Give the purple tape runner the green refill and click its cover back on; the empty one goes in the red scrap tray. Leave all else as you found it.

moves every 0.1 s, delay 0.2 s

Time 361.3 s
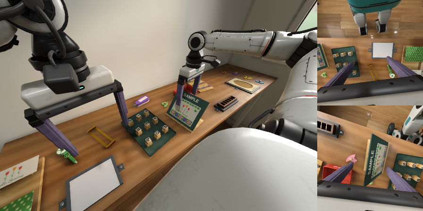C540 R532589365500600500428500430128e593520321 L457568293500600500428500430128e409516238 E456540

hold
R500494500
R500484500
R500473500
R500466500
R500467500
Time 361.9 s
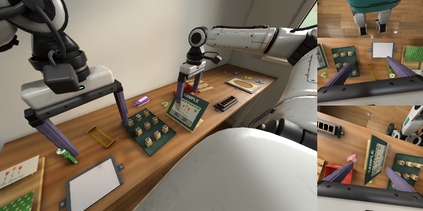C540 R532582365500600500428500430128e592517320 L457568293500600500428500430128e409516238 E456540

R500472500
R500482500
R500493500
hold
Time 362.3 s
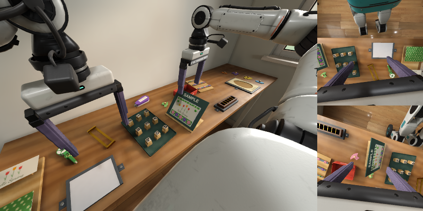C540 R532571365500600500428500430128e591511319 L457568293500600500428500430128e409516238 E456540

hold
hold
B500500498
B500500493
B500500485
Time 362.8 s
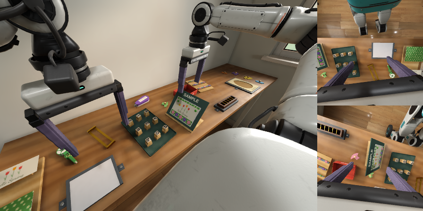C540 R532570365500600500428500430128e591511319 L457568293500600500428500430128e409516238 E456540

B500500478
R501500500 B500500471
B500500464
L501500500 B500500457
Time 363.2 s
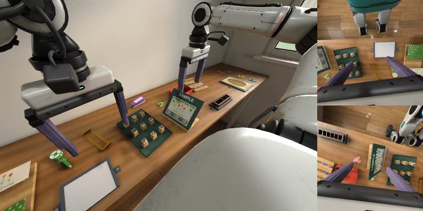C540 R532570365500600500428500430128e591511319 L457568293500600500428500430128e409516238 E456540

B500500450
R501500499 B500500445
B500500440
B500500435
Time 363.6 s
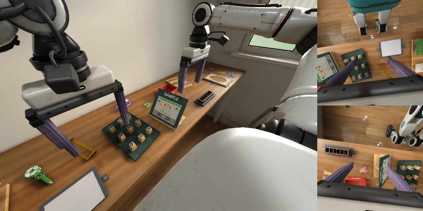C540 R532570365500600500428500430128e591511319 L457568293500600500428500430128e409516238 E456540

B500500430
B500500426
B500500423
R501500500 B500500421
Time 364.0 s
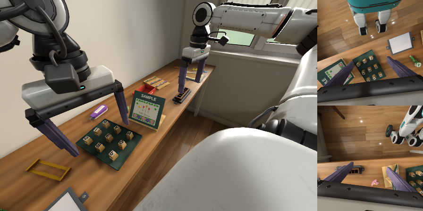C540 R532570365500600500428500430128e591511319 L457568293500600500428500430128e409516238 E456540

L501500501 B500500419
B500500417
L500500500 B500500416
B500500416
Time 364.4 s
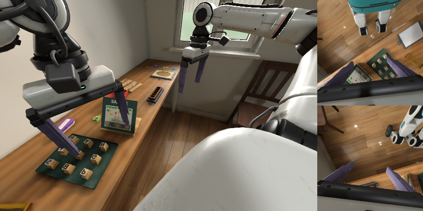C540 R533570365499600500428500430128e591512319 L458568293500600500428500430128e409516238 E456540

B500500417
B500500419
B500500421
B500500423
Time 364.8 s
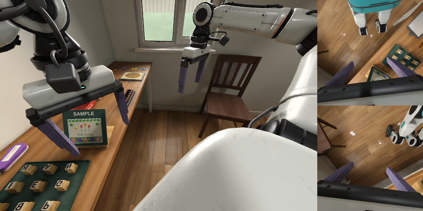C540 R532570365499600500428499430128e591512319 L458568293500600500428500430128e409516238 E456540

B500500426
B500500431
B500500435
R499499500 B500500440
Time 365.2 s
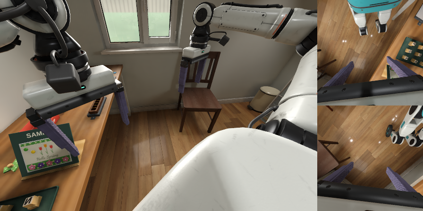C540 R532570365499600500428499430128e591512319 L458568293500600500428500430128e409516238 E456540

B500500445
B500500451
R500500500 B500500457
B500500464
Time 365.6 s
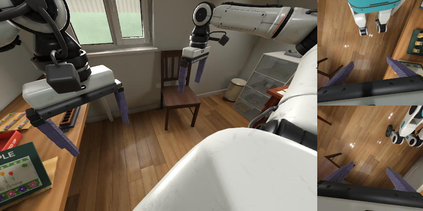C540 R532570365499600500428500430128e591511319 L458568293500600500428500430128e409516238 E456540

R499500500 L499500499 B500500471
B500500478
B500500485
R499500500 B500500492
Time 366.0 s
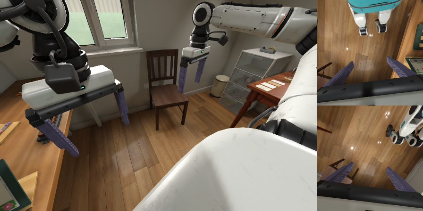C540 R532570365500600500428500430128e591511319 L457568293500600500428500430128e409516238 E456540

B505500498
L499500500 B516500500
B532500500
B545500499
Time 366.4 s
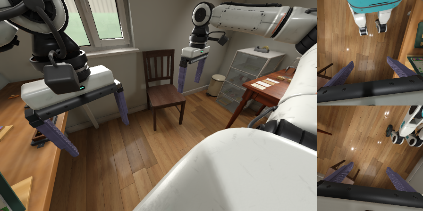C540 R532570366499600500428500430128e590511320 L457567293500600500428500430128e408516238 E456540

B553500499
B555500500
B552500500
B543500500
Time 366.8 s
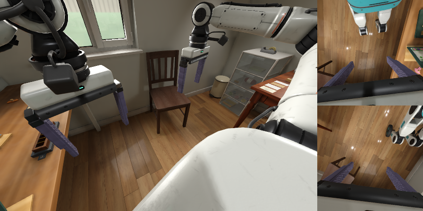C540 R532570365500600500428500430128e591511319 L457568293500600500428500430128e409516238 E456540

B529500499
B513500500
hold
B499500500
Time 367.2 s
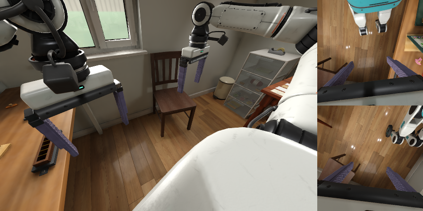C540 R532570365500600500428500430128e591511319 L457568293500600500428500430128e409516237 E456540

B501500499
B503500500
B505500500
B506500500
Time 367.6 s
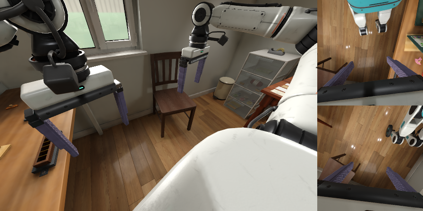C540 R532570365500600500428500430128e591511319 L457568293500600500428500430128e409516238 E456540

B506500500
B506500500
B507500500
B508500500
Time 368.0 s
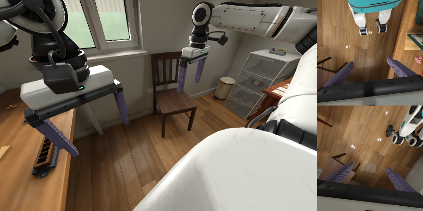C540 R532570365500600500428500430128e591511319 L457568293500600500428500430128e409516238 E456540

B509500500
B509500500
B510500500
B510500500
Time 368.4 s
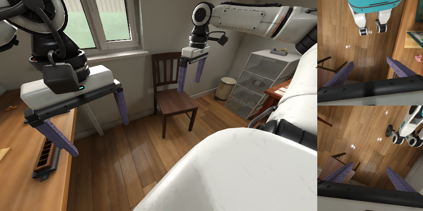C540 R532570365500600500428500430128e591511319 L457568293500600500428500430128e409516238 E456540

B510500500
B510500500
B511500500
B511500500
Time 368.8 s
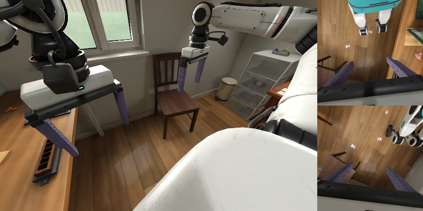C540 R532570365500600500428500430128e590511319 L457568293500600500428500430128e409516238 E456540

B511500500
B510500500
B510500500
B510500500
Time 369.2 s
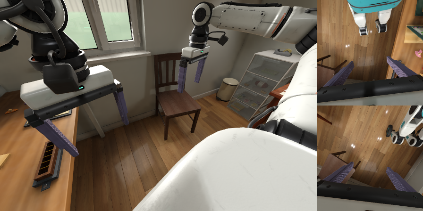C540 R532570365500600500428500430128e591511319 L457568293500600500428500430128e409516238 E456540

B510500499
B510500499
B509500500
B508500500
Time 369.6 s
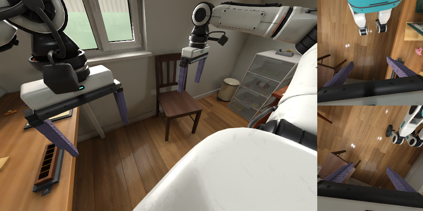C540 R532570365500600500428500430128e590511319 L457568293500600500428500430128e409516238 E456540

B508500500
B508500500
B507500500
B505500500
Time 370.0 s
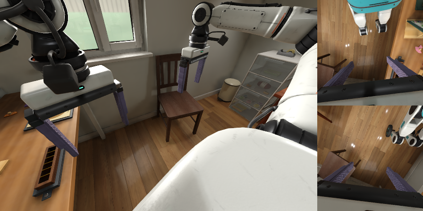C540 R532570365500600500428500430128e590511319 L457568293500600500428500430128e409516238 E456540

B504500500
B504500500
B504500500
hold
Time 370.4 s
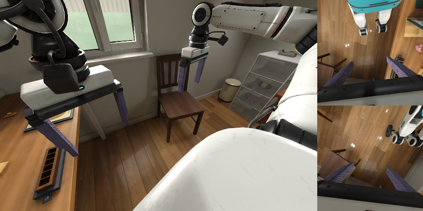C540 R532570365500600500428500430128e590511319 L457568293500600500428500430128e409516238 E456540

hold
hold
hold
hold
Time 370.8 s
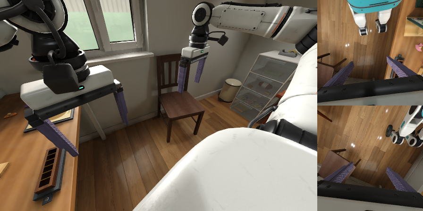C540 R532570365500600500428500430128e591511319 L457568293500600500428500430128e409516238 E456540

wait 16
B500500503
B500500508
B500500512
B500500514
B500500514
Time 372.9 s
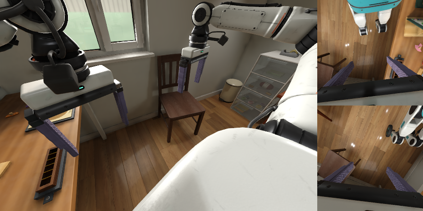C540 R532570365500600500428500430128e590511319 L457568293500600500428500430128e408516237 E456540

B500500511
B500500507
hold
hold
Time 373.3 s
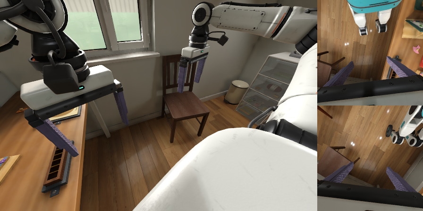C540 R532570365500600500428500430128e590511319 L457568293500600500428500430128e409516238 E456540

hold
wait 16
B498500502
B490500512
B477499529
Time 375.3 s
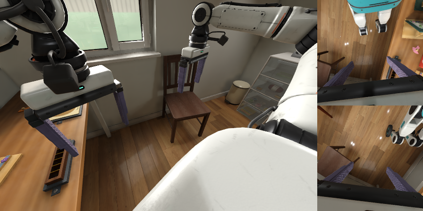C540 R532570365500600500428500430128e591511319 L457568293500600500428500430128e409516237 E456540

R500499499 L500499498 B463498546
B453498558
R499499499 B448498563
B449497563
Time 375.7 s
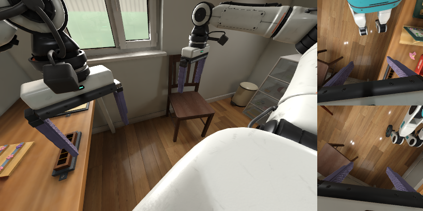C540 R532570365500600500428500430128e590511319 L457568293500600500428500430128e410516233 E456540

L500500500 B455497557
B465498545
R500501501 B477499528
R500501501 B491500512
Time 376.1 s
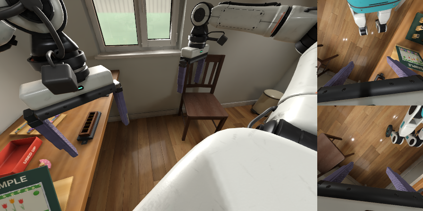C540 R531570365500600500428500430128e589510319 L457567293500600500428500430128e409516235 E456540

R501501501 L501501502 B500500506
L500501502 B502500508
B501500508
B501500507
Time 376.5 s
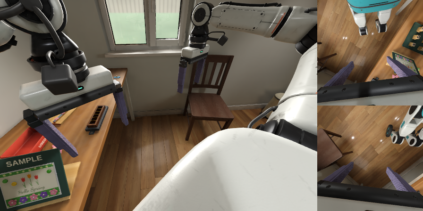C540 R532570365500600500428500430128e590511319 L457568293500600500428500430128e408516237 E456540

R501500500 B501500511
B502500521
R499500500 B504500532
B507501542
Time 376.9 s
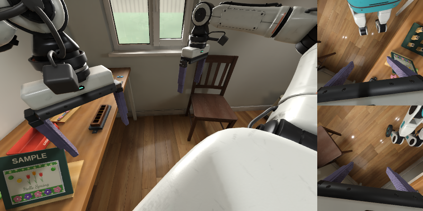C540 R532570365500600500428500430128e589511320 L457568293500600500428500430128e408516237 E456540

L499500500 B508501550
R499500500 B509500558
R499500500 B510500565
B511501571
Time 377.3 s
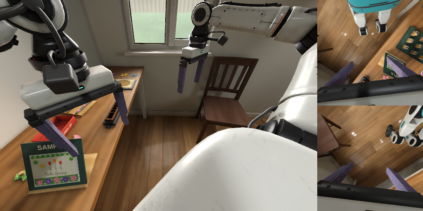C540 R532570365500600500428500430128e587511321 L457567293500600500428500430128e408516236 E456540

L499501500 B512501575
R499499500 B512501578
B512501579
B512501579
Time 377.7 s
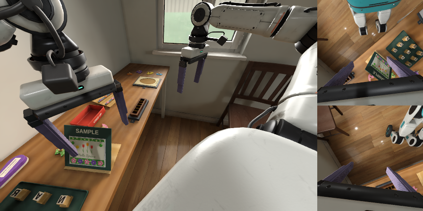C540 R531570365500600500428500430128e586510322 L457568293500600500428500430128e407516235 E456540

B512501578
B511501574
B511501569
B510500564
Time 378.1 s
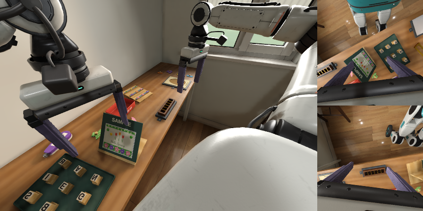C540 R531570365500600500428500430128e587510322 L457568293500600500428500430128e407516235 E456540

B509500557
R501500500 B507500549
B506501540
B504500530
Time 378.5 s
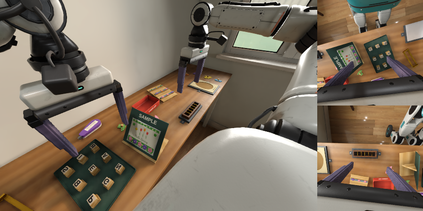C540 R531570365500600500428500430128e588510321 L457568293500600500428500430128e408516236 E456540

R501500500 B503500519
B502500508
R502500499 L501499500
R501500499 L501500500
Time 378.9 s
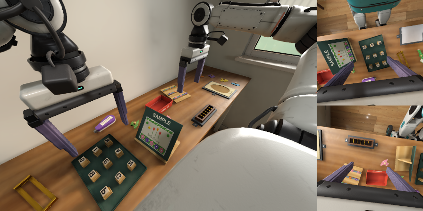C540 R532570365500600500428500430128e590511319 L457568293500600500428500430128e408516238 E456540

hold
hold
hold
E505500
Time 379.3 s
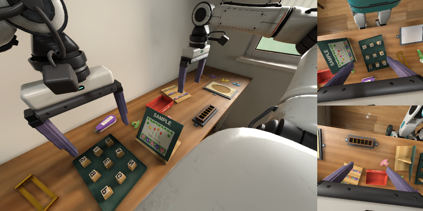C540 R532570365500600500428500430128e591511319 L457568293500600500428500430128e409516238 E456540

E523500
E553499
E587498
E616497
E636497
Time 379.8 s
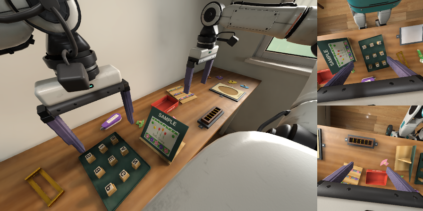C540 R549570359500600500420500440128e602511306 L466568297500600500420500440128e411516249 E464540

E644497
E639497
E621498
E593498
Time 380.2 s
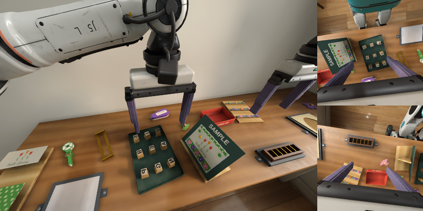C539 R613571309500600500400500494128e627511235 L509568302500600500400500494128e436516292 E497539

E557499
hold
hold
hold
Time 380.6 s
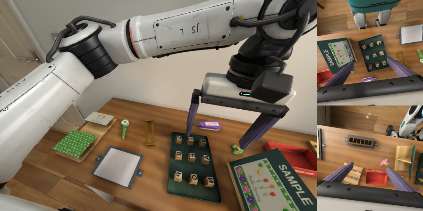C539 R635571258500600500405500532128e621511185 L536568292500600500405500532128e465516310 E519539

hold
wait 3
R500500499500501500500
R501502498501503501500
R502504497501507502500
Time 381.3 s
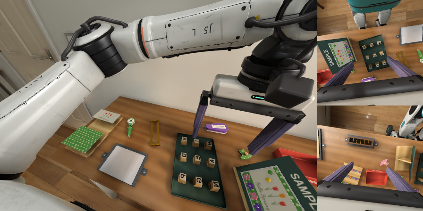C539 R636571255500600500406500534128e620512182 L538568291500600500406500534128e467516310 E520539

R503505495502511504500
R503508494502515506500
R502511494502518507500
R500513495502520508500
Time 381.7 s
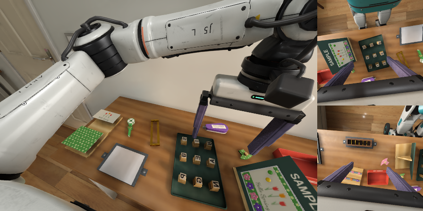C539 R637572254495600503411495546128e621516179 L538568291500600500406500534128e467516310 E520539

R498515497502521509500e504524492
R495518500501522511500e505528495
R492520504499523513500e506530500
R489520509498522513500e507530506
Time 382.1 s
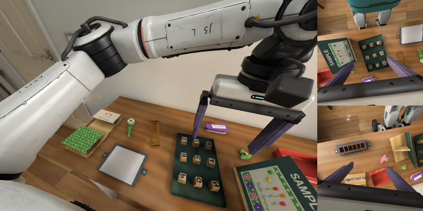C539 R636578252484598509431482570128e623527176 L538568291500600500406500534128e467516310 E520539

R485519514497521513500e508530510
R481517518496519513500
R479514522494517513500e506528520 Le500501500
R478512525493516511500e506525524
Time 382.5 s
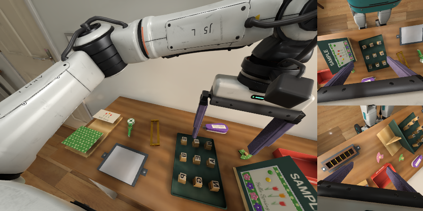C539 R631587257468594514462474589128e625540180 L538568291500600500406500534128e467516310 E520539

R476507529492514510500e506520529
R476505527492512508500e505514530
R477501526492510506500e503509527
R478499523492509504500e502506526
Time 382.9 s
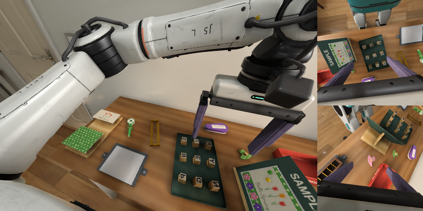C539 R621591268456589512487481597128e628549192 L538568291500600500406500534128e467517310 E520539

R481497521492508503500e501503525
R484497518493507501500e501498523
R487496515494505500500e500498519
R489496512496504500500e500497515
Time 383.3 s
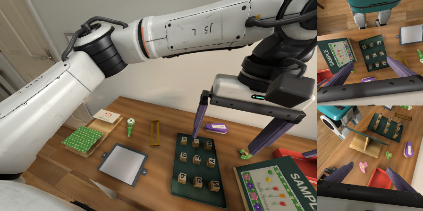C539 R612591278452588506501493600128e628550203 L538568291500600500406500534128e467517310 E520539

R492497509497503500500e500496511
R496498505498502500500
R498499502
hold
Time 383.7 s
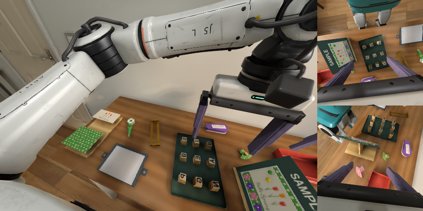C539 R607589282453588503506500600128e628549208 L538568291500600500406500534128e467517310 E520539

hold
R494491508500500500460 L497502505499496500460
R487482517500500500460 L494505511497492501460
R480474526500500500460 L490508518496487501460
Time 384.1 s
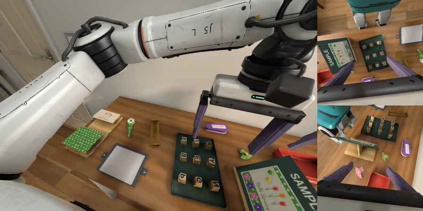C539 R607589283453588503507500600128e628549210 L538568291500600500406500533128e466517311 E520539

R476470530500500500460 L488510523495483501500
R473470534500500499468 L486512527494480501500
R471476537e489484537 L484515532492477501460
R470493539e488486533 L483516537491473500460
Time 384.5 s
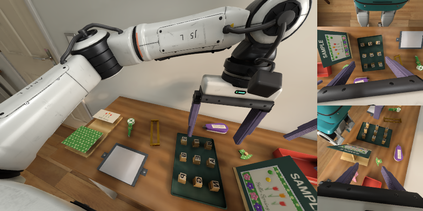C539 R598577294453588503507500600077e625546226 L533572299499600493401500512096e459521315 E520539

R470510539501500500500e486497532 L482517539491471498460
R471522538 L482518539492471497479
R472528536 L482517540492471497500
R473531535 L483517541492471496500
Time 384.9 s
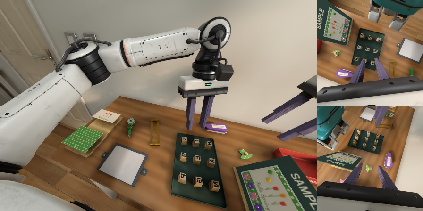C539 R585576311454589503506501600060e618543241 L525579315506598480404500471027e446528319 E520539

R473531535 L484517541492471495500
R472530535501500500500 L484517541493471494500
R474529534 L484516542494471493500e468512499
R478525529 L485517541495472493500
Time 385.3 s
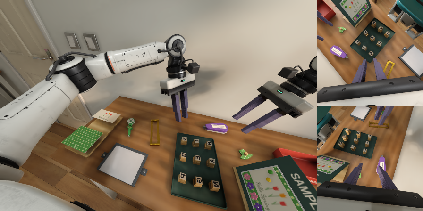C539 R572589326453588502506501600060e609548253 L518586333523594474426500433027e433536320 E520539

R483519522 L486517537496474493500
R492511512 L490519528498478494500
R498503505 L494521520499482495500
L497522512499489497500
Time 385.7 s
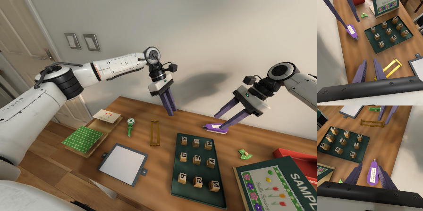C539 R563599337453588503506500600060e600550261 L511594350542589481459499409027e421542319 E520539

R500500500 L498522506500495498500
L499514503500498499500
hold
hold
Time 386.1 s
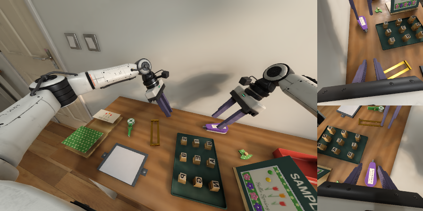C539 R563599338453588503506500600060e600550261 L510604354548587486472500404027e418547318 E520539

hold
hold
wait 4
R498509502
R496518505
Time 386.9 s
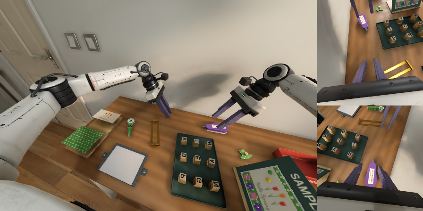C539 R563599338453588503506500600060e600550261 L510604354548587486473500404027e418547318 E520539

R495521506
R495518506
R494517505
R494515505500500500460
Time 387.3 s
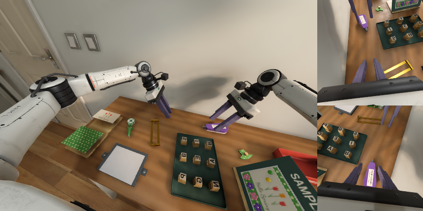C539 R562606340453588503506500600060e597554263 L510604354548587486473500404027e418547318 E520539

R496510503500500500460
R498504501500500500460
hold
R500500500
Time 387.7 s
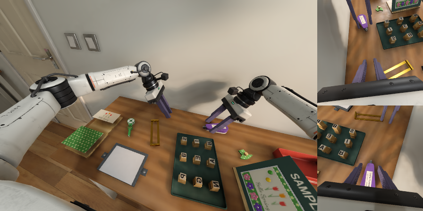C539 R559611341453588503506500600060e595556264 L510604354548587486473500404027e418547318 E520539

R500500500500500500460
R500500500500500500490
R500500500500500500490
R500500500500500500490
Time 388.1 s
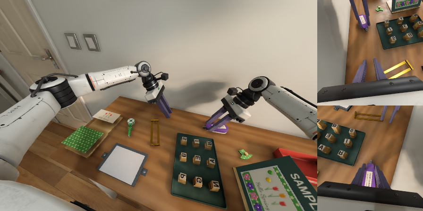C539 R559612341453588503506500600035e595556264 L510604354548587486473500404027e418547318 E520539

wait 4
R499492499
R497484497500501500500
R489476497500503500500e507490497
R480473499500504500500e504488499
R470480505500504500500
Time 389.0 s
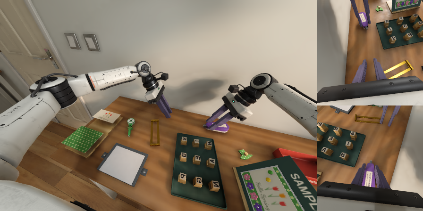C539 R557605341453588504509500600035e597553263 L510604354548587486473500404027e418547318 E520539

R463490510500505500500
R459497513500505501500
R459499513501505500500
R459502513501506500500
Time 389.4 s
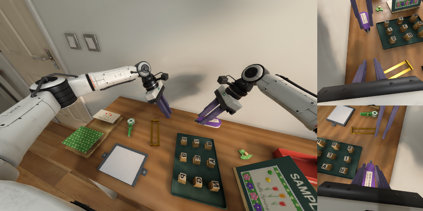C539 R542600344454588507515500599035e592551267 L510604354548587486473500404027e418547318 E520539

R460505513500505500500
R468516511500505500500e481504509
R477525509501505500500e488510504
R489525506501504501500e494512501
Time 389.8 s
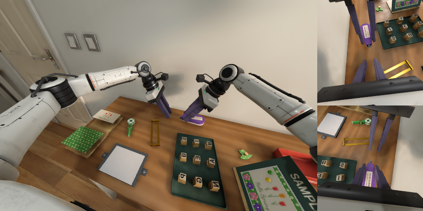C539 R526603349455589510523500597035e583552272 L510604354548587486473500404027e418547318 E520539

R496520503
R500511501500501500500
hold
hold
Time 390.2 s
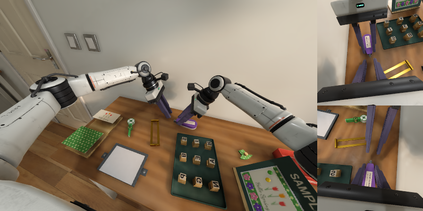C539 R522612351455588513527500596035e581557272 L510604354548587486473500404027e418547318 E520539

hold
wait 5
L505506498
L510512497
L512516496
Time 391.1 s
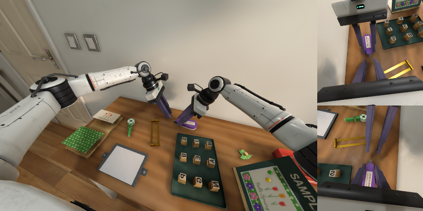C539 R523612351455588513527500596035e581557272 L511605354548586486473500404027e418547318 E520539

L511515497500499500500
L509514497
L507512498500500500474
L505508499
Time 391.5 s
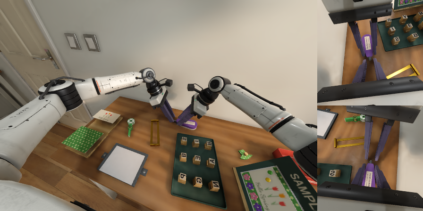C539 R523612351455588513527500596035e581557272 L515611353548587486473499404027e422550319 E520539

L502504500
L501502500
hold
hold
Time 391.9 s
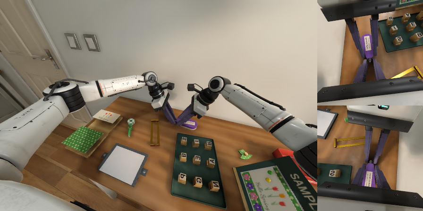C539 R523612351455588513527500596035e581557272 L517614353548587486473500404009e423551319 E520539

L500500500
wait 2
R501498499
R503496499
R505494499
R506493498
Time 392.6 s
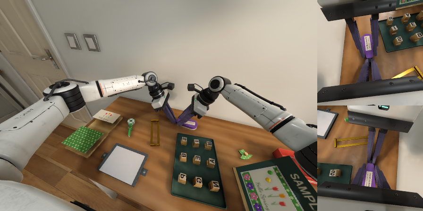C539 R523611350455588513527500596035e581556272 L517613352549586486473500404009e423551319 E520539

R508493498
R507493498
R506493498
R506493498
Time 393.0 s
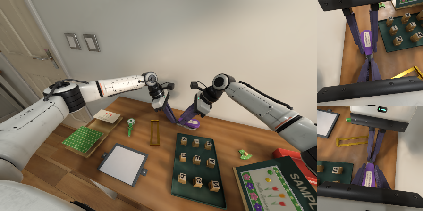C539 R526608350455588513527500596035e584555271 L517614353548587486473500404009e423551319 E520539

R506491498
R505491498
R503494499
hold
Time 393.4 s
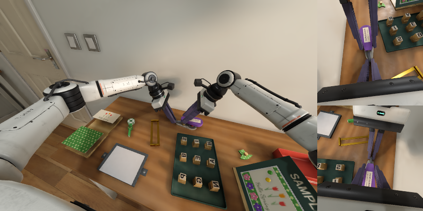C539 R529605349455588513527500596035e586554271 L517614353548587486473500404009e423551319 E520539

hold
hold
R497496490
R495492478 L500499500
R493488467e526499484 L500494500
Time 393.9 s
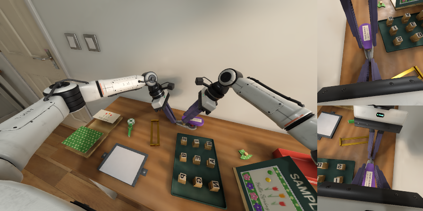C539 R529604348455588513527500596035e587554270 L517614353548587486473500404009e423551319 E520539

R491485460 L500488500
R490484456 L499483500
R490483455 L498478500501499500500
R490484455 L494472501500494500500
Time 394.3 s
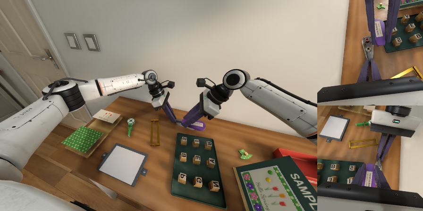C539 R525598334455588514527499596035e599553262 L517610352548587486473500404009e422549319 E520539

R490483455 L487468503500488500500
R490483455e516492486 L476466505500481500500
R490483455 L466467507500476500500
R490483456 L458469508499473500500e458482483
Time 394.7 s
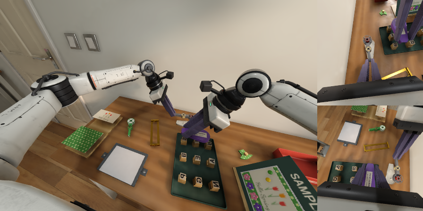C539 R521591314455588514527499596035e606551256 L513597353549587493486500401009e414543317 E520539

R490484458 L455472508499473500500e459484480
R492487467e508482492 L457476508499475500500e465489480
R493491476499499500500e510457489 L461479507500478500500e472492482
R496494485e509447486 L463480507500479500500e476492483
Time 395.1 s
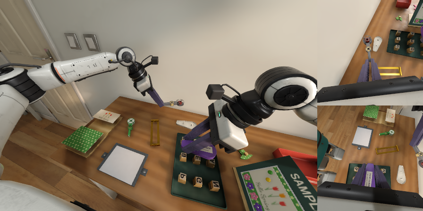C539 R517584296455588514527499596035e611546252 L494585357549586513526500403009e396537309 E520539

R500496493e505468490 L463480506500479500500e479492483
L466482506499481501500
L473486505499485501500
L482491503500490500500
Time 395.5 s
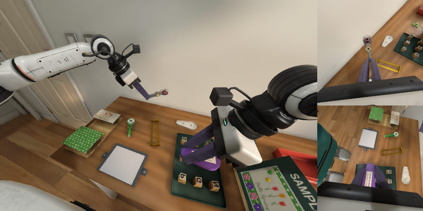C539 R516582290455588513526500596035e613532248 L478576359542586528555500417009e387534301 E520539

L492496501
L498499501500499500500
hold
L501500500
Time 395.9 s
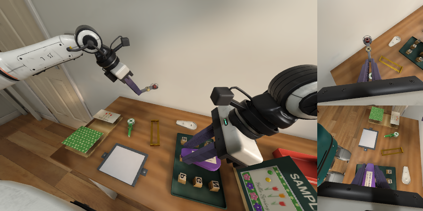C539 R516582290455588513526500596035e613532248 L471572360538586533565500424009e384533299 E520539

B500500498
B499500492
B497500483
B495500474
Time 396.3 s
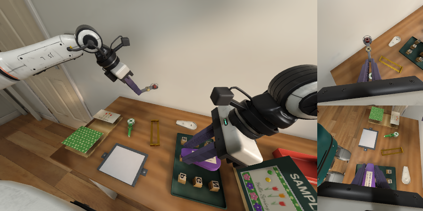C539 R516582290455588512526500596035e613532247 L472572361538586533565500424009e385533300 E520539

B493500464
R501500499500501500500 L501500500 B492500456
B491501448
L501500500 B490501441
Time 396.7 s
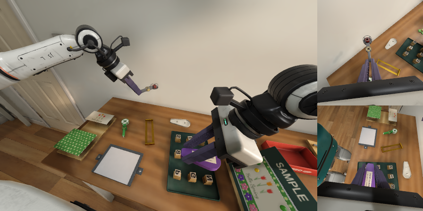C539 R516582290455588513527500596035e614532245 L472572361538586532565500424009e386533301 E520539

B489501435
B488500430
B487501425
B486501422
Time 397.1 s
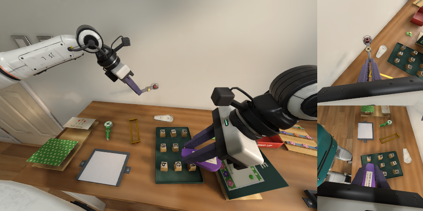C539 R516582290455588513527500596035e614532243 L472573361538587532565500424009e387533302 E520539

L501500500 B486501420
B486501420
B486501420
R500500500 B486501421
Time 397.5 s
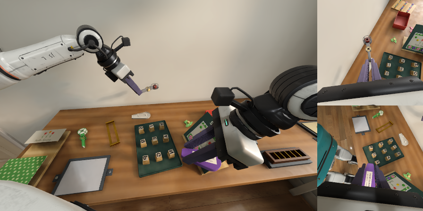C539 R516582290455588513527500596035e614532243 L472573361538587532565500424009e388533302 E520539

B486501423
B487501426
L499499500 B488501431
B489501437
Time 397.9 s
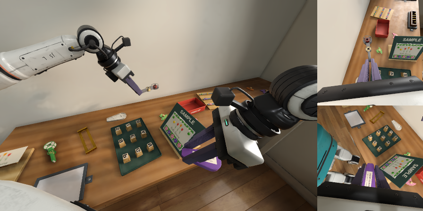C539 R516582290455588513527500596035e614532244 L472573361538587532565500424009e387533302 E520539

B490500443
B491500450
B493500459
R499500500 L499500499 B495500468
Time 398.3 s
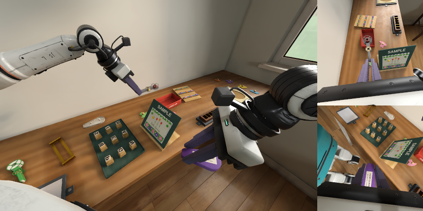C539 R516582290455588513527500596035e614532245 L472572361538587532565500424009e386533301 E520539

L498501500 B496500476
B497500485
R499500501 L499500500
R499500501
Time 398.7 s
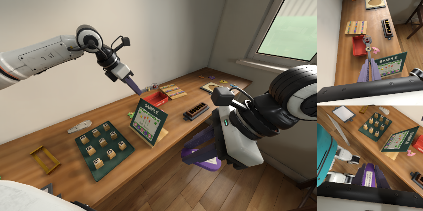C539 R516582290455588513527500596035e613532247 L472573361538587533565500424009e385533300 E520539

hold
hold
hold
hold
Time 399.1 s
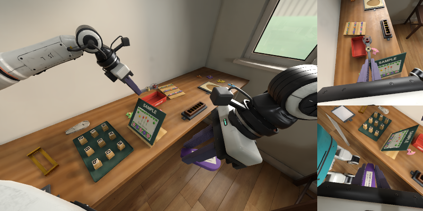C539 R516582290455588513527500596035e613532248 L472572361538586533565500424009e385533299 E520539

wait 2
L503503511500497500500
L507508522500494500500
L509519530500492500500
L509528533501491500500
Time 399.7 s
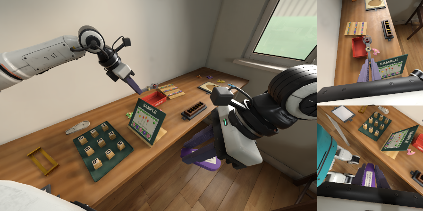C539 R516582290455589513527500596035e613532248 L473574365537587534568499427009e387533302 E520539

L509534533501491500500
L509537531501492500500
L509538531501492500500
L508537529500492501500
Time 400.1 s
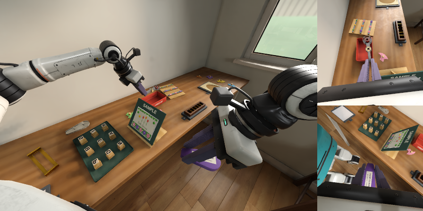C539 R516582290455589513527500596035e613532248 L477588379532587538577500436009e396537308 E520539

L506527521496494504500
L504516512491497507500
L502508505488499509500
L502506503487500510500
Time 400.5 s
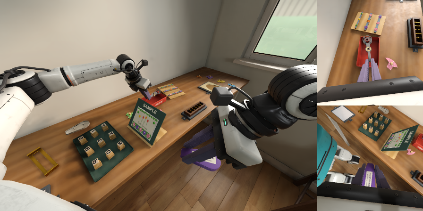C539 R516582290455589513527500596035e613532248 L480600388524591534582500443009e408540315 E520539

L502505502487500510500
L502506502488500509500
L501508501492500507500
L500511500495500504500
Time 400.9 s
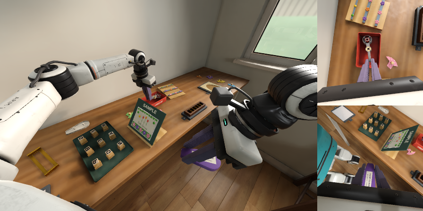C539 R516582290455589513527500596035e613532248 L480603390511598515582500442009e427538320 E520539

L499514500
L499518500
L499519500
L499517500499500501514
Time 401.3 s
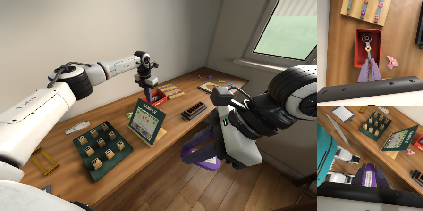C539 R516582290455588513527500596035e613532248 L481608390508599511582500442009e433541321 E520539

L500512500
hold
L499502500
hold
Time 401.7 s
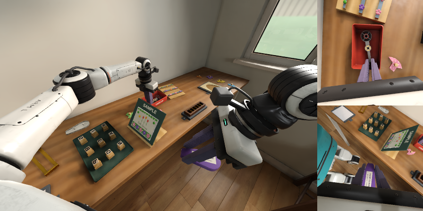C539 R516582290455588513527500596035e613532248 L481613390507599510582500442023e434543321 E520539

hold
hold
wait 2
L500487500
L500475500
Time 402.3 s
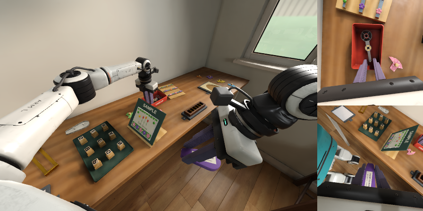C539 R516582290455588513527500596035e613532248 L480613390507599510582500442023e434543321 E520539

L500468500500499500500
L497466497499497500500
L490462490499494501500
L482460482498492501539e474477495
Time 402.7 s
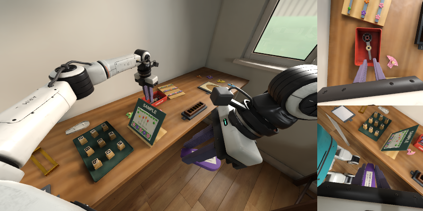C539 R516582290455588513527500596035e613532248 L480601389507599510583500444023e433537320 E520539

L476462476498491501500
L472466472497490502500
L471468469496490502500
L470470468496490501500
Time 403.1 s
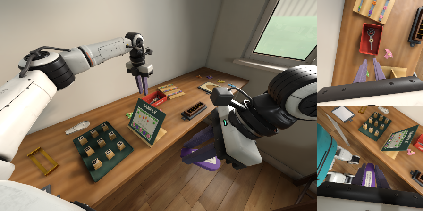C539 R516582290455588513527500596035e613532248 L470584379504600508590501456027e420529317 E520539

L468485467496489501500
L467503466496488501500
L470521469496489501500
L474532473496490501500
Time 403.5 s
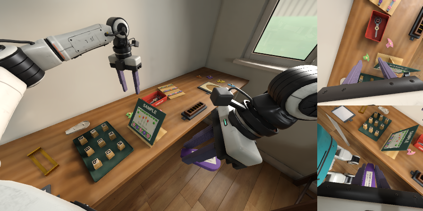C539 R516582290455588513527500596035e613532248 L457578365501600504596500471062e403527311 E520539

L479532478497492501500
L484525483498495500500
L492514491498498500500
L498505497
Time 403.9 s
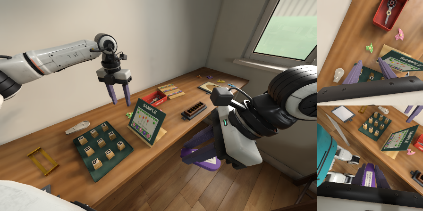C539 R516582290455588513527500596035e613532248 L448590356500600501598500482062e392533305 E520539

hold
L500500500
hold
B501500505
B502500513
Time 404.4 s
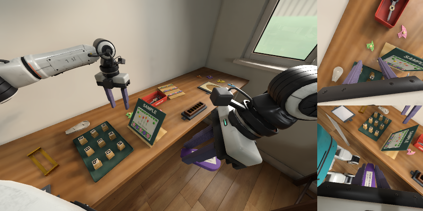C539 R516582290455588513527500596035e613532248 L447591355500600500598500483062e392533305 E520539

B504500523
L499500500 B506500532
L499500500500499500500 B507500541
R499500501 B509501548
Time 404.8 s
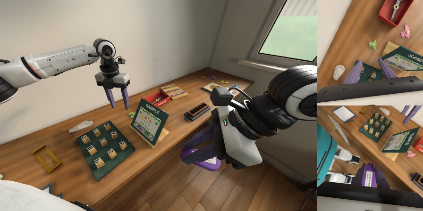C539 R516582290455588513527500596035e612532250 L447591355500600500598500483062e390533304 E520539

L499500500 B510501555
B511501562
B512500568
L499500499 B513500573
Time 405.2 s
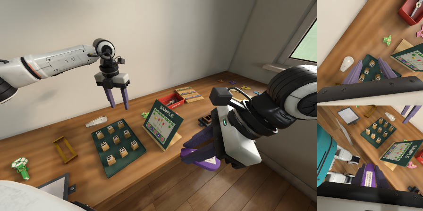C539 R516582290455588513527500596035e612532252 L447591355500600500599500484062e389533303 E520539

B513501576
B513502579
B514501581
B514501581
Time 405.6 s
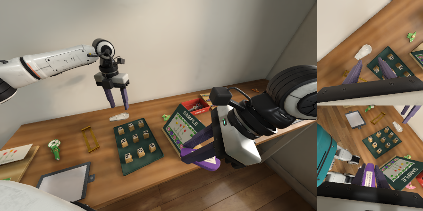C539 R516582290455588513527500596035e611532253 L446591355500600500599500484062e388533302 E520539

R500500500 B514501580
B514501578
B513501575
B512501571
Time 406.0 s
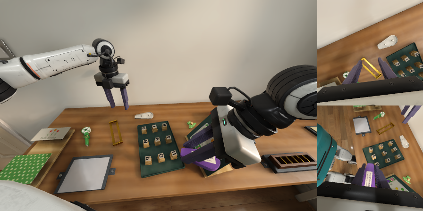C539 R516582290455589513527500596035e612532253 L446591355500600500599500484062e389533302 E520539

B512501566
B511500560
B509500553
L501499500 B508500546
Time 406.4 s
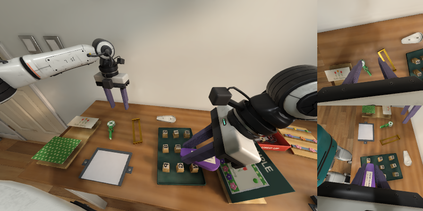C539 R516582290455589513527500596035e612532252 L446591355500600500599500484062e389533303 E520539

B507500538
R501500500 B505500529
L501500500 B503500520
L501500500 B502500511
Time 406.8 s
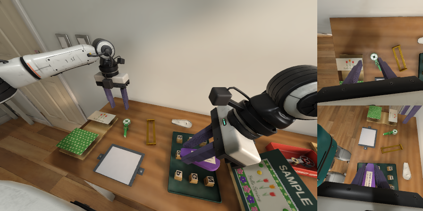C539 R516582290455589513527500596035e612532249 L447591355500600500599500484062e390533304 E520539

R501500499
hold
R500500500
hold
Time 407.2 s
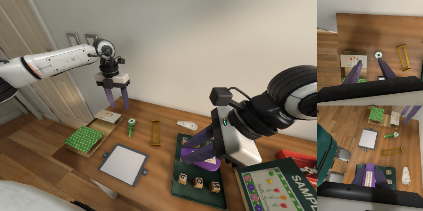C539 R516582290455589513527500596035e613532248 L447591355500600500599500484062e392533305 E520539

hold
hold
L505506498
L511513496
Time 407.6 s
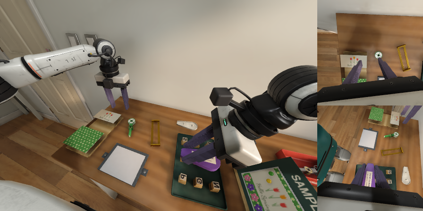C539 R516582290455588513527500596035e613532248 L447591355500600500599500484062e392533305 E520539

L515519494
L517521493
L516520494
L513515495
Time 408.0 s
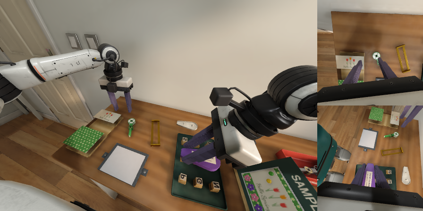C539 R516582290455588513527500596035e613532248 L452597353500600500599500484062e394535307 E520539

L507508497
L502503499
L500500500500501499500
L500500500
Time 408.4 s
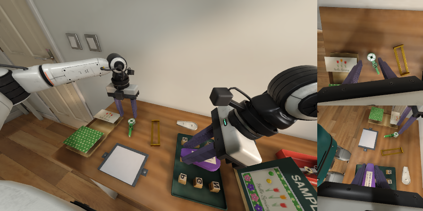C539 R516582290455588513527500596035e613532248 L456603351500600500599500484062e395537308 E520539

L500500500500500500500
hold
hold
L502507501
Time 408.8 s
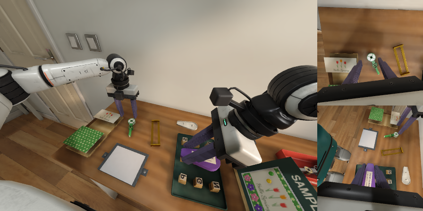C539 R516582290455588513527500596035e613532248 L456603351500600500599500483062e395537308 E520539

L505514502
L505518502
L504518502500501500500
L502517501
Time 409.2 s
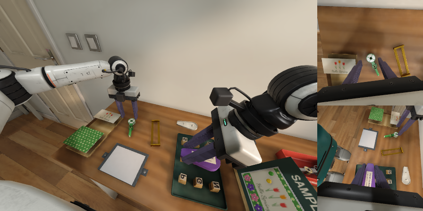C539 R516582290455588513527500596035e613532248 L458607352500600500599500483062e396539309 E520539

L501515500500500500460
L501509500501500500460
L500504500501500500460
L500501500500500500460
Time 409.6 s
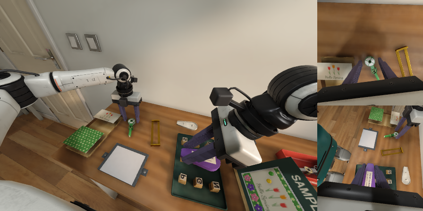C539 R516582290455588513527500596035e613532248 L459614352500600500598500482062e397541309 E520539

L500501500500500500461
hold
hold
hold
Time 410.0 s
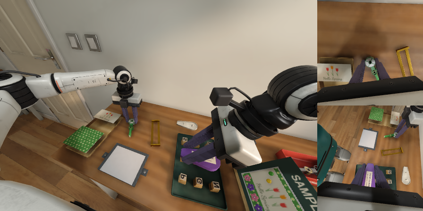C539 R516582290455588513527500596035e613532248 L459614352500600500598500482038e397541309 E520539

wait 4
L501488500
L503475499500502500500
L510471497500509500500
L518476495500517500500
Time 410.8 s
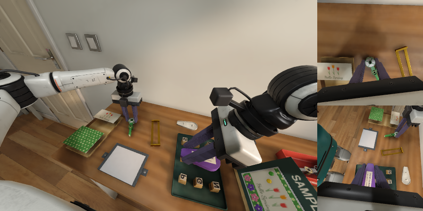C539 R516582290455588513527500596035e613532248 L459609352500600500598500481038e397539309 E520539

L529484491499525500500e518490509
L539490489499529500500
L547495486500532500500
L550498485500534500500
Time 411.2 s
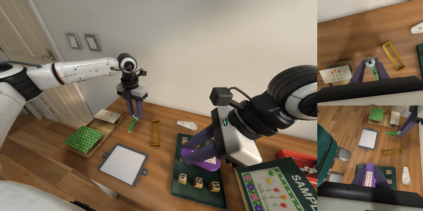C539 R516582290455589513527500596035e613532248 L471601348500600500586500449038e405535313 E520539

L551500485500535500500
L552500485500534499500
L551500485500534499500
L551500485500535499500
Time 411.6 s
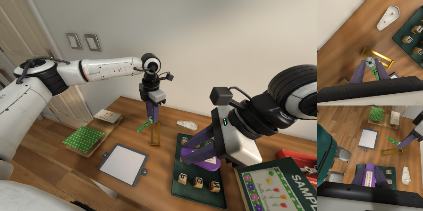C539 R516582290455589513527500596035e613532248 L493600342499600500549500413038e422535319 E520539

L551499485500535499500
L551499485500534499500
L548499485501533499500
L544500487501531499500
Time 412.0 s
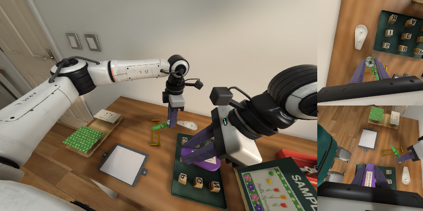C539 R516582290455589513527500596035e613532248 L516600335500600499499499400038e442535320 E520539

L537504489500526499500
L529508491500521500500
L519511495501516500500
L510511497500512499500
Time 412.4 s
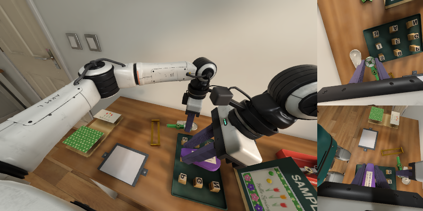C539 R516582290455589513527500596035e613532248 L532602330500600500459499409038e458536318 E520539

L504507499500506499500
hold
L500500500500500500500
L500500500
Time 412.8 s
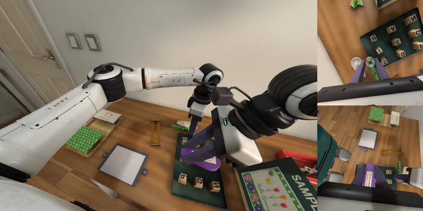C539 R516582290455588513527500596035e613532248 L535605330500600500449500414038e461538317 E520539

hold
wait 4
L504501510
L507501520
L510502525
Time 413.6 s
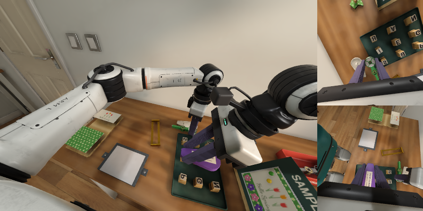C539 R516582290455588513527500596035e613532248 L536605332500600500450500414038e462538317 E520539

L510502527501501500500
L509503524
L507505518
L504507511
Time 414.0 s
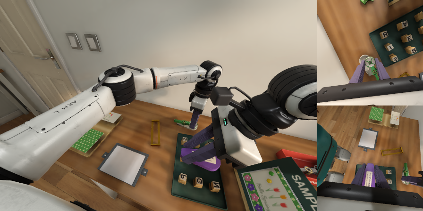C539 R516582290455589513527500596035e613532248 L539606342500600499449499414038e471539313 E520539

L502507506
L501504502
hold
hold
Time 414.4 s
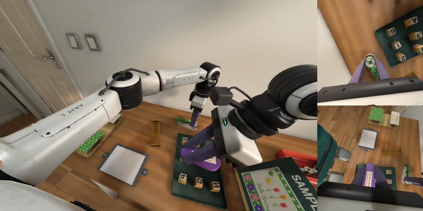C539 R516582290455588513527500596035e613532248 L541609345500600500449500414038e473541312 E520539

hold
L500502500
L500503500500499500500
L500504500
L500504500
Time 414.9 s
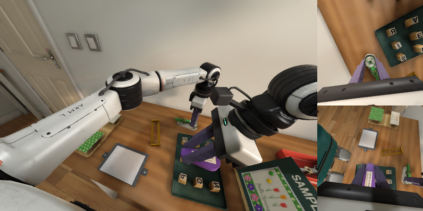C539 R516582290455588513527500596035e613532248 L541609345500600500449500414038e473541312 E520539

L500504500
L500503500
hold
hold
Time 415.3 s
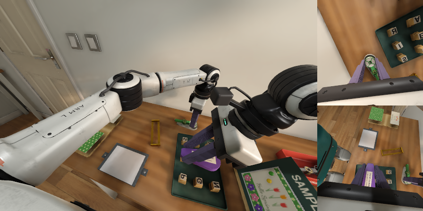C539 R516582290455588513527500596035e613532248 L541611345500600500449500414038e473542312 E520539

hold
L500503500
L500505500500500500518
L500505500
L500503500
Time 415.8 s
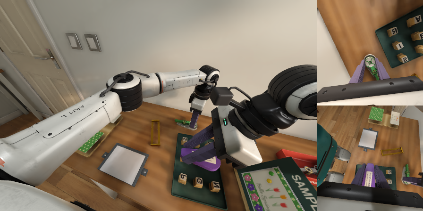C539 R516582290455588513527500596035e613532248 L541612345500600500449500414038e473542312 E520539

hold
hold
hold
hold
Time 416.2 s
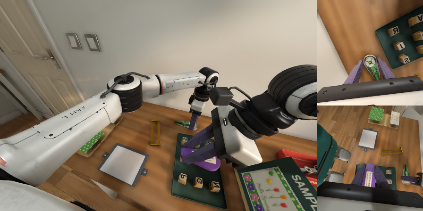C539 R516582290455588513527500596035e613532248 L541613345500600500449500414056e473543312 E520539

hold
L500491500
L499481498
L494476491
L489476482
L483479472
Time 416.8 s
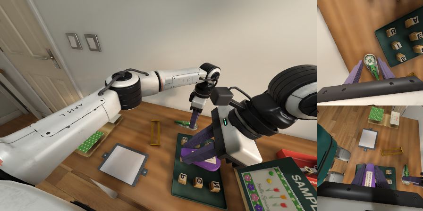C539 R516582290455588513527500596035e613532248 L540606344500600500449500414056e471539313 E520539

L479483463
L476485460e468487509
L475486460e471489507
L476487460e475492505
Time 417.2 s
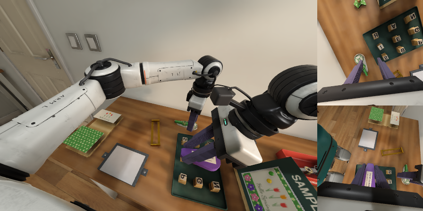C539 R516582290455588513527500596035e613532248 L531598329500600501449501414056e457534318 E520539

L478488461e479493503
L481490467e485494501
R502500503 L486491474
R505505511 L493494483
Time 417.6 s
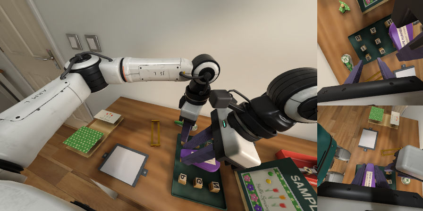C539 R516582290457589517527495596035e613531248 L522593314499600499452499412056e448531319 E520539

R510510522
R514515529
R512514524 L503496494
hold
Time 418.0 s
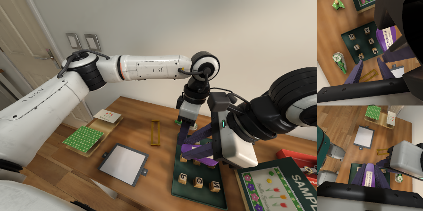C539 R517583295459589522528489595035e612531249 L519593313494600493458491410053e448531319 E520539

hold
hold
hold
L497493498
L489493509
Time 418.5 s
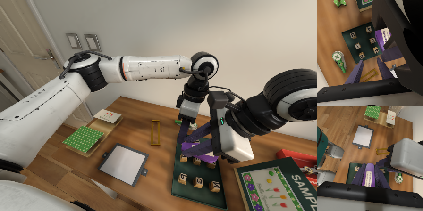C539 R518584296458589521526490596034e612532249 L519593313493599491459489409052e448532319 E520539

L482494522
R507505507 L476497533
R510507515487501510500 L467500535
R510512522 L460502532
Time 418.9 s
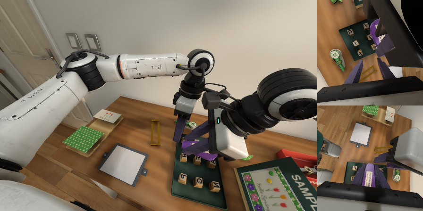C539 R519585299462590521527489596035e611533250 L513591317491599489456486411056e442531320 E520539

R512516531498500501500 L457502527
R516519538499500500500 L456501525
R518522542498501500500e489511514 L463501521
R519522543498501500500e486510515 L473501515
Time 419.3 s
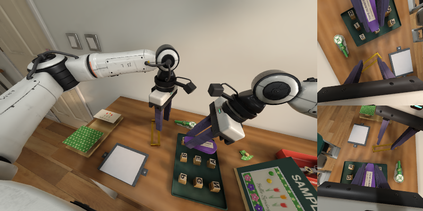C539 R524591310454588510527503596035e610540253 L495592330499600499450499413056e419533318 E520539

R519522542499501500500e484510516 L485501508
R519522543499501500500e480512518 L495501503
R518522543499501500500e476509520
R517520541499501500500
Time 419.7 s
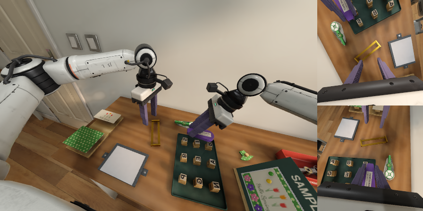C539 R532601328453588507528507596035e602546261 L485592335500600500449500414056e413534316 E520539

R515516535500501500500
R511513527500501500500
R506507516
hold
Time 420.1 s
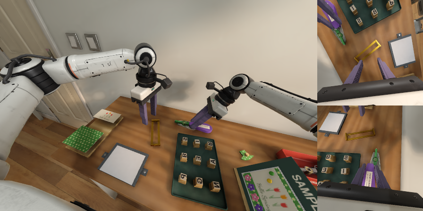C539 R538609345451587505529510595035e590549269 L485592336500600500449500414056e413533316 E520539

hold
hold
hold
hold
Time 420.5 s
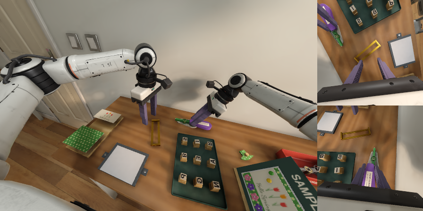C539 R539609347451587506529510595035e589549270 L485592336500600500449500414056e413534317 E520539

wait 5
L501501502
hold
hold
hold
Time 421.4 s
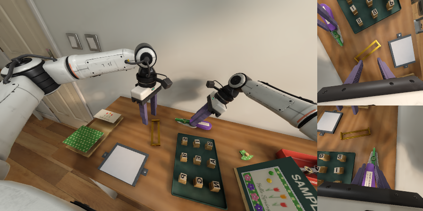C539 R539609347451587506529509595035e589549270 L485592336500600500449500414056e413534317 E520539

R502507508499499499500
R503507515
R502508511499499499500
R501507504
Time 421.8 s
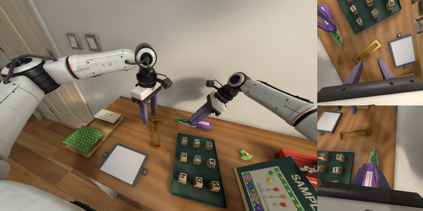C539 R540609351451587505528510596035e583548273 L485592336500600500449500414056e413534317 E520539

hold
R501507501
hold
R501507501
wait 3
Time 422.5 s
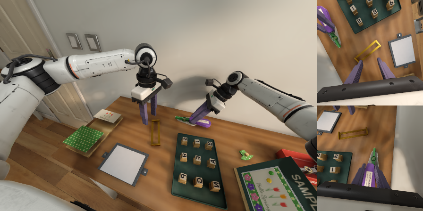C539 R540609352451587505527510596034e582548274 L485592336500600500449500414056e413534317 E520539

R492509506
R483510511
R477511513
R476513513
R479515509
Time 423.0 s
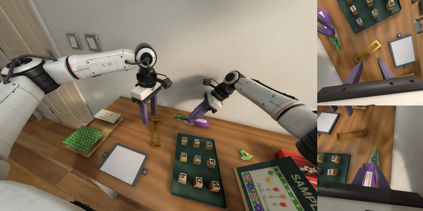C539 R536609355451587506528509596034e572548277 L485592336500600500449500414056e413534317 E520539

R485516503
R492516498498500499500
hold
hold
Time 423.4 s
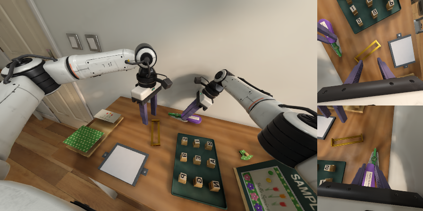C539 R530610359451587507528508596034e559547280 L485592336500600501449500414056e413534317 E520539

hold
R497509493 L503504508498499498470
R499502489 L507507515496497495500
R502498482499499499500 L511509520495495492500
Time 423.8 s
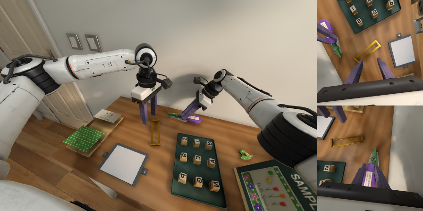C539 R529610359452587507528508596034e564548279 L485592336500600500449500414056e413534317 E520539

R506494478501499498500e548497484 L512508522495494490500
R507491478503498498500e544493481 L514510525495493489500
R508491478504498498500 L515511528495492488500
R506495484503499499500 L516512529495492487500
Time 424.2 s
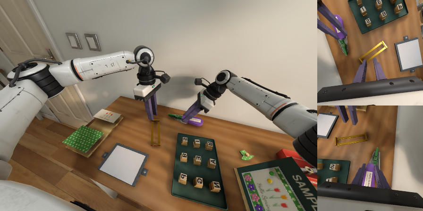C539 R531608351453588508527506596034e584547272 L490596345513599493456499410026e414538317 E520539

L516511529496492487500
L516511529496492487500
L515511529496492487500
L513509525498493488500
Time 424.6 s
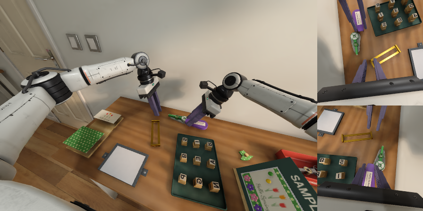C539 R533607346454588510526502596034e591547269 L497601357532594488467499405026e418545318 E520539

L510507520499495491500
L506504512499497494500
hold
L500500501
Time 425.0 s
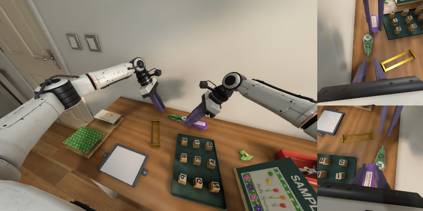C539 R533607346454588510526502596034e591547269 L502605367548587487476499403026e421550318 E520539

hold
hold
hold
hold
hold
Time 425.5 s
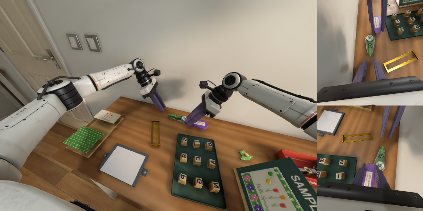C539 R533607346454588510526502596034e590547269 L502605368549586488476500403026e421550318 E520539

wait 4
L500499499
hold
hold
hold
R496495502502501500500 L505505499500503500500
R493491504503502500500 L511510498500507500500
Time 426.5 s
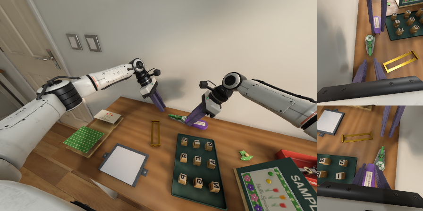C539 R533607346454588510526502596034e590547269 L502604367549586488476500403026e420550318 E520539

R495493503 L514515496500508500500
R498497501 L514517496500508500500
L513517496500505500500
R500500500 L510514497501503500474
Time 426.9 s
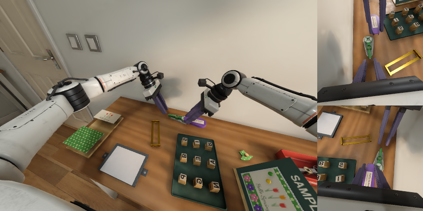C539 R531604347455588513528500596034e591546269 L507610366547586482466499406026e428552319 E520539

L506509498
L502505499500500500500
hold
L500500500
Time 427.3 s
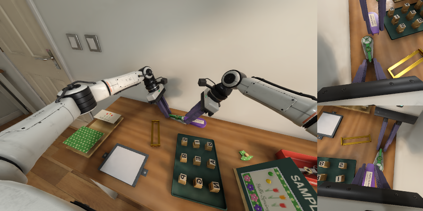C539 R531604347455588513528500596034e591546269 L510615365547586481463500407018e431554319 E520539

hold
hold
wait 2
L500500495500499500500
L501500490
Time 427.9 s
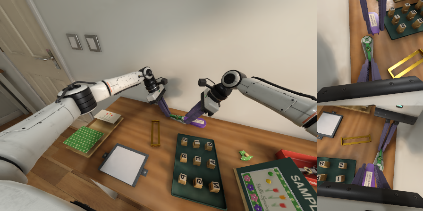C539 R531604347455588513528500596034e591546269 L510615365547586481464500407009e431554319 E520539

L501500487500499500500
L501500486500498500500
L501500487
L501500487499499500500
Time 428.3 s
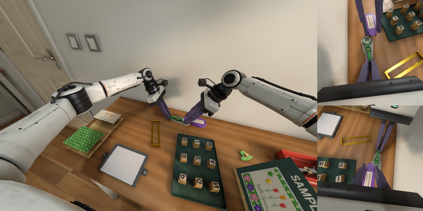C539 R531604347455588513528500596034e591546269 L511614360547587483466500406009e425554319 E520539

L501500487499499500500
L500500488500499500500
L500500492500499500500
L500500497500499500519
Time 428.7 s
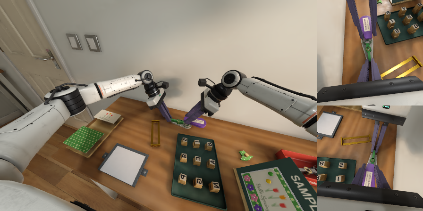C539 R531604347455588513528500596034e591546269 L511614355547587484468500405009e421555318 E520539

hold
hold
L501500500
hold
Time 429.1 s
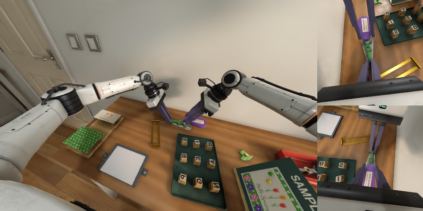C539 R531604347455588513528500596034e591546269 L511614354547587484469500405028e420555318 E520539

hold
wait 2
L494491502
L488482503500500500528e491489500
L480478501e483486498
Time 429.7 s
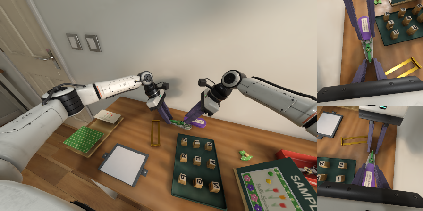C539 R531604347455588513528500596034e591546269 L511614354547587484468500405028e420554318 E520539

L472478498
L466478496
L464478494499501500500
L468481495
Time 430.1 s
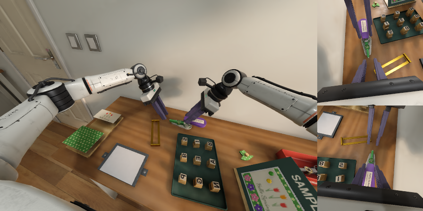C539 R531604347455588513528500596034e591546269 L501604354547587485469500405047e410548315 E520539

L475486496
L487492497
L496497499
hold
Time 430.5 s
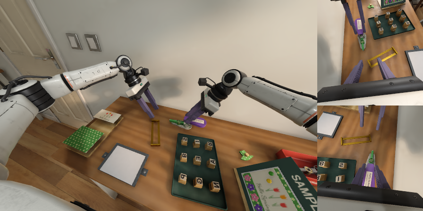C539 R531604347455588513528500596034e591546269 L488597352547587484468500405056e402546312 E520539

hold
R490501503
R480503507
R475505509
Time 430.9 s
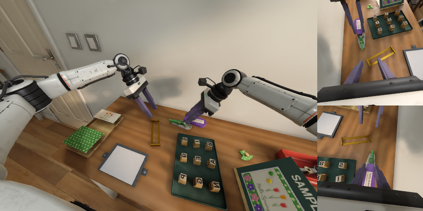C539 R531604347455588513528500596034e590546269 L488596352547587483468500405056e402546312 E520539

R475505509
R479505508501499500500e482499508
R485505506
R491506503
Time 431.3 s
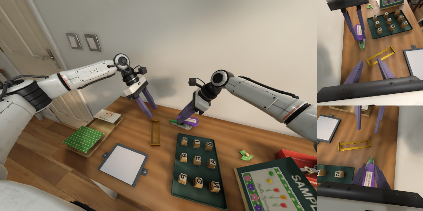C539 R520606351454588513527500596034e581547274 L488597352547587483468500405056e402546312 E520539

R496508501
R499505501
hold
hold
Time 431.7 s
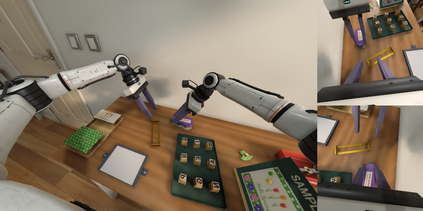C539 R516609352454588513527500596034e578548275 L488597352547587483468500405056e402546312 E520539

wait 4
R500502500
R501503500
R500505500
R500506500
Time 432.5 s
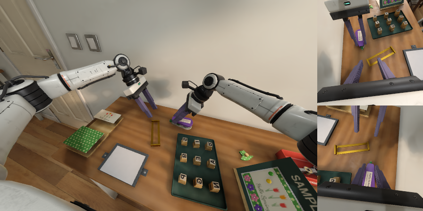C539 R516610352454588513527500596034e578548275 L488597352547587483468500405056e402546312 E520539

R500506500
R500504500500500500525
R500503500
hold
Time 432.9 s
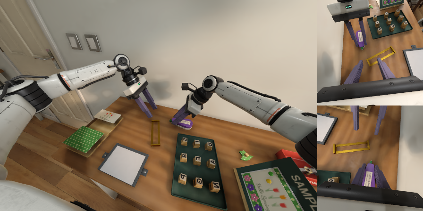C539 R517612352454588513527500596034e578549275 L488597352547587483468500405056e402546312 E520539

hold
hold
hold
hold
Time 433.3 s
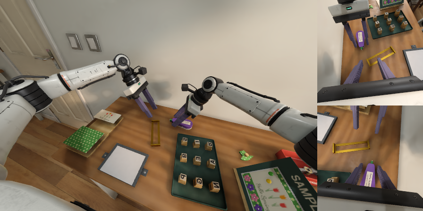C539 R517613352454588513527500596059e578550275 L488597352547587483468499405056e402546312 E520539

hold
R502494500
R504489499500501500500
R509491497500502500500
R514496496499502500500
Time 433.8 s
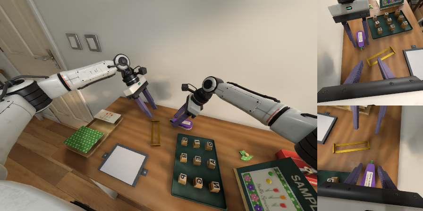C539 R517611352454588513527500596059e579549274 L488597352547587483468500405056e402546312 E520539

R517498495499502500500
R515498495500502500500
R509499497
R503500499
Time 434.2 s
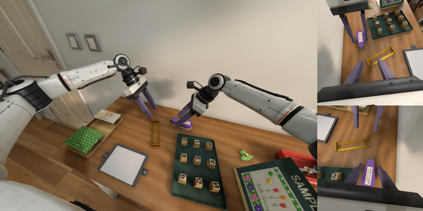C539 R523609350455588514530500595059e585548272 L488597352547587483468500405056e402546312 E520539

hold
R500500500500500500464
hold
hold
hold
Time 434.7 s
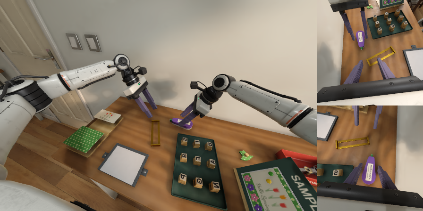C539 R525608350455588515531500595059e586548271 L488597352547587483468500405056e402546312 E520539

hold
hold
hold
R499503500
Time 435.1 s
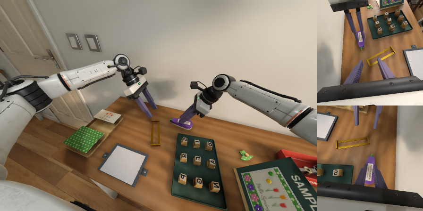C539 R525608350455588515531500595023e586548271 L488597352547587483468500405056e402546312 E520539

R499506501
R499508501
R499511500
R498514500499500499500
R498516500
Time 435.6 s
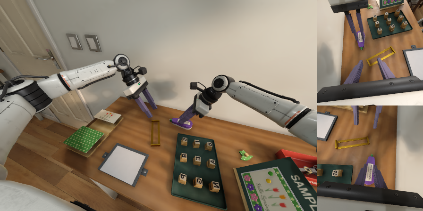C539 R524609350455588515531499595023e586549272 L488597352547587484468500405056e402546312 E520539

R498516500
R500514500
R501506499e501497500
R502498499499500499540
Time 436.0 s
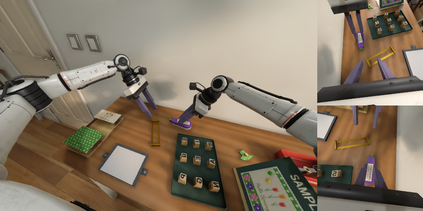C539 R524610351455588515531500595023e585549272 L488597352547587484468500405056e402547312 E520539

R502497498500500499540
R502497499501500500540
R501499500500500500540
R500500501500500500540
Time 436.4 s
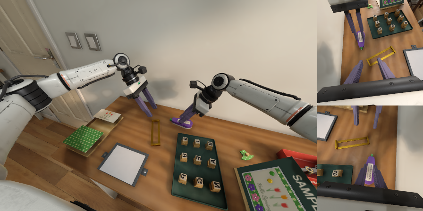C539 R525608350456588515531500595023e586546271 L488596352547587483468500405056e402546312 E520539

R499500500500500500530
hold
hold
hold
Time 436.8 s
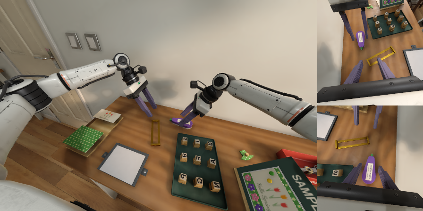C539 R525608350456588515531500595063e586547271 L488596352547587483468500405056e402546312 E520539

hold
R500501500
R500506500
R500511500500500500460
R500510500500500500460
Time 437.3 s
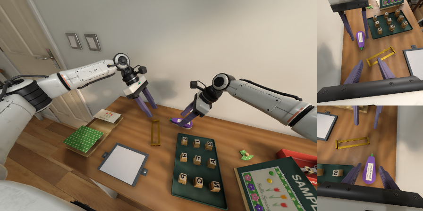C539 R525609350456588515531500595068e586547271 L488596352547587483468500405056e402546312 E520539

R500505500500500500460
R500501500500500500460
R500501500500500500490
R500501500500500500490
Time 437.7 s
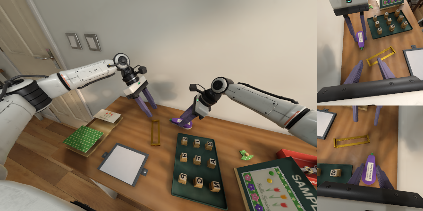C539 R525611350455588515531500595046e586548271 L488596352547587483468500405056e402546312 E520539

R500501500500500500490
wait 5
R500497500
R500494500
R500491501
R500491500
R500494500
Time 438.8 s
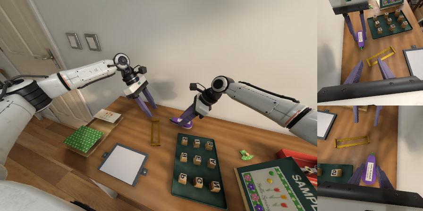C539 R525609350456588515531500595046e586548271 L488596352547587483468500405056e402546312 E520539

hold
hold
R512498497500499500500
R526497493500497500500
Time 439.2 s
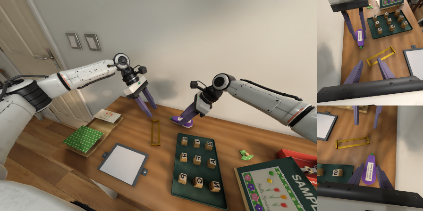C539 R525608350456588515531500595046e586547271 L488596352547587483468500405056e402546312 E520539

R537497491500496501500
R541497489500496501500
R543497488500496500500e522497485
R543497488499496499500
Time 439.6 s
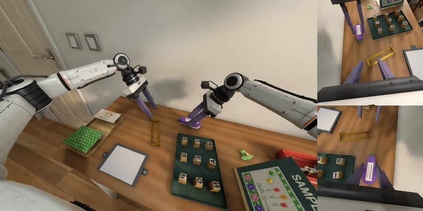C539 R539607346454588513526500596046e594548266 L488596352547587483468500405056e402546312 E520539

R542497489499495500500
R542498489500495500500
R540503489500496500500
R535508491500497500500
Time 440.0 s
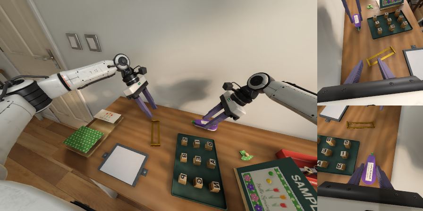C539 R558606341454588510520500598046e602547261 L488597352547587483468499405056e402546312 E520539

R521513494499497500500
R508514498499498500521
R501510500
R500505500
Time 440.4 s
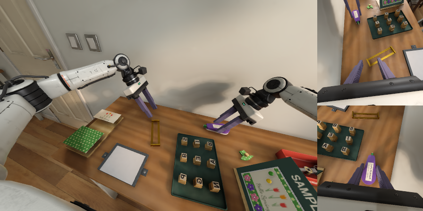C539 R568611339452588507515500599046e603550259 L488597352547587483468500405056e402546312 E520539

hold
hold
hold
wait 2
R501491500
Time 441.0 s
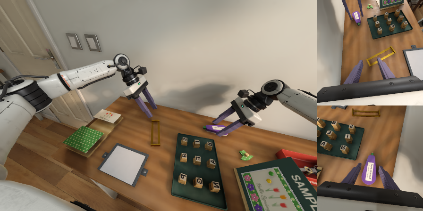C539 R568612339453588507515500599067e603551259 L488597352547587483468500405056e402546312 E520539

R501481500500500500512e503486497
R504473499e503485498
R508469498e503485497
R511464497500500500500
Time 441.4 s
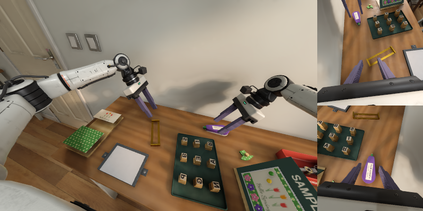C539 R569605338453588507516500599073e604546258 L488597352547587483468499405056e402546312 E520539

R512462497
R511467497
R508476498500500500500
R504487499
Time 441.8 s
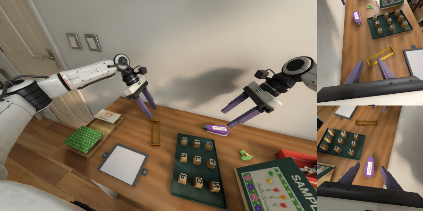C539 R574589337453588507516500599079e605539258 L488597352547587483468500405056e402546312 E520539

hold
R500500500
hold
hold
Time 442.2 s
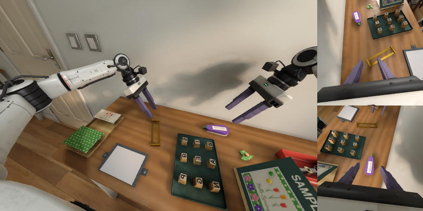C539 R575586337453588507516500599079e605538257 L488597352547587483468500405056e402546312 E520539

hold
hold
hold
hold
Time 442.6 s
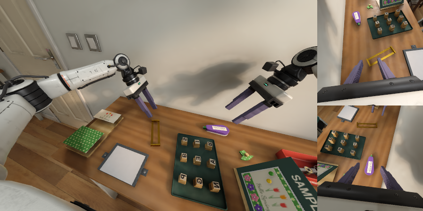C539 R575586337453588507516500599079e605538258 L488597352547587483468500405056e402546312 E520539

hold
hold
hold
hold
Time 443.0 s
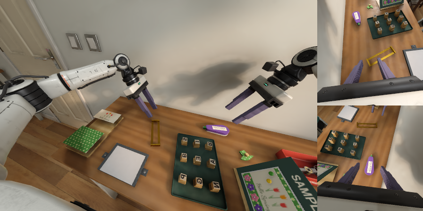C539 R575586337453588507516500599079e605538258 L488597352547587483468500405056e402546312 E520539

done
